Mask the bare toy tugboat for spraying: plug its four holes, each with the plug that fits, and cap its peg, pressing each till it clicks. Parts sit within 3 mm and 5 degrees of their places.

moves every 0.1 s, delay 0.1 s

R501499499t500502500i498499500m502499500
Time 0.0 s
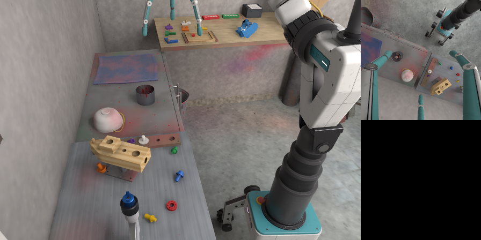C539 R492574460500600500502500400175t500404700i583548700m417548700e552518523

Rt500507500i493496501m507496501
Rt500525505i477487506m523487506
Rt500530506i474485506m526485506
Rt500530505i474485505m526485505
Rt500530502i474485502m526485502
Rt500530500i478487500m522487500
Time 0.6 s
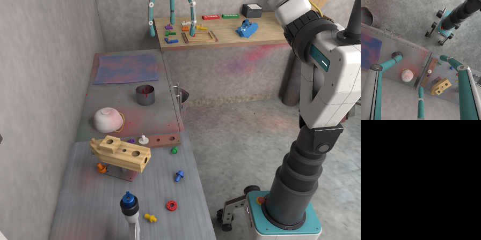C539 R492574460500600500502500400116t500436705i556532706m444532706e552519523

Rt500530498i482490499m518490499
Rt500529496i488493497m512493497
Rt500529494i491495497m509495497
Rt500528492i492496496m508496496
Rt500527490i493496496m507496496
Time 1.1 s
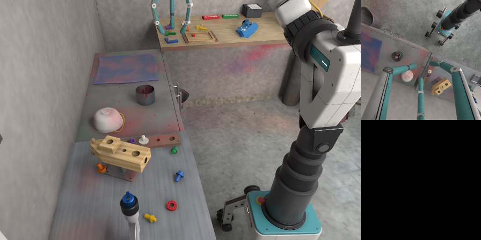C539 R492574460500600500502500400042t500484702i529517704m471517704e552519523

Rt500526488i495497497m505497497
Rt500525486
Rt500524485
Rt500522484
R502498498t500521482
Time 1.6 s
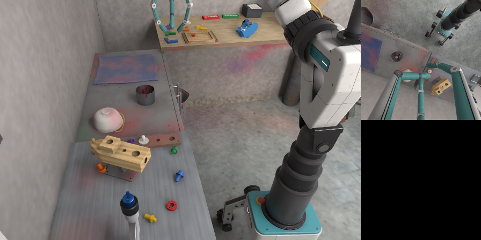C539 R492574460500600500502500400038t500527682i521512700m479512700e552519523

R503498497t500517483
Rt500512485
R502498498t500506489
hold
hold
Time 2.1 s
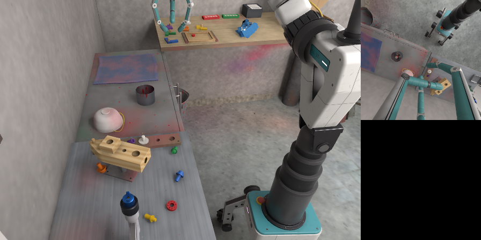C539 R492574459500600500502500400055t500553657i521512700m479512700e552518523

hold
R502510491500483500500
R503524484500464500500
R503543474500447500500
R502555468500439500500e473526499
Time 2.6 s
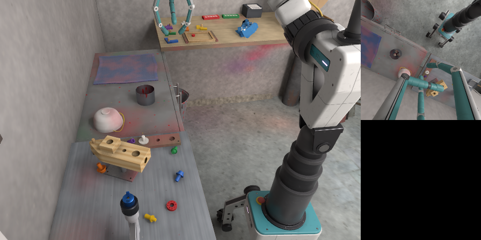C539 R493577457500600500519500402056t500553654i521512700m479512700e550520523

R503564463500436500500e469528495
R503567461500436500500e467530491
R503569459499436500500e465533488
R502569458499437500500e464535484
R502568457499436500500e464535479
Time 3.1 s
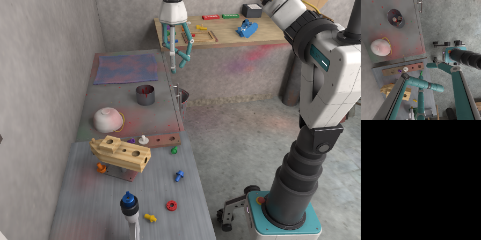C539 R493604443501600501590500456056t500553654i521512700m479512700e537531519

R502563459499440501500
R502544470499457501500
R501522484
R501505495
R502500499500499500500
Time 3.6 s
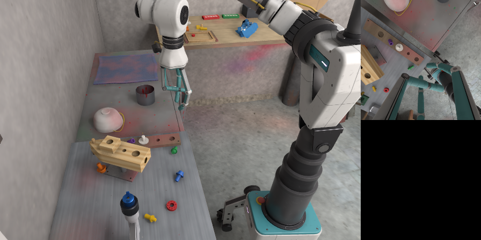C539 R494627428500600500596500529056t500553654i521512700m479512700e525543510

hold
hold
Ri496498500m504498500
hold
hold
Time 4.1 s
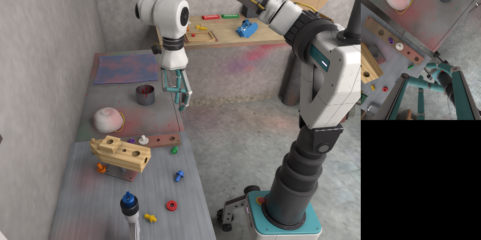C539 R494628428501600500596499530055t500553654i521512700m479512700e524543510

hold
hold
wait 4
R501509493500493500500
R500521486500484500500
R500536477500473500500
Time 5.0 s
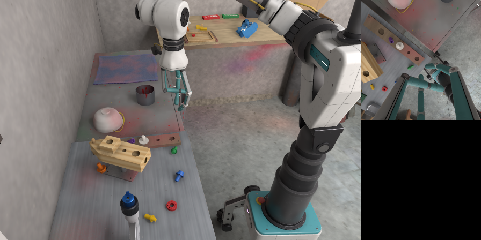C539 R494629427501600500594499533050t500553654i518510700m482510700e524544510

R499545470500463501500
R500548466500454501500
R500547465500448501500e480530471
R500540470499450500500e484526474
R500532478499456500500e489523483
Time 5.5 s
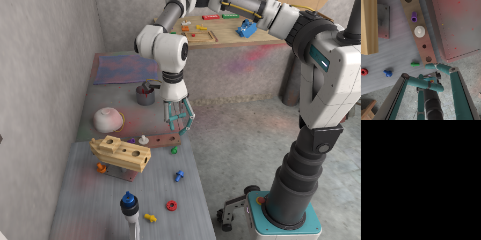C539 R493648414500600501558499581050t500553654i518510700m482510700e516555499

R500519487499470501500
hold
R501502498500495501500
hold
hold
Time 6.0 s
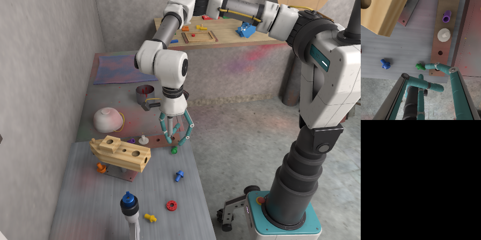C539 R493655410500600500528500596050t500553654i518510700m482510700e513561494

R502507500
R503514500500501500500
R502518500
R501515499
hold
hold
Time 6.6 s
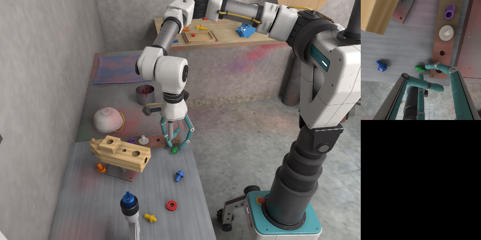C539 R493660410500600500528500596050t500553654i518510700m482510700e512563494

R501500499
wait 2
Ri497498501m503498501
hold
Ri496498501m504498501
Ri495497500m505497500
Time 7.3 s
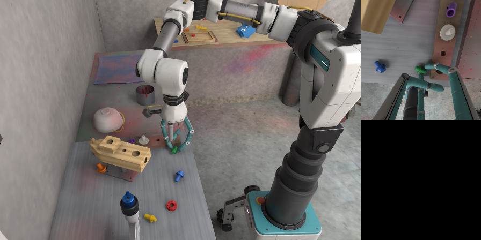C539 R493662410500600500528500596047t500553654i516509701m484509701e512564494

Ri494497500m506497500
Ri494496499m506496499
Ri494496499m506496499
Ri492496498m508496498
Ri491496497m509497497
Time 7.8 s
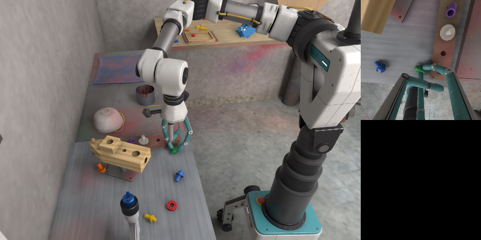C539 R493662410500600500528500596039t500553654i511505701m489505701e512564494

Ri490498497m510498497
Ri489500497m511500497
Ri488501497m512501497
hold
R500498498500502500500
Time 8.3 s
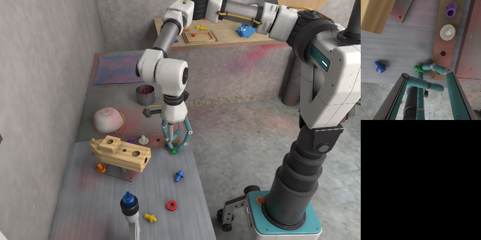C539 R493662410500600500528500596037t500553654i510504701m490504701e512564494

R496491490498515498500
R491483480497530496500
R484477468496545493500
R480475458496553490500
R479475453497557488500e494499464
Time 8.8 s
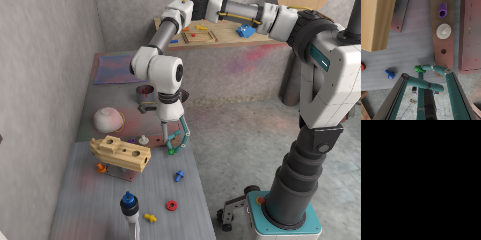C539 R491657405504600497554501584038t500553654i510505701m490505701e511564490

R480476452499558487500e495501462
R482477456501558486500e496500461
R484478460503557485500
R484481470504552485500
R485484479504545486500
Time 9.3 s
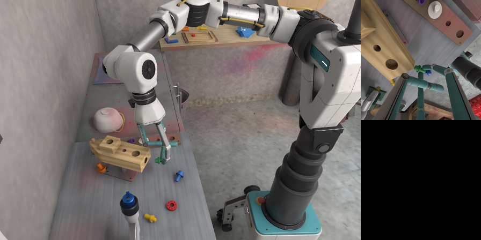C539 R483647385517598487598485514038t500553654i510505701m490505701e509564474

R489489489503530491500
hold
hold
hold
hold
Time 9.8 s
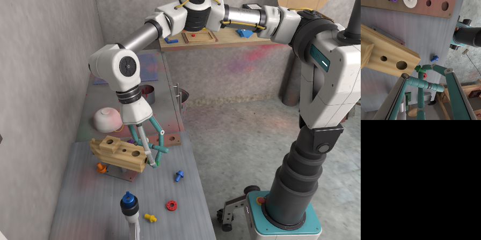C539 R479643379523596483592473472038t500553654i510505701m490505701e509564468

hold
R499499500
R498499501
R497499501
R498500501
R498500501
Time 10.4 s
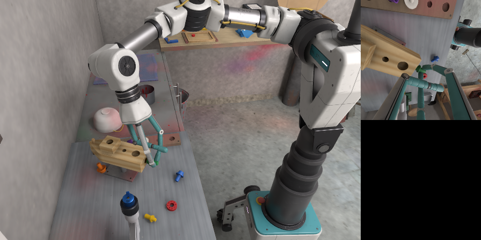C539 R478643380523596483592473473038t500553654i510505701m490505701e509565468

R498499501
R498499500
R498499500
R498499500
R498499501
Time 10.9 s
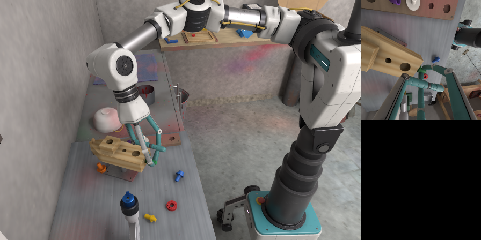C539 R477643380523596483592473473038t500553654i510506701m490506701e509565468

hold
R499500500
hold
hold
hold
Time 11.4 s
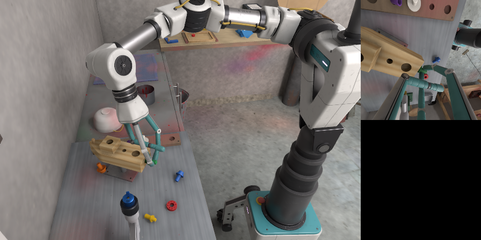C539 R477643380523596483592473473040t500553654i510508702m490508702e509565467

R503499498
R507499497
R508499497
R508499497
hold
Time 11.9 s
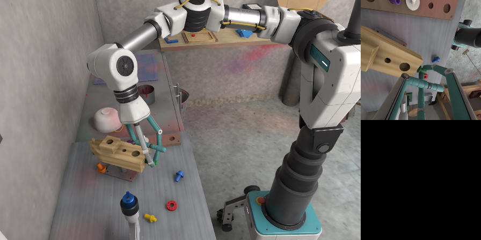C539 R478643380523596483592473473039t500553654i510507701m490507701e509565468

R503499498
hold
hold
R501499498500501502500
R501500498501502504500
R500500499
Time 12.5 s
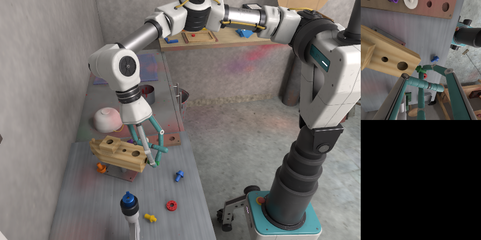C539 R479643380523596483592473472039t500553654i510507701m490507701e509564468

R499499500
R497499501
R497499501
R498500500
R498500500
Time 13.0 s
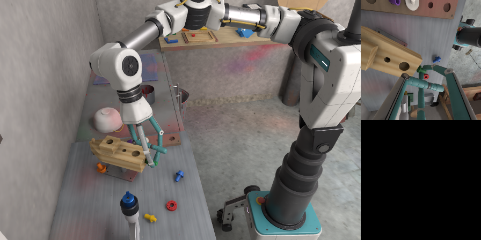C539 R477643380519597483593476471039t500553654i510507701m490507701e509563468

R498499500
R498499501
hold
R499499500
hold
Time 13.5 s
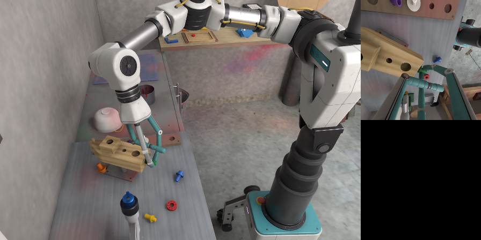C539 R477643380520597483593476471040t500553654i510508702m490508702e509564468

hold
R503499498
R507499497
R508499497
R508499497
hold
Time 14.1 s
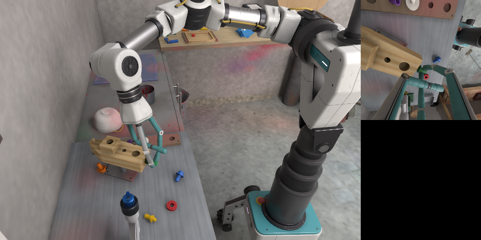C539 R478643380519597483593476471039t500553654i510507701m490507701e509563468

hold
hold
R501498500
R500497501
R499497502
R498497501
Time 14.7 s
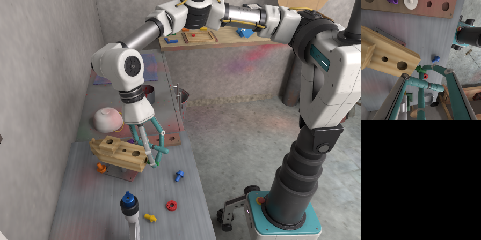C539 R479643380519597483593476471039t500553654i510507701m490507701e510563469

R498498501
R498499500
R498500500
R498500500
R498499501
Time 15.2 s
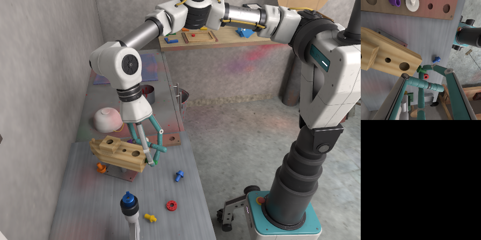C539 R477643380519597483593476471039t500553654i510507701m490507701e509563469

R498499501
hold
hold
hold
hold
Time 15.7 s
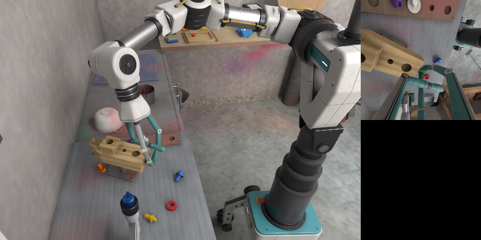C539 R476643381519597483593476471039t500553654i510507701m490507701e509564469

R495499501
R488500503
R483501505
R480501506i488496496m512496496
R479501508i487492495m512493496
R478502508501501501500i489489496m509489496
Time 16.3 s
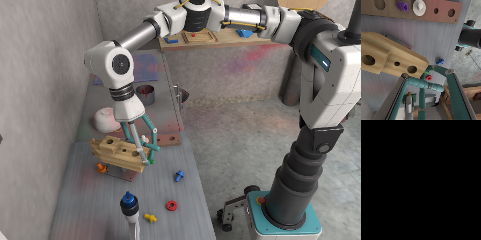C539 R472643382520597483593476471044t500553654i510513702m490512702e509565467

R478502508
R480502508
R483502507
R487501506
R498499503
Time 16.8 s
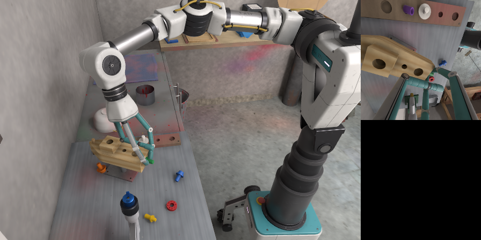C539 R469644383521596484593475472060t500553654i511526704m491526703e509568464

R509498499
R518497496
R522496494
R516497495i487490495m512489495
R510498497
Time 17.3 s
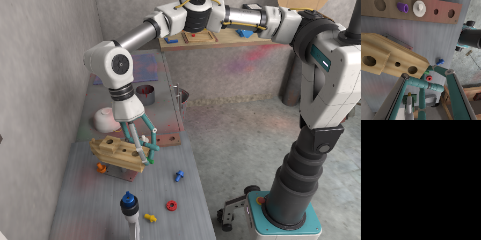C539 R473643382519597484593476470040t500553654i509508702m489508702e509565468

hold
hold
hold
Ri513508500m486508500
Ri511507498m487508499
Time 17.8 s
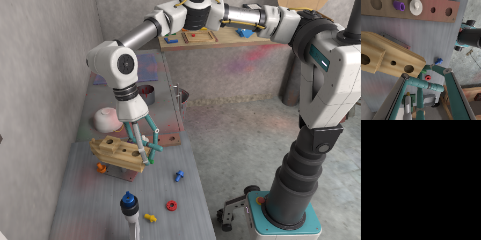C539 R475643382519597484593477470037t500553654i508503701m489503701e509564469

Ri510507498m488508499
Ri509505499m493505499
Ri504503501m500502500
Ri502501501m502500500
Ri499500500m504499500
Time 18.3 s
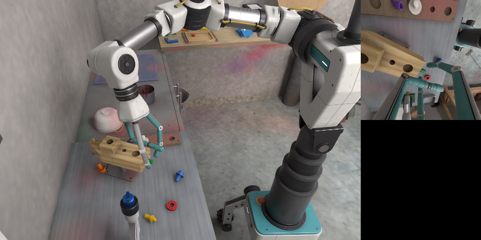C539 R475643381519597484593477470059t500553654i523513700m475513700e509564468

hold
hold
R509503495502485502500
R517508492504471503500
R524513489506458504500e502501468
R524515489507453503500e503503463
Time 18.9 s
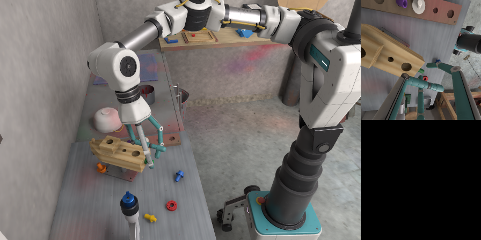C539 R478644381520597488596479483055t500553654i522512699m479512700e509564465

R524515490507451501500e504503460
R524514489508450499500
R524513489508450496500
R525512489508451494500
R524515490507454492500
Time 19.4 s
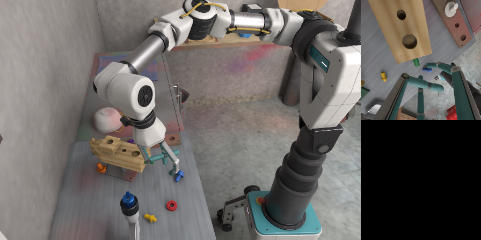C539 R488650378518597513584478549056t500553654i522512699m479512700e512565449

R521516492506460492500
R515512495504473494500
hold
hold
R501499500
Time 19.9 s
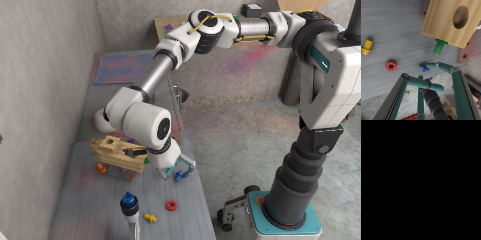C539 R495656376517594530547466582056t500553654i522512699m479512700e515569437

hold
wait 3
R501499501
hold
hold
hold
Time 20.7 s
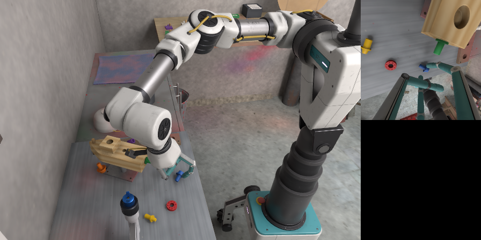C539 R495656377517594530546466582056t500553654i522512699m479512700e515569437

hold
R502508502
R503515503
R503519504
R502515503
R502509502
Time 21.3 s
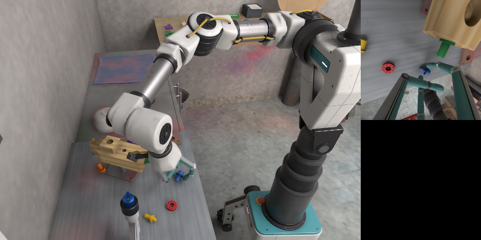C539 R495661378517594530546466582056t500553654i522512699m479512700e515571437

hold
hold
hold
R501499499i496498501m505498501
Ri497498501m504498501
Ri497498501
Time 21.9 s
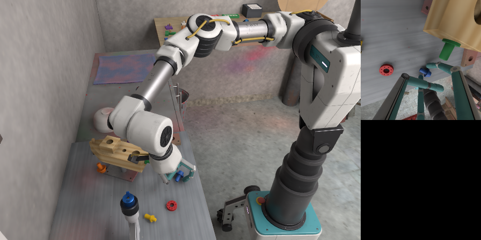C539 R496662378517594530547466582053t500553654i520512700m481511700e514573438

Ri496498501m505497500
Ri495498501m505497500
Ri495497500m505497500
Ri494496499m506497499
Ri494496499m506497499
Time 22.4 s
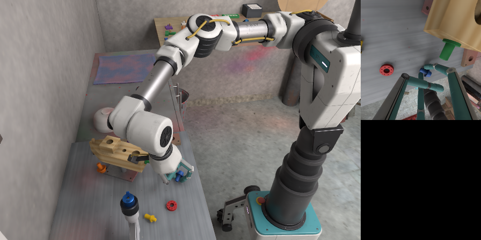C539 R496662378517594530546466582043t500553654i514508701m488507701e514573438

Ri494496499m506497499
Ri493497499m506497499
Ri491497498m507497499
Ri490498497m508497498
Ri490498497m510498497
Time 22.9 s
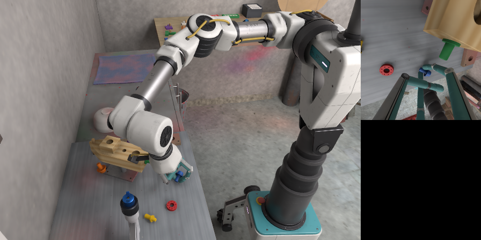C539 R496662378517594530546466582038t500553654i511505701m490504701e514573438

R501498501499499500500i489499497
R501491507491499503500i489500497m511499497
R500481514481498506500
R498473522473497509500
R497469527470497510500
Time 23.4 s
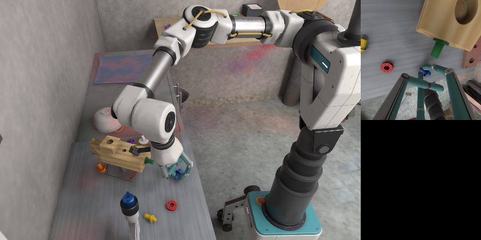C539 R495659379512598518546479586038t500553654i510506701m490504701e512569447

R493469528469497510500
R490470527469497511500
R485472526469496511500
R482474524470496511500e519517589
R477475521470497511500e524524583
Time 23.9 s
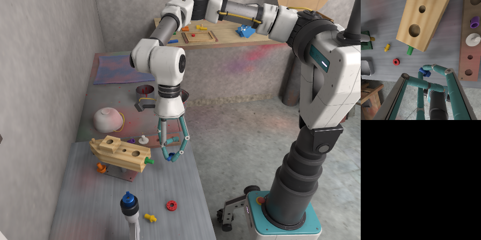C539 R489647388497596472541527587038t500553654i510507701m490504701e511563490

R474476518470497512500e527534575
R470477516470497513500e528543565
R467479515470497513500e529551556
R464481512470498513500
R462483510469499513500
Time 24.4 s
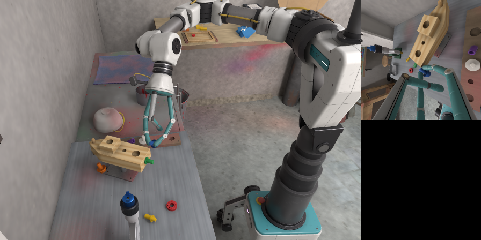C539 R476635393484572433529568567038t500553654i510507701m490504701e521577521

R460484507469499513500
R457487505469500514500
R457490502470501514500
R458493500470501514500
R463498498473502512500
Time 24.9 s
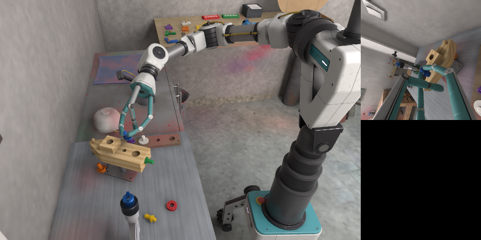C539 R457627394475533409512594530038t500553654i510507701m490504701e531607529

R469503497476502510500
R481504497484502506500
hold
R499499498497501502500
hold
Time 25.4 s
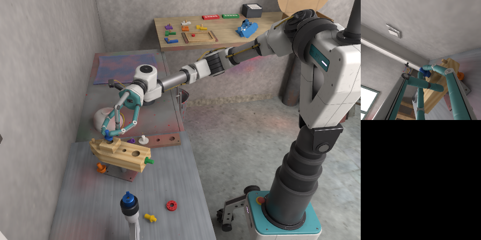C539 R446626394472505404503600505038t500553654i510507701m490504701e538634517

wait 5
R501498498
hold
hold
hold
R502500499496500502500
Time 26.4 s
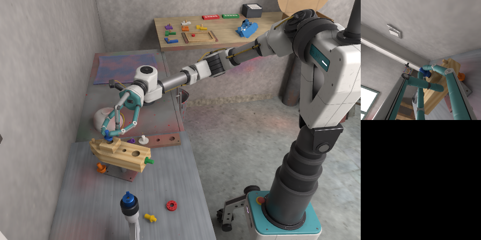C539 R446626393471505404502600504038t500553654i510507701m490504701e538635516

R503500500492500504500
R504502500489500505500
R503501501489500506500
R503501501492500504500
hold
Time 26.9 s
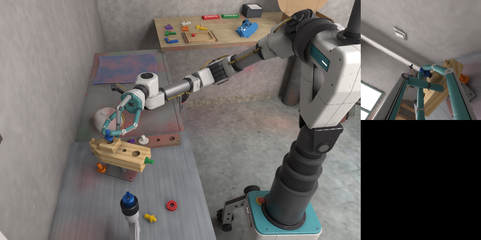C539 R447625393472493404497600494038t500553654i510507701m490504701e542644511

R501499500498500501500
hold
hold
R500499498503500501500
R500499498506500502500
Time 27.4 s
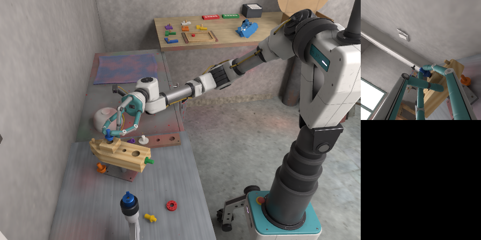C539 R447625394472489405495599490038t500553654i510507701m490504701e544647509

R500500497
R501502495
R501503494
R501502494
R501502496
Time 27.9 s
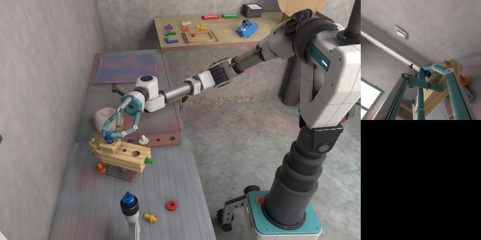C539 R447627393472493404493600495038t500553654i510507701m490504701e542645510

R502502499
R501503500
R501503500
hold
hold
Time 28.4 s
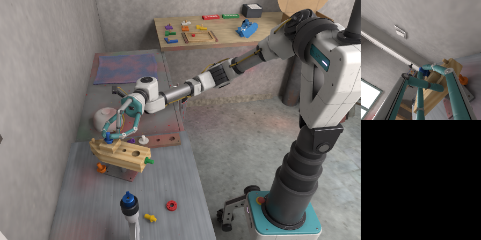C539 R447628392472493404493600495037t500553654i511505701m491503701e543645509

hold
R501497499
R501493499
R501491502
R500491505
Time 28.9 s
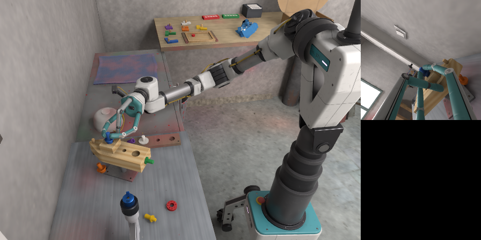C539 R447627392472493404493600495037t500553654i511507701m491503701e543645509

R501494506
hold
R501498500
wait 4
R501499500
hold
hold
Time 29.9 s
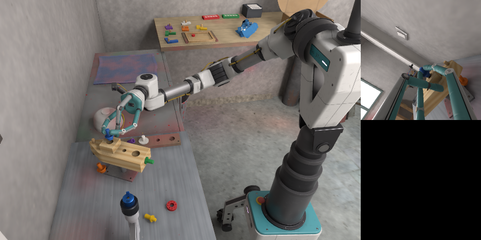C539 R447625394472493404493600495038t500553654i511507701m491503701e542644511

R501501499500501503500
R501502498499501505500
R502503497499500505500
R502503495
R502503494
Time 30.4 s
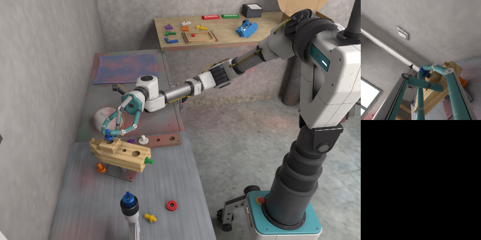C539 R447626394472491404489599494038t500553654i511507701m491503701e544646509

R502503494
R501503496
R501502499
R501502500
R501503500
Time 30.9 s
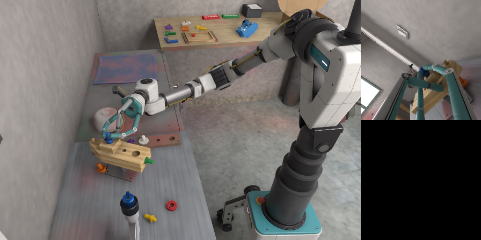C539 R447628393472490404488599493037t500553654i511507702m491502701e544647508

hold
hold
R502500499
hold
hold
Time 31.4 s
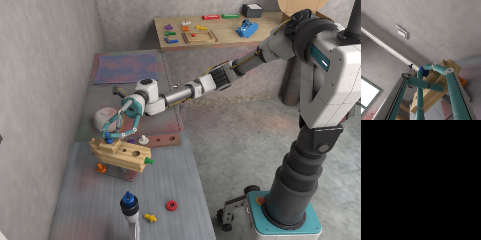C539 R447628393472490404488599493037t500553654i512507702m493501700e544647507

R502496499
R502493499
R501491502
R501491505
R501494505
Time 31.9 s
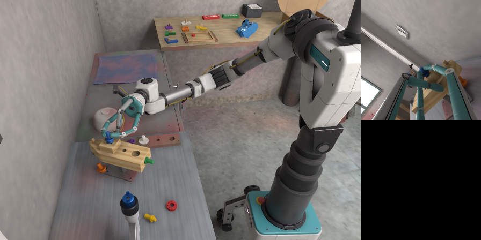C539 R447627393472491404488599494037t500553654i511508702m492502700e544647508

R501496503
hold
hold
hold
R501501496499500505500
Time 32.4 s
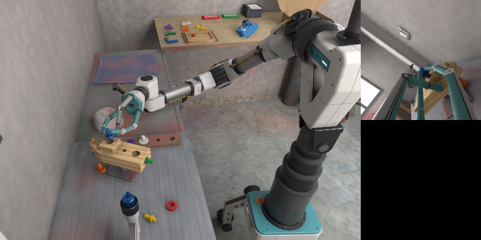C539 R447626395472491404488599494037t500553654i511508702m492502700e544646509

R502503492497500510500
R502505490497500509500
R502504491
R501503494
R502502495
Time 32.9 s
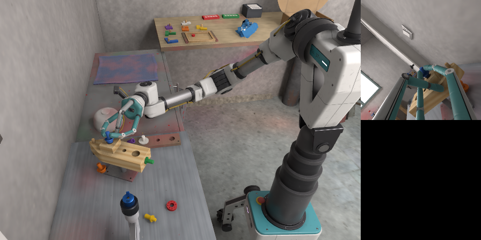C539 R447627392473485405479597491038t500553654i511508702m492502700e545650504

R501503495
R501503496t500500502
R501503497t500499504
R501504498
Rt500498504
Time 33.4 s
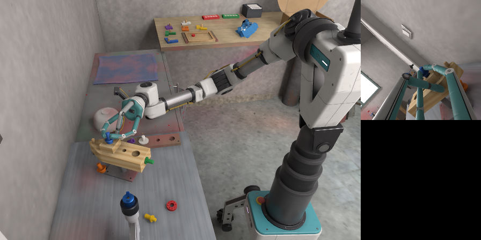C539 R447628392473486405479597491038t500554654i511507702m492501700e545650504

hold
hold
R501498496
R501494497
R501492500
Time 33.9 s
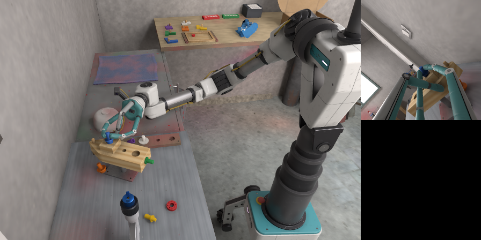C539 R447628392473486405480597491037t500554654i512507702m493500700e545650504

R501491503e498496506
Rt500499500
R501496502t500499498
hold
hold
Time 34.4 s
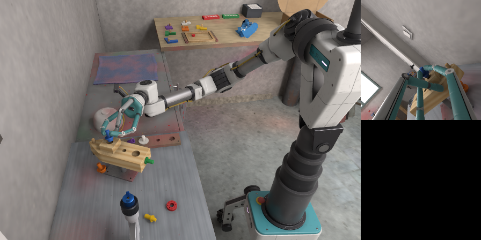C539 R447626393473485405479597491037t500553654i511509702m492501700e545649505

Rt500501501
R501499499501501500500
R503498498504507500500
R505497496507513500500
R506495495510517501500
R506495495510519501500
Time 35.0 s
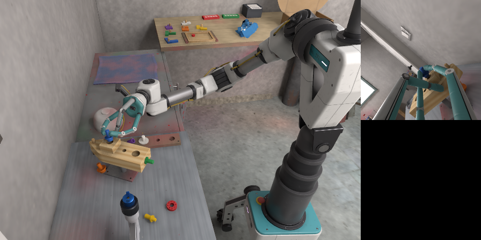C539 R447626393467489406479598496038t500554655i511509702m492502700e546649508

R505495495511519501500
R506495493510519500500
R505494494509518500500e466425538
R505495495508517500500e463419528
R503497497509517500500e464425513
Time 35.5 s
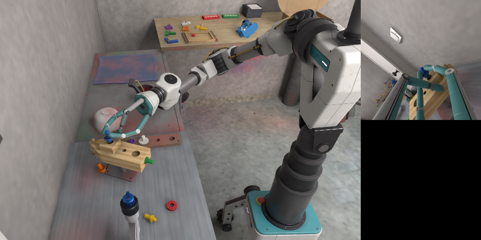C539 R448625391443502418480597516038t500554655i511509702m492502700e540632523

R503500496510518500500
R502503497510516500500e475455493
hold
hold
hold
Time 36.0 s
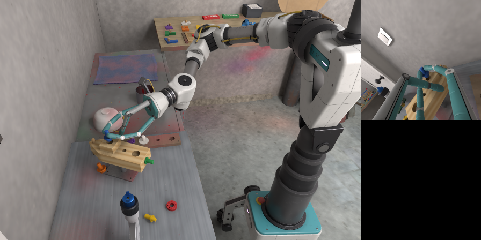C539 R447625391426510434484594532038t500554655i511509702m492502700e528608524

hold
hold
R501500499
R501502499
R501504498
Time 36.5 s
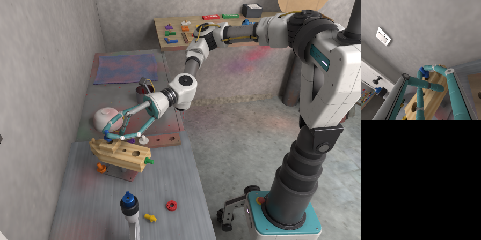C539 R447626392425511435485593532038t500554655i511509702m492502700e527607524

R502504498
R502503498
R502502499
R501502499
R501502499
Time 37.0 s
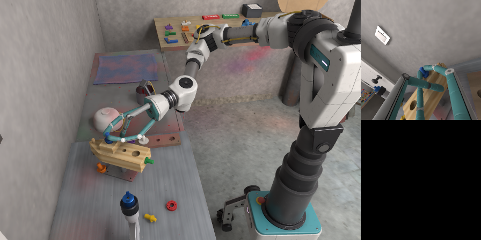C539 R448628391425511435485593532038t500554655i511509702m492502700e528609524

hold
hold
hold
Ri503502500m496502499
Ri504503500
Ri505503500
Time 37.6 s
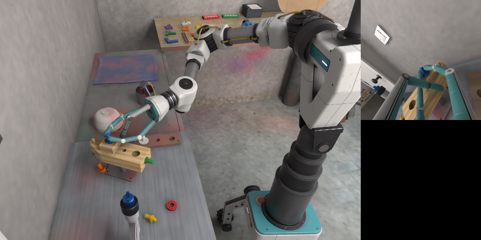C539 R448628391425510435485593532039t500554655i511509702m491502700e528609523

Ri503501500m496503500
Ri499499500m495504501
Rm496503501
Rm498502501
R501500499i499499500m498503501
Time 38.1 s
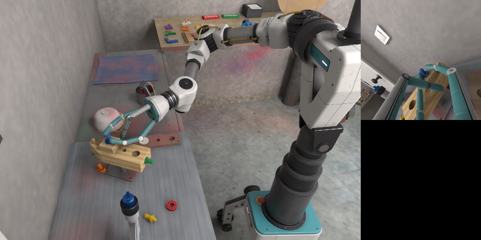C539 R448628391425510435485593532045t500554655i514511702m485505700e528609523

Rm497504502
Rm497505502
Rm497506502
Rm498507501
Rm498507500
R501499499501501499500m499508500
R501493498505503493500m499508499
R501488497511504486500
R501486496515506480500m500507500
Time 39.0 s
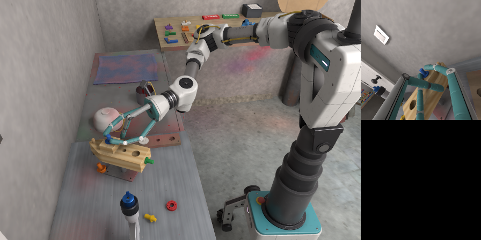C539 R448628391425513435487593533046t500554655i513510702m483507700e527607523

R501489496518507477500m501499501
R501492496519508476500i501499499m501495500
R501493495519508476500i502499499
R500492494519508476500i502499498
R500491493519509476500
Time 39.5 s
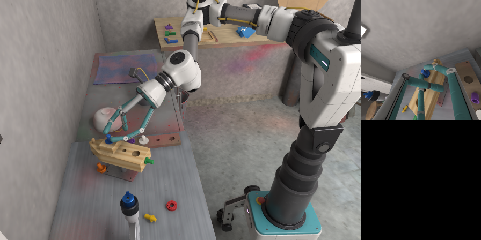C539 R447626391429550450519582554046t500554655i514509701m484509700e518573514

R499490492519509476500m501500500
R499491491519510476500
R499491490519510476500
R499491488519510476500
R499491487519509477500
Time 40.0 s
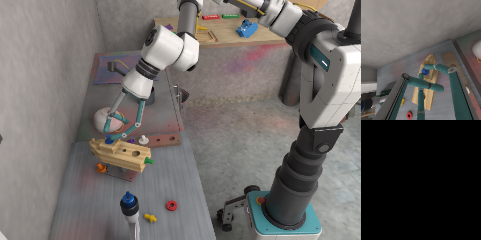C539 R447625390447581477550552569046t500554655i515508699m485509700e517543490

R499492486519509477500
R499497487518508479500
R500502488515508481500
R501506493510505488500
R501509497505503494500
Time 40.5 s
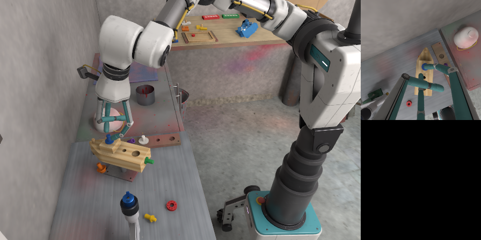C539 R447624386475597507570513570046t500554655i515508699m485509700e516543458

R501512500
R501515501
R501519500i501501501
R501523499i503504504e497509499
R500523498i502506505e497510500
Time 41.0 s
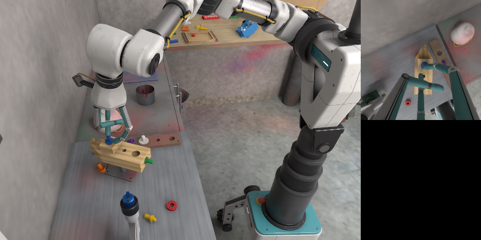C539 R448627386480597512572507569045t500554655i513506696m485509700e516547453

R500520497i498506505e497509500
R498511497i493508505e498506501
R498502498i489509504e499501502
R499494497i486509503e501497503
R502490497i488510503
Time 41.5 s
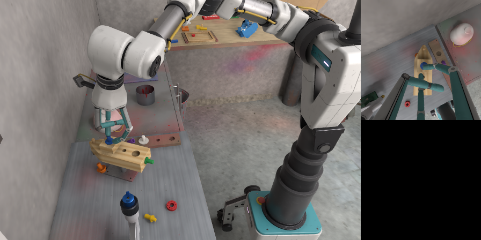C539 R448627387479597513572507569044t500554655i512506696m485509700e516547451

R503490498i493511504
Ri507502503
Ri512495501
Ri510492499
Ri506494498
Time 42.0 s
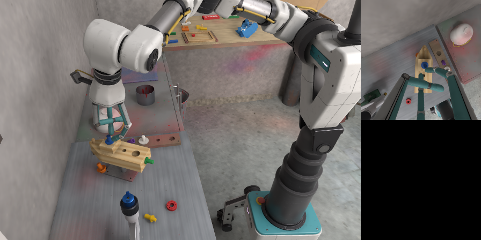C539 R448624386480597512572506569046t500554655i509515702m485509700e517546452

Ri509501499m494503500
hold
hold
hold
hold
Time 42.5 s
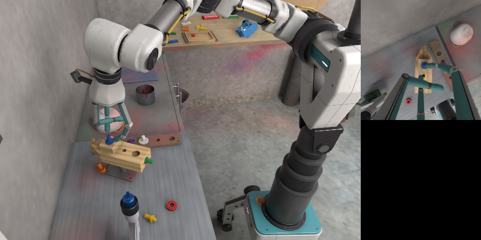C539 R448624386480597511572507569055t500554655i521512700m479512700e517545453

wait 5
R506500509497510497500
R511502521494521494500
R514511536491531490500e494502535
R515522547490537488500e492507545
R512532554491541485500e492514547
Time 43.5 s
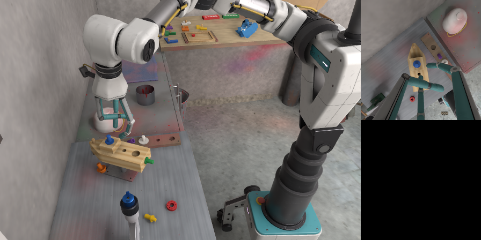C539 R452626394490599508587505549056t500554655i521513700m479512700e516545459

R508538557493542484500e492520544
R502543552495540484500e491527533
R498546543498535485500e491532519
R496544528499526489500
R496537516500516493500
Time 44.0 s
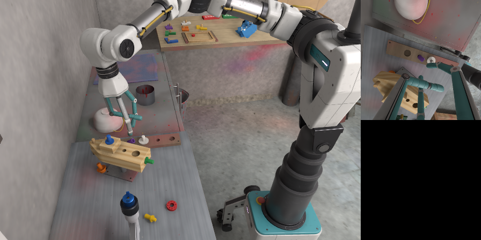C539 R454644415515599498599485493056t500554655i521513700m479512700e512553477

R499523506501508497500
hold
hold
hold
hold
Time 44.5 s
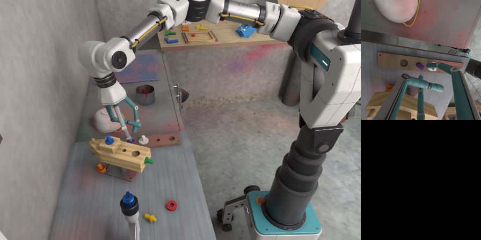C539 R454652418519598497597481482056t500554655i521513700m479512700e510560477

R501507500
R501515499499500500500
R502519499
R501515499
R502508499e499505498
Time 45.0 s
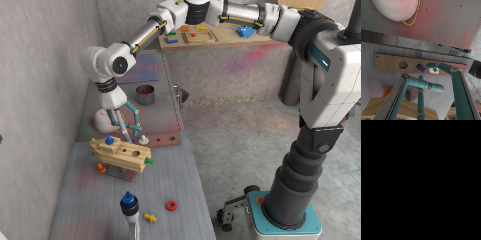C539 R454657418519598496597481482056t500554655i521513700m479512700e510562477

R501503499e499502496
R501500499
hold
hold
Ri495497500m505497500
Ri497498501m503498501
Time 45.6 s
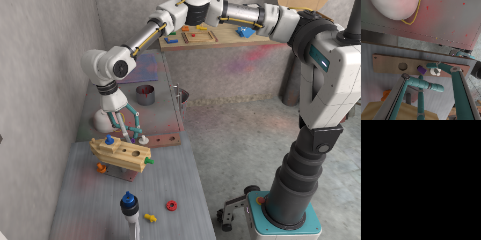C539 R454658418519598496597481483056t500554655i521513700m479512700e510563477

Ri497498501m503498501
Ri496497501m504498501
Ri495497500m505497500
Ri494497500m506497500
Ri494496499m506497499
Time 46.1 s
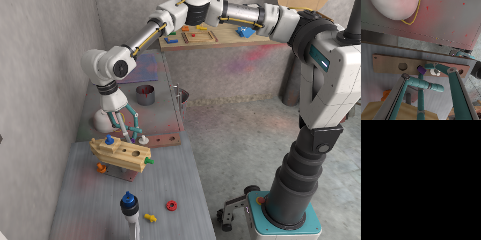C539 R454658418519598496597481483046t500554655i515509701m485509701e510563477

Ri493496499m506497499
Ri493496498m507497499
Ri493498498
hold
Ri493499498
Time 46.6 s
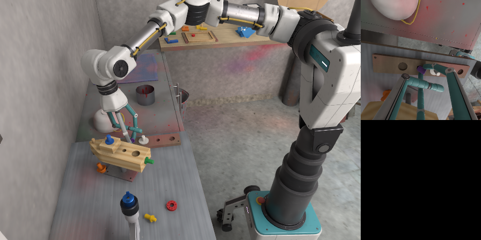C539 R454658418519598496597481483042t500554655i513506701m487507702e510563477

hold
R502497499
R507487498503504503500
R515475497506510507500
R530468493510518512500e515451511
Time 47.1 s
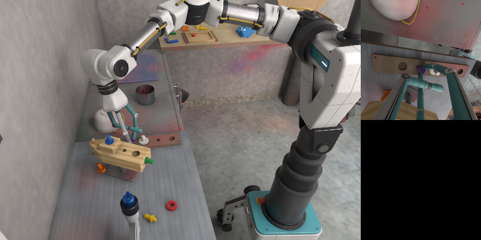C539 R454658418518598496597481482042t500554655i513506701m487506702e510562478

R545470488512525516500e521439505
R557483480513530519500e524436487
R563497474513533521500e525442467
R560513471512532521500e521457449
R552523472510529521500e517473437
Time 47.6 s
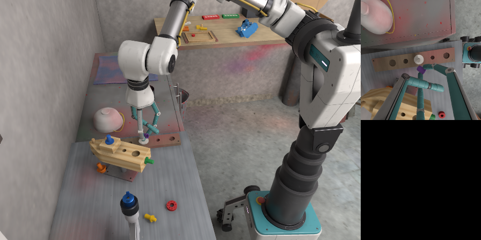C539 R471648413495599510585510448042t500554655i513506701m487506702e519537476

R539527476508523518500e512488439
R529527480505518514500e505502452
R518523486503513510500e496514473
R511519490502509506500e489522489
R505511495e490518498
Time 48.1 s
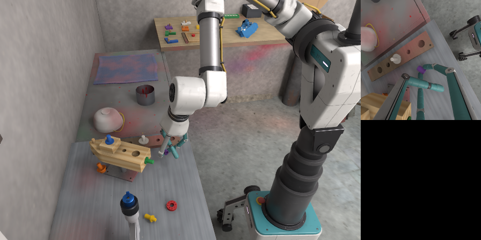C539 R486658405476594526558535426042t500554655i513506701m487506702e524531453

R503505497
hold
hold
hold
Ri504503500m496503500
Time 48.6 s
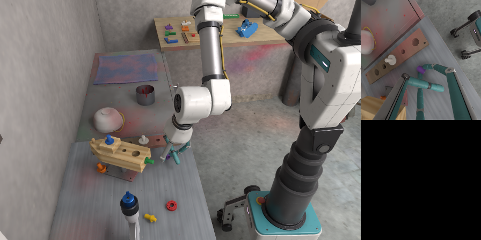C539 R487661404475593528554538424042t500554655i512505701m486505702e522535453

Ri503502499m497502499
Ri503502499
Ri504503500m496503500
Ri506504501m494504501
Ri508505502m493505502
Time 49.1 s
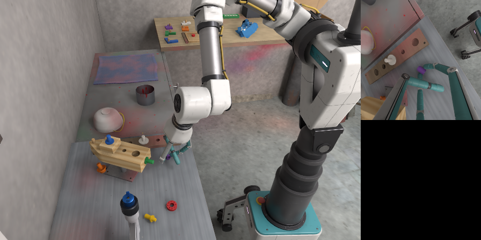C539 R487661404475593528554537424046t500554655i515507699m483507701e522535453

Ri509505502m492506502
Ri508506502m492506502
Ri507505502m492506502
hold
Ri504505502m495504502
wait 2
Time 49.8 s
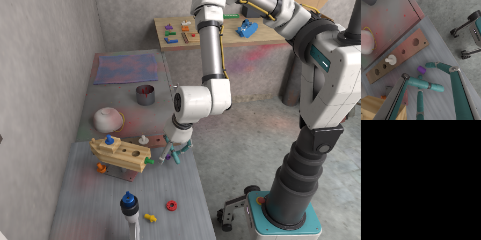C539 R487661404475593528554537424055t500554655i521510700m477510702e522535453

R499499502492500494500
R497497504484499488500
R494498508478499483500
R493500509476499481500i497498500m504498499
R493500509475499481500i494494498m507496498
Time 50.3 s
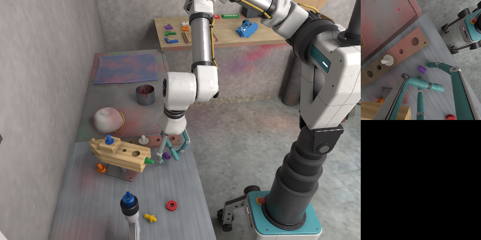C539 R487661404488599511558516420060t500554655i523513702m474513703e519537466

R493499509475499481500i495495498e492540570
R493496508474499481500i500500499m502500499e496542564
R494495506478499484500i503503500m499502499
R496496503486499490500m498503499
Ri501502500m499502499
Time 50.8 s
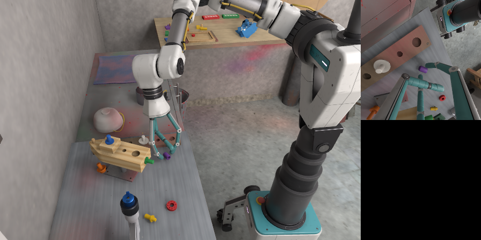C539 R485660406516596476557471423053t500554655i520510700m480510701e515552495

Ri500501499
Ri500501499
Rm500500499
R501499499500500500500
R499499501494500495500
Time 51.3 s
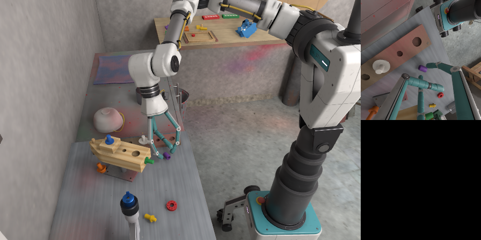C539 R485660405518595474557468424055t500554655i521512699m479512700e515555498

R497500504486500488500
R497501506485500487500
R498501504489500491500
hold
R502498498
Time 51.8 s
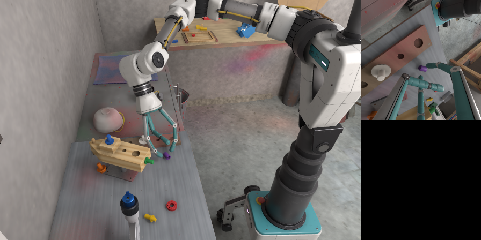C539 R485660406530587460552450431055t500554655i521512699m479512699e515565505

hold
hold
R501504498
R502510498501500500500
R502511498e498506497
Re499502498
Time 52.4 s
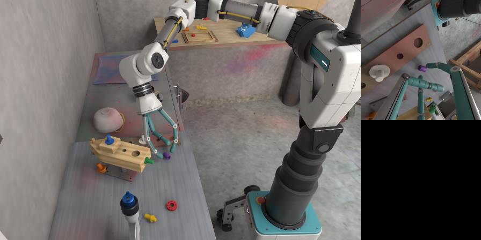C539 R485661406530586460552450431055t500554655i521512699m479512699e515567504

hold
hold
Ri496498500m504498500
Ri497498501m503498501
Ri497498501m503498501
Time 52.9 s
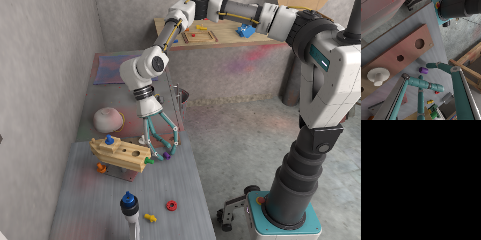C539 R485663406530587460552450431054t500554655i520512699m480511699e514567504

Ri497498501m504498501
Ri496498501m504498501
Ri495498500m505498500
Ri495497500m505497500
Ri494497499m506497499
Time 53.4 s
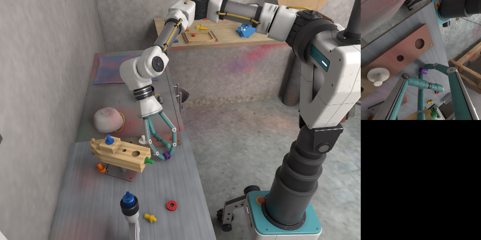C539 R485663406530587460552450431045t500554655i514508701m486508701e514567504

Ri494496499m506497499
Ri493497499m507497499
R501500499
hold
hold
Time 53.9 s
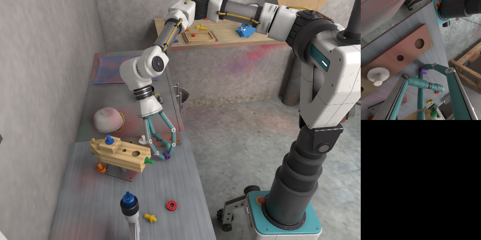C539 R485663406530587460552450431042t500554655i513506702m487506702e514567504

R496493501502516494500
R490486504504532487500e505489508
R482480506505546480500e506486509
R476478507505551477500e506484507
R472478507505552474500e505487505
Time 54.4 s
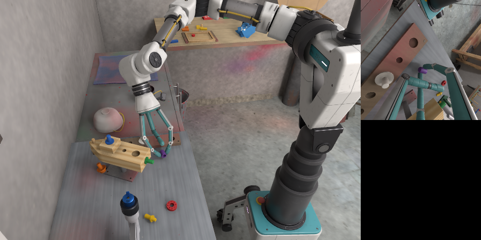C539 R482659406528585455523448418042t500554655i513506702m487505702e516564506

R469477506504552473500e503497506
R469477504503551471500e502508509
R468477503503550470500e502512510
R468478502502549469500e500514507
R468479500501548467500e500517506
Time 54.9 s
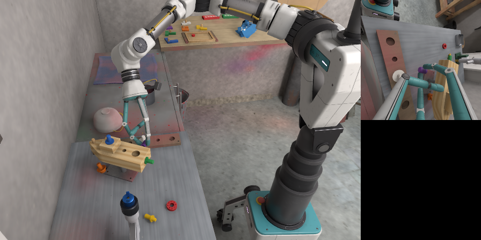C539 R468649408521578441440462429042t500554655i513506702m487505702e517562509

R469479498499548466500e499518505
R469479497498547465500e498519503
R470480496497546463500e497517500
R470481495497545462500e497516498
R471481493496544461500e496518497
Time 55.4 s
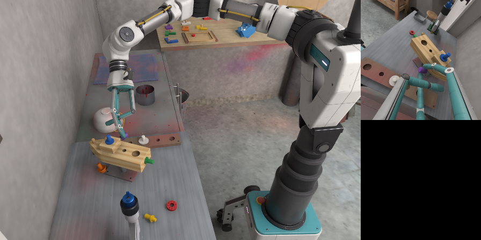C539 R453640407512569429401506489042t500554655i513506702m487505702e517568511

R473482491495543460500e496517496
R474483490493542459500e496516495
R476485488492541458500e496518495
R478486487491539457500e497520495
R480490487490537457500e497520495
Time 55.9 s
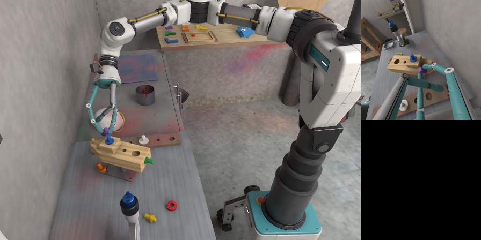C539 R440632402503559419433561543042t500554655i513506702m487505702e516574509

R483494487490534459500e498520496
R487499489490529463500
R493501492493520475500
hold
hold
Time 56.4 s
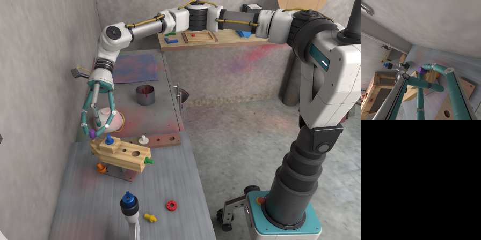C539 R432630397495549413501587549042t500554655i513506702m487505702e515581507

hold
R501499499500500500500
hold
hold
R502499498
R503500498
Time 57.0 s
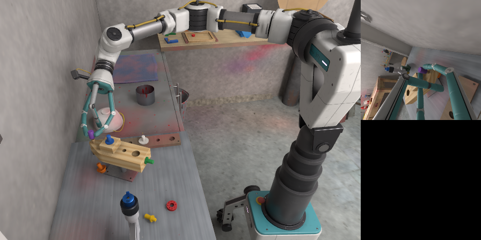C539 R432630397494548413505588548042t500554655i513506702m487505702e515581508

R503501498
R503502498
R502503497
R502503497
R502503497
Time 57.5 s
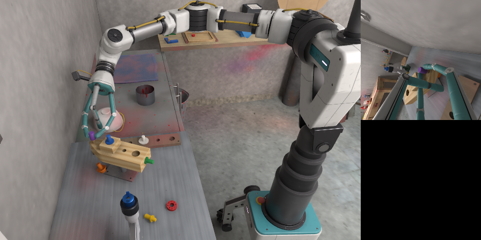C539 R433631396494548413505588548042t500554655i513506702m487505702e515581508

R502503499
R502504499
R501504500
hold
hold
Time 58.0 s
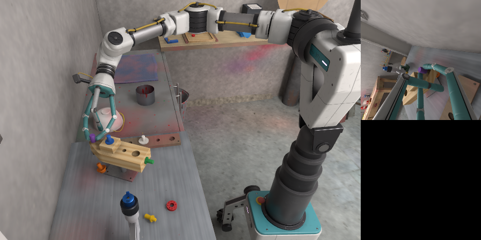C539 R433633396494548413505588548042t500554655i513505702m487505702e515582508

hold
Ri504503500m495503500
Ri503502499m497502499
Ri503502499m497502499
Ri504502499m496503499
Ri504503499
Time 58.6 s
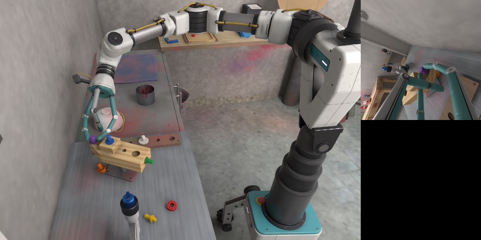C539 R433633396494548413505588548046t500554655i516507701m484507701e515583507

Ri503503499m497503499
Ri503503499m497503499
hold
hold
hold
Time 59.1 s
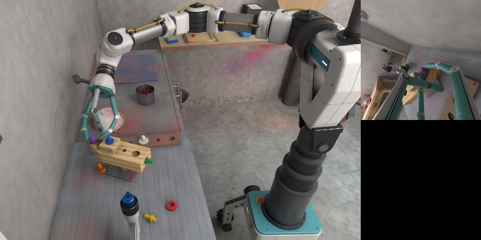C539 R433633396494548413505588548054t500554655i521511699m480511700e515583507

hold
R502495499510497508500
R502491498519493516500
R503488497527489523500
R505492496531487524500e499450482
R505494496533485523500e498451474
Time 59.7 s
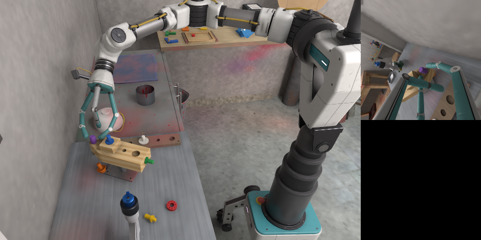C539 R433632397491561421489578562055t500554655i521512699m479512699e514574506

R506494496533484522500e498454469
R507493495534481519500e498459462
R509492495534480516500e499462456
R510490494535479513500
R511489493534478511500
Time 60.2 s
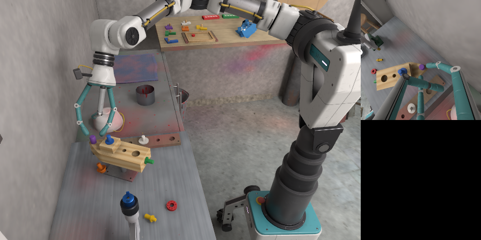C539 R435632397483587455451533581055t500554655i521512699m479512699e514554492

R511492492532478508500
R510498492529480505500
R507504495520487503500
R504508497
R502511500
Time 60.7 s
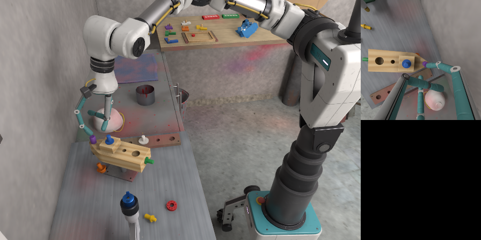C539 R438631397480598491427491568055t500554655i521512699m479512699e514546472

R502515500e497507496
R502520500i500501501
R502524499i499502503
R501524499i498501505
R501521500i494499504
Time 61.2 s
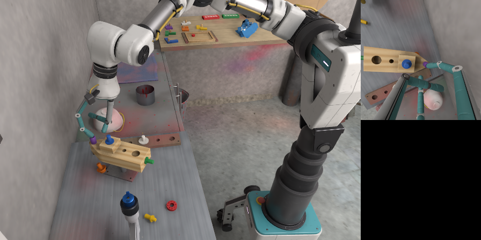C539 R438633397477597492426488566056t500554655i521512696m479512699e514546471

R501513500i490497504
R502504500502500495500i489496504
R502496500i489496504
R503492500i492498504
R503493500i494500501
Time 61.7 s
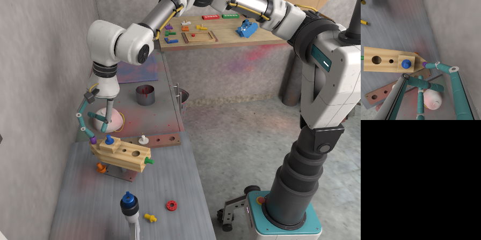C539 R438632397477597493426488566054t500554655i519511701m479512699e514546471

Ri498502498
Ri509505497
R502497499i508502497
Ri505501499
Ri501499500
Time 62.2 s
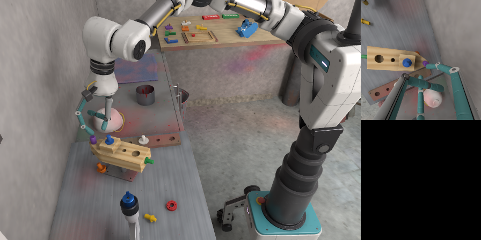C539 R439630397480598493426489566055t500554655i520513700m479512699e514546470

hold
R500496493
R498490481e501501479
R499487464499500498500e500507463
R501488446497499495500e499516444
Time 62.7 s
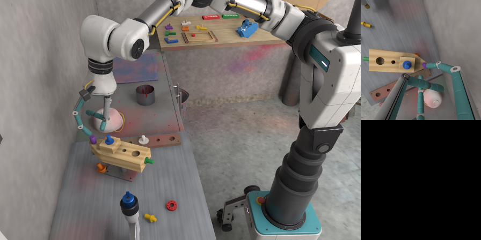C539 R438629394480598493426489566056t500554655i521512700m479512699e515546468

R507496437495499490500e500529434
R513505435492499485500e503540429
R519511442491500483500e506547431
R521514458491500485500
R520514472493500488500
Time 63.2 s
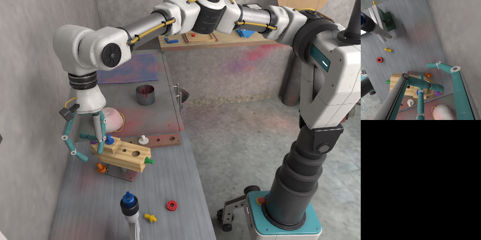C539 R443629368498599484425509565056t500554655i521512700m479512699e516557442

R518513481494500490500
R517511483495500491500
R519512482495500491500e511528465
R528522479493500487500e506534479
R540534476490500482500e497538499
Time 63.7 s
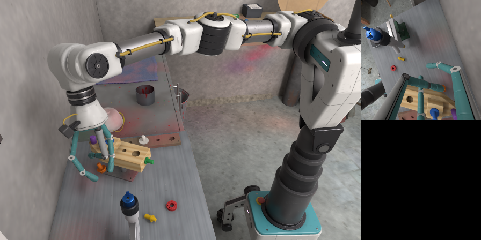C539 R452634358514596476427526564056t500554655i521512700m479512699e519568428

R547542477488500480500
R548541481488499481500
R544537487490499484500
R535532491492499487500
R523521494495500492500
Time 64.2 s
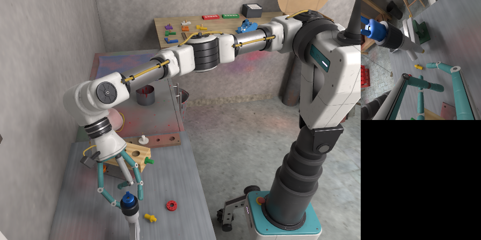C539 R471651349538584462438554557056t500554655i521512700m479512699e515585435

hold
R505502499
hold
hold
hold
hold
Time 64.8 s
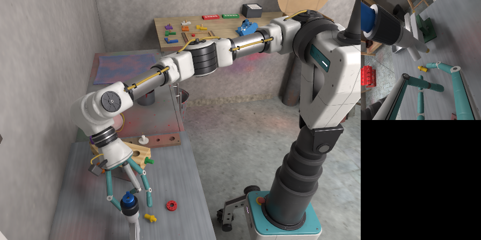C539 R475655348543581460441559555056t500554655i521512700m479512699e514590438

R503499501
hold
hold
hold
R505507500
R507515499
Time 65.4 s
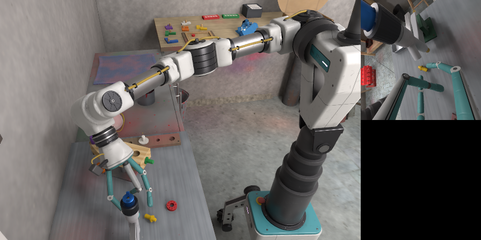C539 R476655348543581460441559555056t500554655i521512700m479512699e514591439

R508518498
R506515498
R504508498
hold
hold
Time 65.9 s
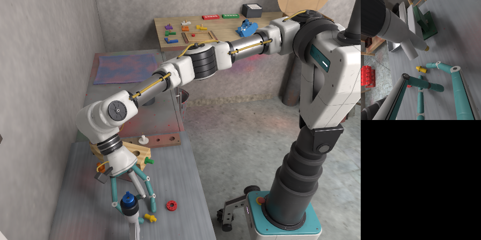C539 R478661347543581460441559555055t500554655i521512699m479511699e514595440

Rm500501500
Ri501502500m500502500
R503499499m500503501
R503498499500499499500m500504501
R503497499i502502501
Ri501501501m499503501
Ri500499501m498502501
Ri499499500m498499500
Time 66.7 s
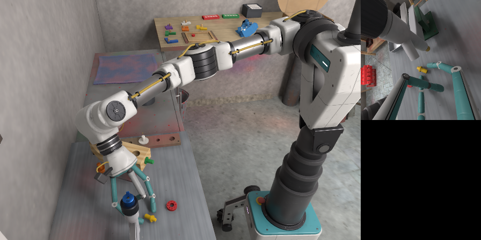C539 R478660347544580460441559555057t500554655i522514700m479514700e514594439

Rm497497499
Ri499499499m498496499
Ri496497501m503497501
Ri497498501m504499501
Ri497498501m504500501
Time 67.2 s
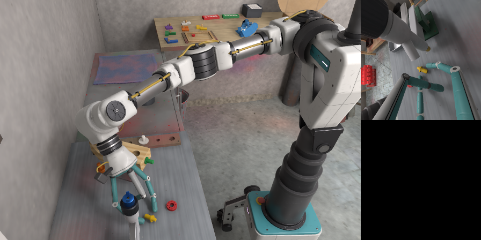C539 R478660347544580460441559555054t500554655i520511700m478511700e514594439

Ri495497500m505499500
Ri495497500m505498501
Ri495497500
Ri494497500m505497500
Ri494497499m506496499
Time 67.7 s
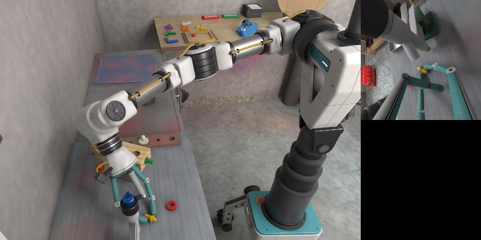C539 R478660347544580460441559555045t500554655i513507701m485509701e514594439

Ri494496499m507496499
Ri495497499m507496499
Ri493496498m508497498
Ri491497498m509497497
Ri490498497m510498497
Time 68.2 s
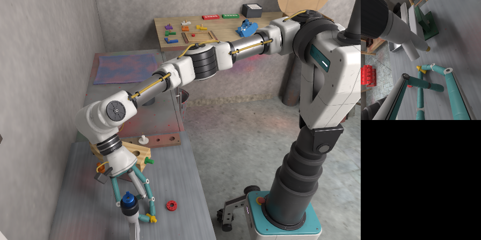C539 R478660347544580460441559555036t500554655i509503701m490504701e514594439

Ri489500497m511499497
R502497501500500502500i489501497m511500497
R505491504499498508500i489501497m512501497
R508485507497496514500
R511481510496495518500
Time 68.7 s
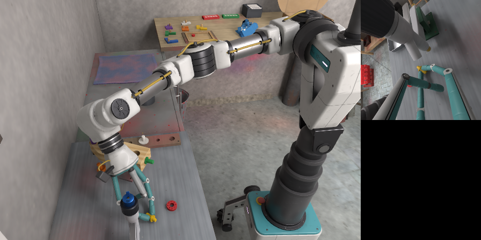C539 R478659348540582460437557554036t500554655i508504701m491505701e513594442

R514477514496493523500
R518472518496491528500
R520468522497489533500e494477562
R520467525497488535500
R517469527499487536500
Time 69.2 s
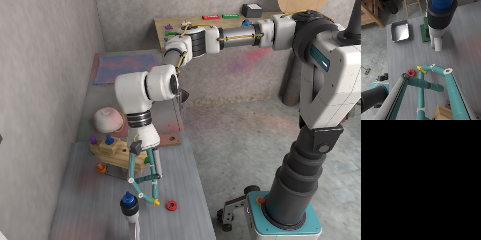C539 R482649355510590458414529542036t500554655i508505701m491506701e508590469

R513472528501486536500
R508474528503486536500
R503477529505487536500
R496479530507487536500e507484532
R491482530508488536500e507487528
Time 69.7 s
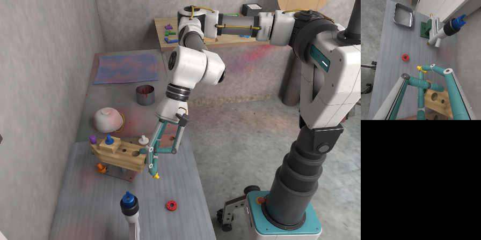C539 R482637368470585458405478524036t500554655i508505701m491506701e509580489

R485485530510489536500e507491525
R480491530512491536500e506497521
R475495529513492535500e505502516
R471499527514494534500e504506513
R473504522514496530500e502510508
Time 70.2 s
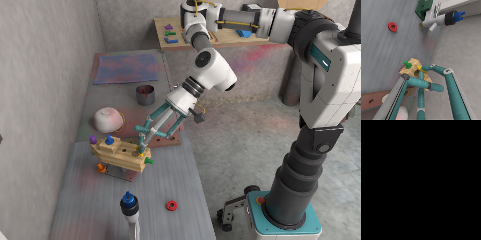C539 R472631382435566462428430503036t500554655i508505701m491506701e512577499

R476509516512497524500e501511503
R485509509508499516500e499510499
hold
hold
R501498499500500501500
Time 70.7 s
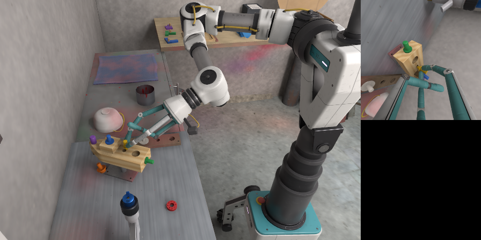C539 R462633388420550468450414491036t500554655i508505701m491506701e512580500

hold
R501499499
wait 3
R500499498
hold
hold
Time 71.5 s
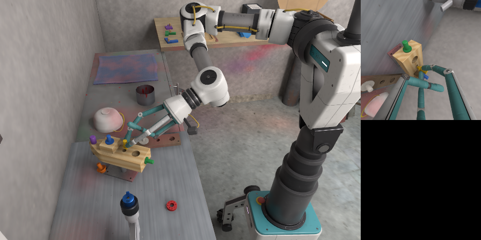C539 R462633388419549468451413491036t500554655i508505701m491506701e512581500

hold
R500500499
R498501499
R497503499
R497503499
R498503499
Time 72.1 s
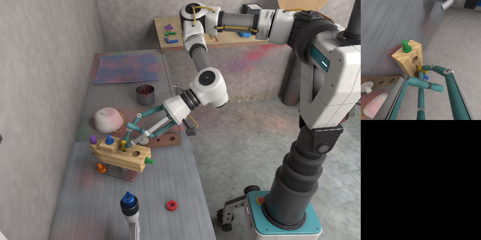C539 R461634387419549467451413491036t500554655i508505701m491506701e512581499

R498502499
R500502499
R501503499
R502503499
R501503499
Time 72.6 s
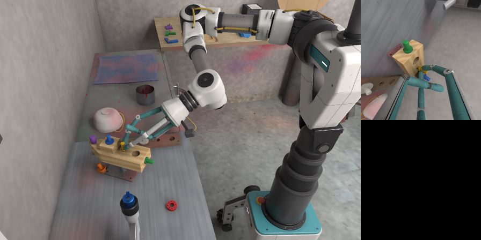C539 R460636387419549467451413491036t500554655i508505701m491506701e512582499

R501501499
hold
hold
Ri504502500m495503500
Ri503502499m497502499
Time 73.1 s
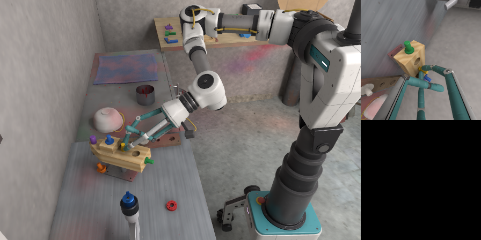C539 R460636387419549468451413491036t500554655i508505701m491506701e512583499

Ri503502499m496502499
Ri504502500m495502500
Ri505503500m495502500
hold
Ri504502499
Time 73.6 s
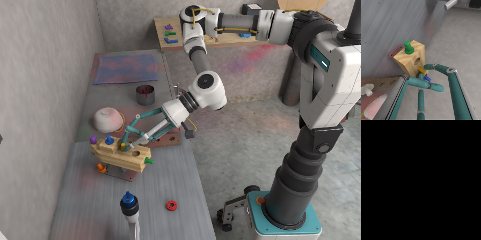C539 R460636387419549467451413491046t500554655i514508700m484510700e512583499

Rm499500499
hold
hold
hold
R502495499498503490500
R504492499496506479500e501479502
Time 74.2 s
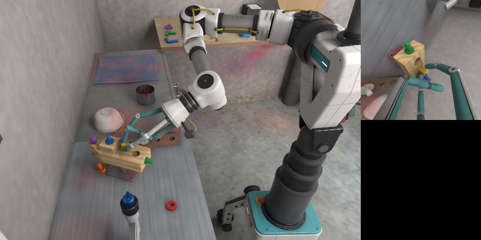C539 R461636387419550468450414491049t500554655i517510699m483510699e512583499

R505489499495509470500e501471500
R505491499495511466500e501470497
R502491500496513465500e500473492
R499489500497515465500e499474488
R496486501499516465500
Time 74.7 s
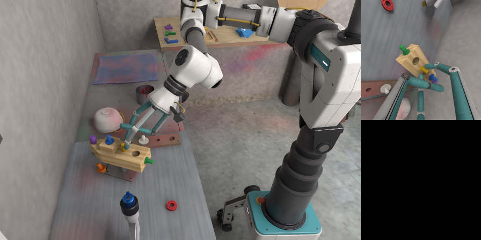C539 R463635388444579474418443506049t500554655i517510699m483510699e512573498

R493483502500516466500
R491484502502516468500
R491489502503515472500
R495497501502510481500
R498505500
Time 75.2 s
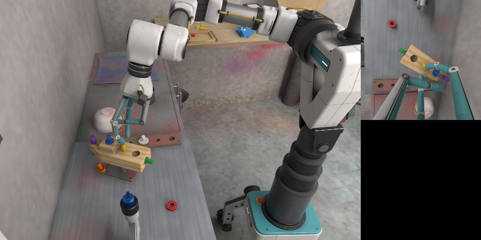C539 R461631390481597485405485527049t500554655i517510699m483510699e510565487

R501512500
R501516500
R502520500i500501501
R501525500i500501503
R501525501i498499504
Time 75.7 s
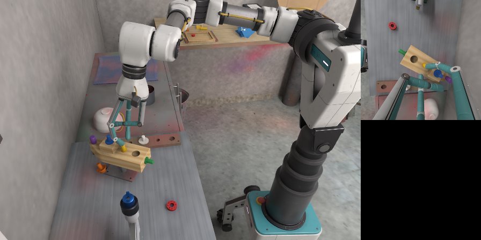C539 R461633390483597484405489529051t500554655i518511697m483510699e510566485

R501522501i492496504
R501513501i490494503
R502504500e499496493
R502497500i489495503
R502492500i490497503
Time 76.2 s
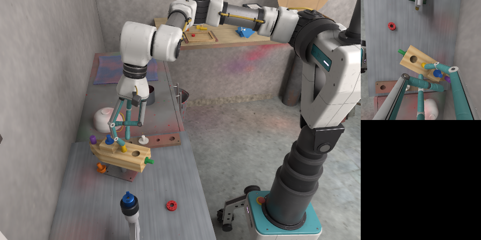C539 R461632390483597483405488530048t500554655i516508699m483510699e510567486

R503493501i493499502
Ri497501500
R502496500i506503499
Ri508503498
hold
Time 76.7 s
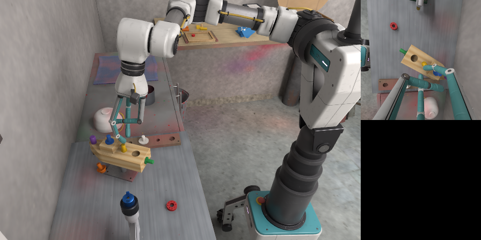C539 R461630390485598485405490529046t500554655i512509701m483510699e510565485

Rt500491511i504501499
Rt500481520
Rt500481519
Rt500479518
Rt500477516
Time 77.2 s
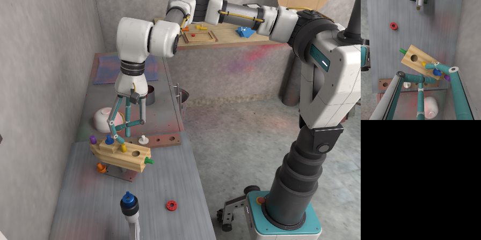C539 R461630390485598485405490529037t500535675i517510699m483510699e510564485

Rt500476515
Rt500475513
Rt500474511
Rt500473510
Rt500472508
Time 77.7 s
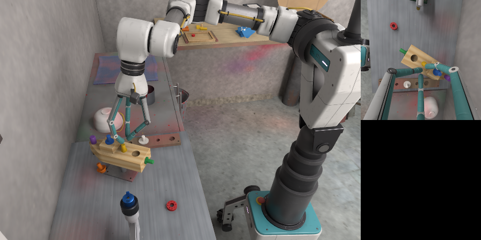C539 R461630390485598485405490529017t500495698i517510699m483510699e510564485

Rt500471506
Rt500471504
Rt500470501
Rt500470499
Rt500497497
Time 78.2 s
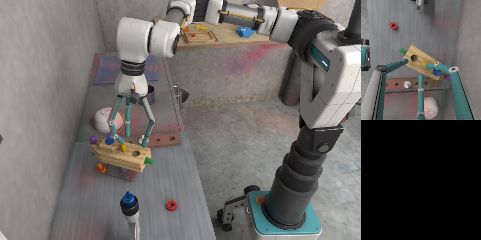C539 R461630390485598485405490529049t500447706i517510699m483510699e510564485

Rt500491495
Rt500476497
Rt500471496
Rt500471493
Rt500471490
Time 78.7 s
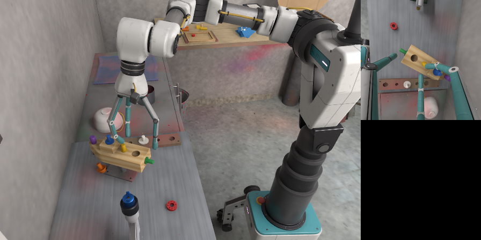C539 R461630390485598485405490529070t500416700i517510699m483510699e510564485

Rt500472489
Rt500480492
Rt500484493
hold
Rt500490496
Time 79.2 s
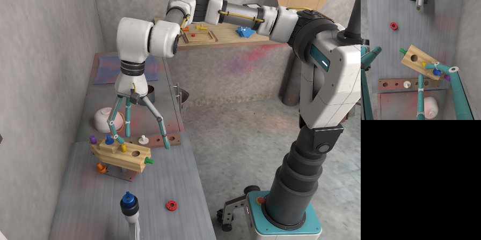C539 R461630390485598485405490529095t500378686i517510699m483510699e510564485

Rt500490494
Rt500489494
Rt500491494
Rt500506504
Rt500498499
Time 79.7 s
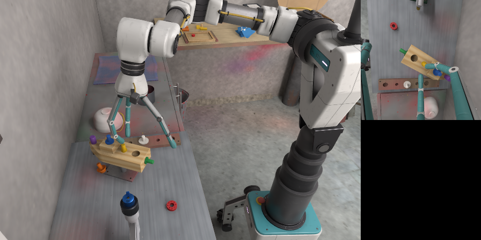C539 R461630390485598485405490529105t500363678i517510699m483510699e510564485

hold
Rt500494496
hold
hold
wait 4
R495498511492511497500
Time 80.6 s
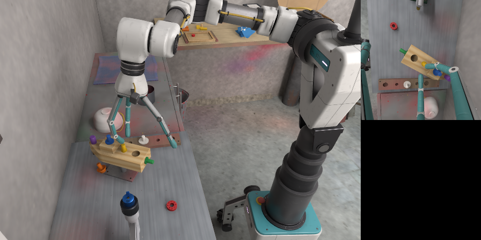C539 R461630390485598485405490529106t500362677i517510699m483510699e510564485

R489498524483522493500
R481502539476531488500
R476508546473533485500e515531562
R473514547473534482500
R471517545473534480500
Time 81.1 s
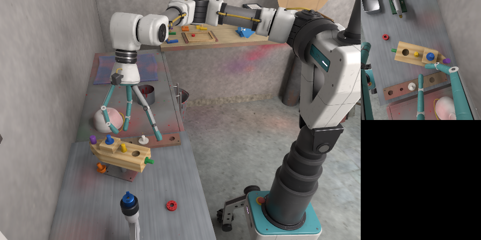C539 R454631402490593464421515560106t500362677i517510699m483510699e513572501

R471517539474533477500
R471518533474532475500
R472518522475530472500
R473520511476529470500
R476523493477527468500
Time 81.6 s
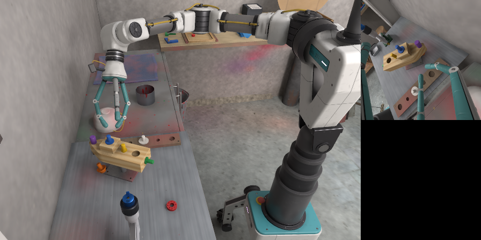C539 R442638415497575434471562572106t500362677i517510699m483510699e519586516

R479528476478524468500e491532472
R485529462482519472500e489529464
R490528457487513479500e489525461
R496524458492507488500e491519465
R500520465e494515472
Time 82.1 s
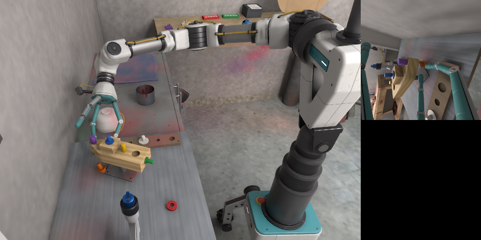C539 R434649402502555416521582554106t500362677i517510699m483510699e516599505

R501512477
hold
R501501497
hold
hold
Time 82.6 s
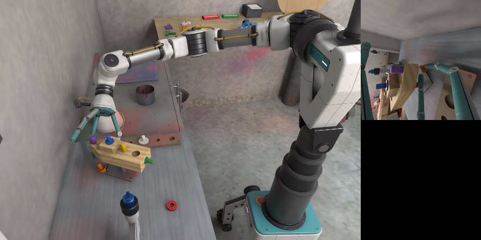C539 R434653395502553415524582552106t500362677i517510699m483510699e514603498

R501503491
R501507484
R502509481
R501507485
R502503491
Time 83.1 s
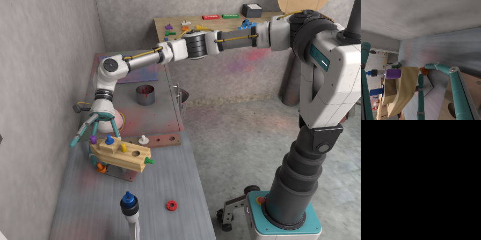C539 R434656390502553415524582552106t500362677i517510699m483510699e514604495

hold
hold
hold
Ri497498501m503498501
hold
Ri497498501m503498501
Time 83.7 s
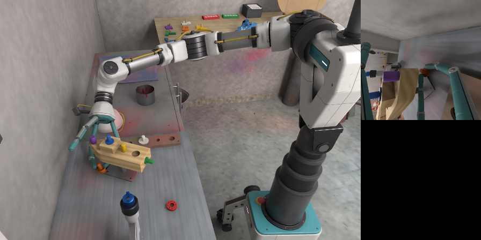C539 R434657389502553415524582552104t500362677i516509700m484509700e513604494

R501499499i496497500m505497500
Ri495497500m505497500
Ri495497500m506497500
Ri494497499m506497499
Ri493497499m507497498
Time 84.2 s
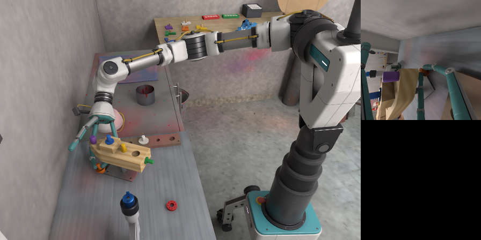C539 R434657389502553415524582552096t500362677i511506701m489506701e513605494

Ri492497498m509496497
Ri490498497m510497497
Ri489499497m511499497
Ri488501497m511500497
Rm512501497
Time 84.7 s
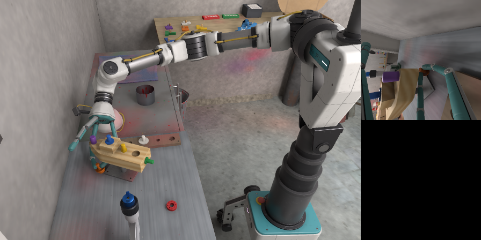C539 R434657389502553415524582552094t500362677i510504701m490504701e513605494

R502498501
R504495510
R507491522
R512486535
R517481542e514492544
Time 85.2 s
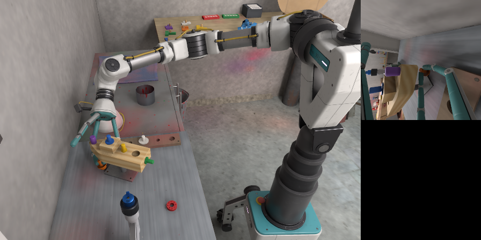C539 R435655393502553415524582552094t500362677i510506701m490506701e514604497

R524475542
R530470536500500500500
R536464522501501502500
R539461507501503504500
R540461489503505508500
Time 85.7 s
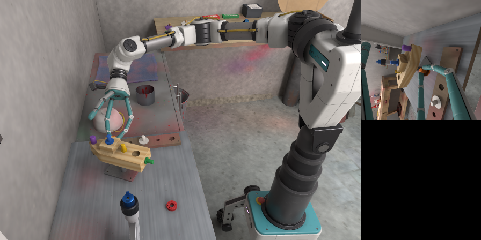C539 R446644409500553415523582552094t500362677i510506701m490506701e522599519

R538464477504507510500
R530473475503506509500
R520482480502504507500
R511491486501502504500e502488504
R508493488501501504500e500491501
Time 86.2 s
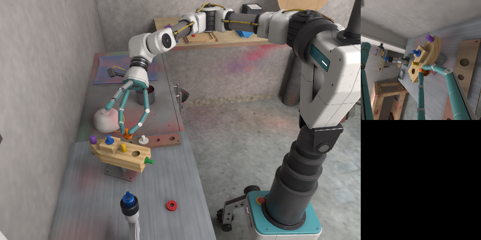C539 R458632402486556418518582554094t500362677i510506701m490506701e528590530

R508493488501502504500
R509494488501502504500
R510493485501502503500e498483498
R511493483501501503500e496453494
R511493483501501503500e496422487
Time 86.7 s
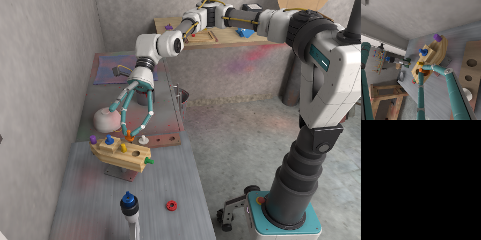C539 R461630397481556420515583554094t500362677i510506701m490506701e528585530

R512495482501501503500
R508497489502502504500e501392457
R507498490503503504500e504398445
R503496493503504505500e509411439
R506496490503504504500e509435443
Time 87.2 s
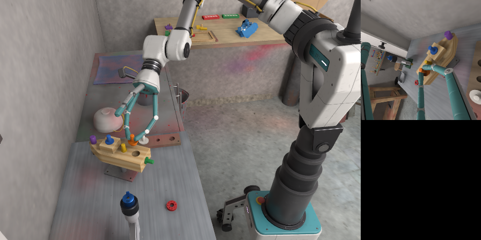C539 R464628391477556421512582555094t500362677i510506701m490506701e527545516

R506498489502503504500e508452447
R506503487502502503500e504470456
R506509486e498487467
R505510489501501501500e495499482
Re496503494
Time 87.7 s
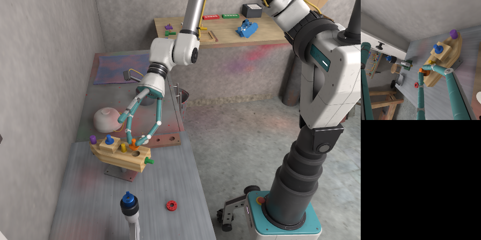C539 R466630386472557423510582557094t500362677i510506701m490506701e530524493

hold
R502499499
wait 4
R502499498
hold
hold
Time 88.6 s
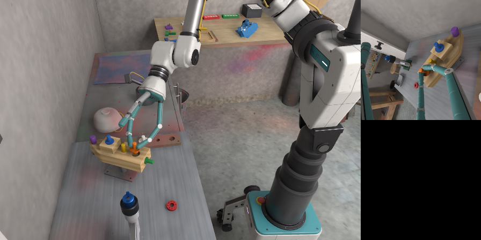C539 R466631385471557423510582557094t500362677i510506701m490506701e529524490

hold
R502500497
R503500495
R503501495e496506503
R502501495
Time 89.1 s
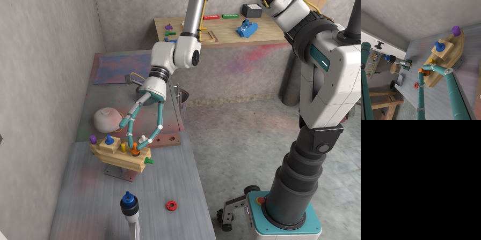C539 R467631384471557423510582557094t500362677i510506701m490506701e529523489

R501502497
R501502497
R502502498e496508507
R502502498
R501502500
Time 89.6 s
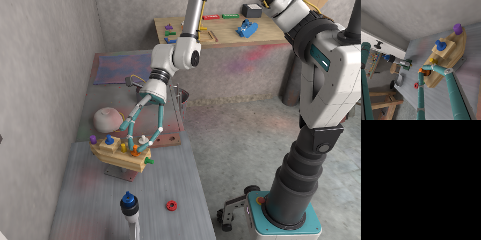C539 R467632384471557423510581557094t500362677i510506701m490506701e528524489

R501503500
hold
hold
hold
hold
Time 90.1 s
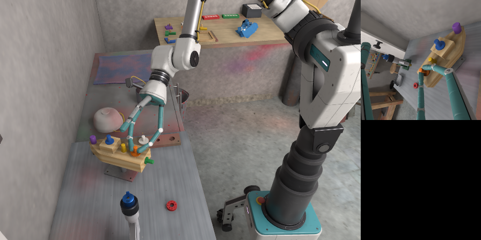C539 R467633384471557423510582557094t500362677i510506701m490506701e527526490

R502507499e494512508
R502514501
R502519503
R503521504i487503497m509503498
R503522504i488505498m507509500
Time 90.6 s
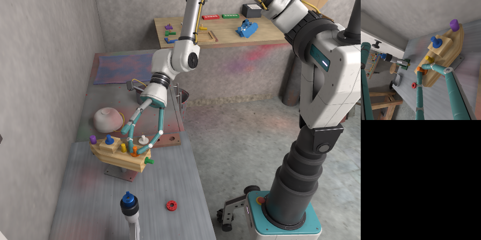C539 R467636385471556423509582556092t500362677i511501700m492498699e526529492

R503524505i490510500m505515502
R503524505
R503524504
hold
R503518502
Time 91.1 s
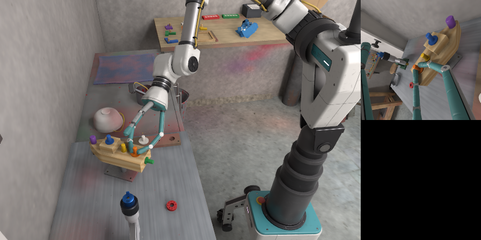C539 R467640386470555422508583555100t500362677i511489698m492486696e524532493

R502508498
R502498494
R501490492
R501485491
R501489493
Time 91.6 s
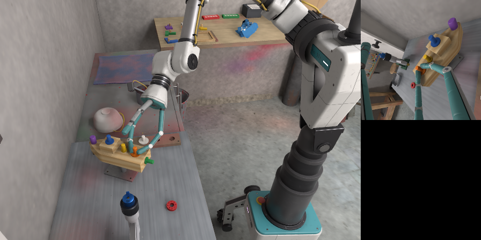C539 R467637385471556423510582556092t500362677i511500701m491498700e525531493

hold
Ri490500497m507504499
Ri490497497m507501498
Rm507500498
Ri505503500m492504500
Ri509506500m487508501
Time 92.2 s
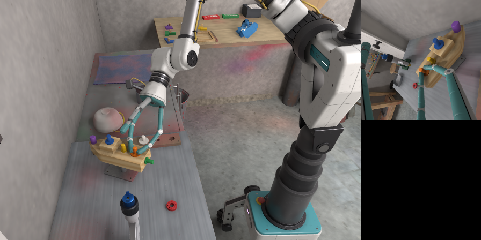C539 R467635384471557423510582557096t500362677i511508702m491507701e526528492

Ri511509500m485510501
Ri511509501m484513502
Ri508509501m491509501
Ri499502501m496508502
Ri491497501m502506503
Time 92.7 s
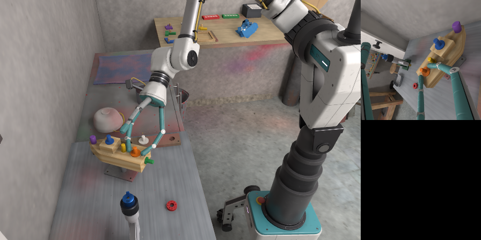C539 R467634384471557423510582557113t500362677i522516702m479512701e526528492

Ri489495501m509504503
Rm514503503
Rm517502500
Rm515502498
Rm513504495
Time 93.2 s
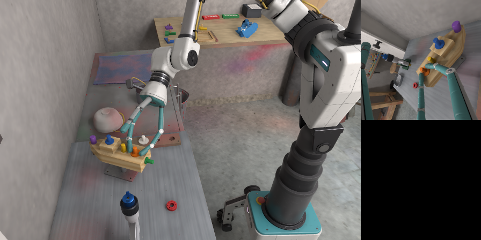C539 R467634384471557423510582557105t500362677i518511704m486510705e526528492

Rm504509496
Rm497513496
R500499500m495513496
R501489501m496512497
R502476501
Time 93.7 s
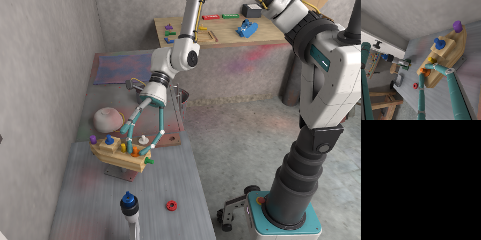C539 R467634383471557423510582557105t500362677i516511704m484513700e526528491

R502457500
R502442498i497499500m502489503
R502438498i497499500
R501456498m502490501
Rm500497499
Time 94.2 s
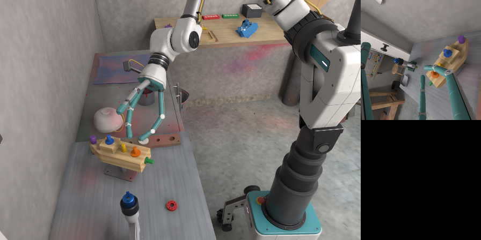C539 R467617384471557423510582557104t500362677i511511704m483514701e534520497

hold
hold
R501499499
hold
R501493499
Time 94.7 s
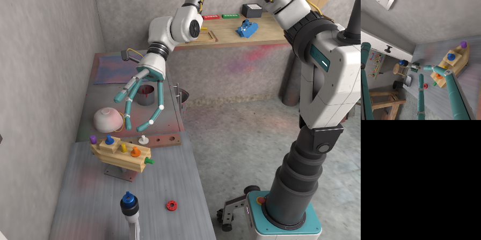C539 R467612384471557423510581557102t500362677i510510703m483511700e536519498

R501485500
R501482500499500500500
hold
hold
hold
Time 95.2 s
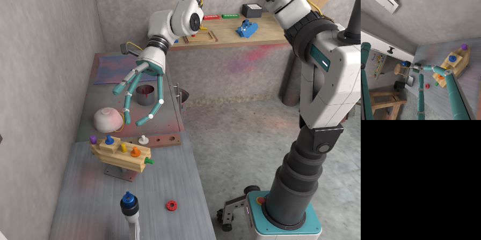C539 R467607384471557423510582556102t500362677i510510703m483511700e537518500

hold
Rt500509506i510504500m488506500
Rt500561523i540518497m470516501
Rt500567522i540519498m468518501
Rt500546512i532516498m467519499
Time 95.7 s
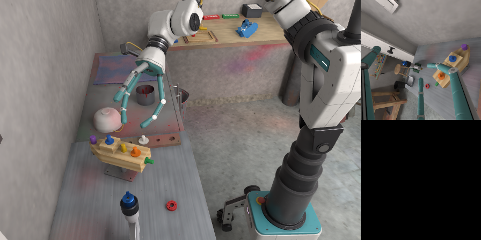C539 R467607384471557423510582556107t500399695i532520703m464521701e537518501

Rt500509500i526514497m475514498
Rt500491499i523513497m479512498
Rt500486500i522512498m483510499
Rt500488501i517510499m486508500
Rt500490501i511506500m489507500
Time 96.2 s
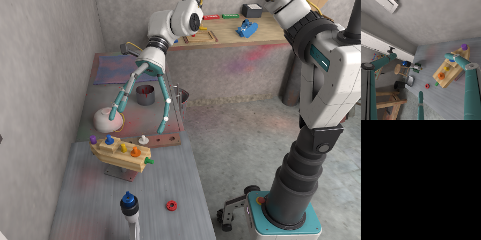C539 R467607384471557423510582556157t500415700i574542699m427542700e537518501

Rt500491500i507504500m492505500
hold
hold
hold
hold
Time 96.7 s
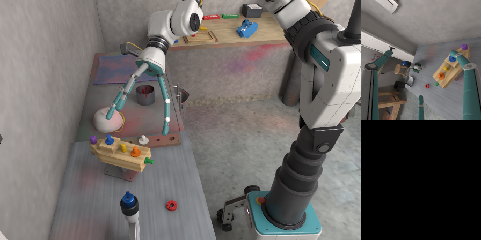C539 R467607384471557423510582556175t500404700i583548699m416549699e537518501

hold
hold
hold
hold
hold
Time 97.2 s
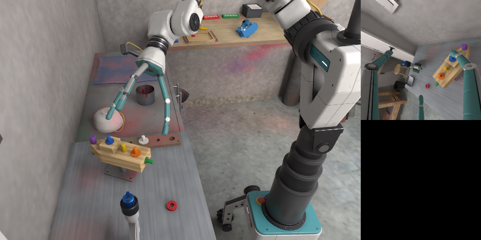C539 R467607384471557423510582556175t500404700i583548699m416549699e537518501

done
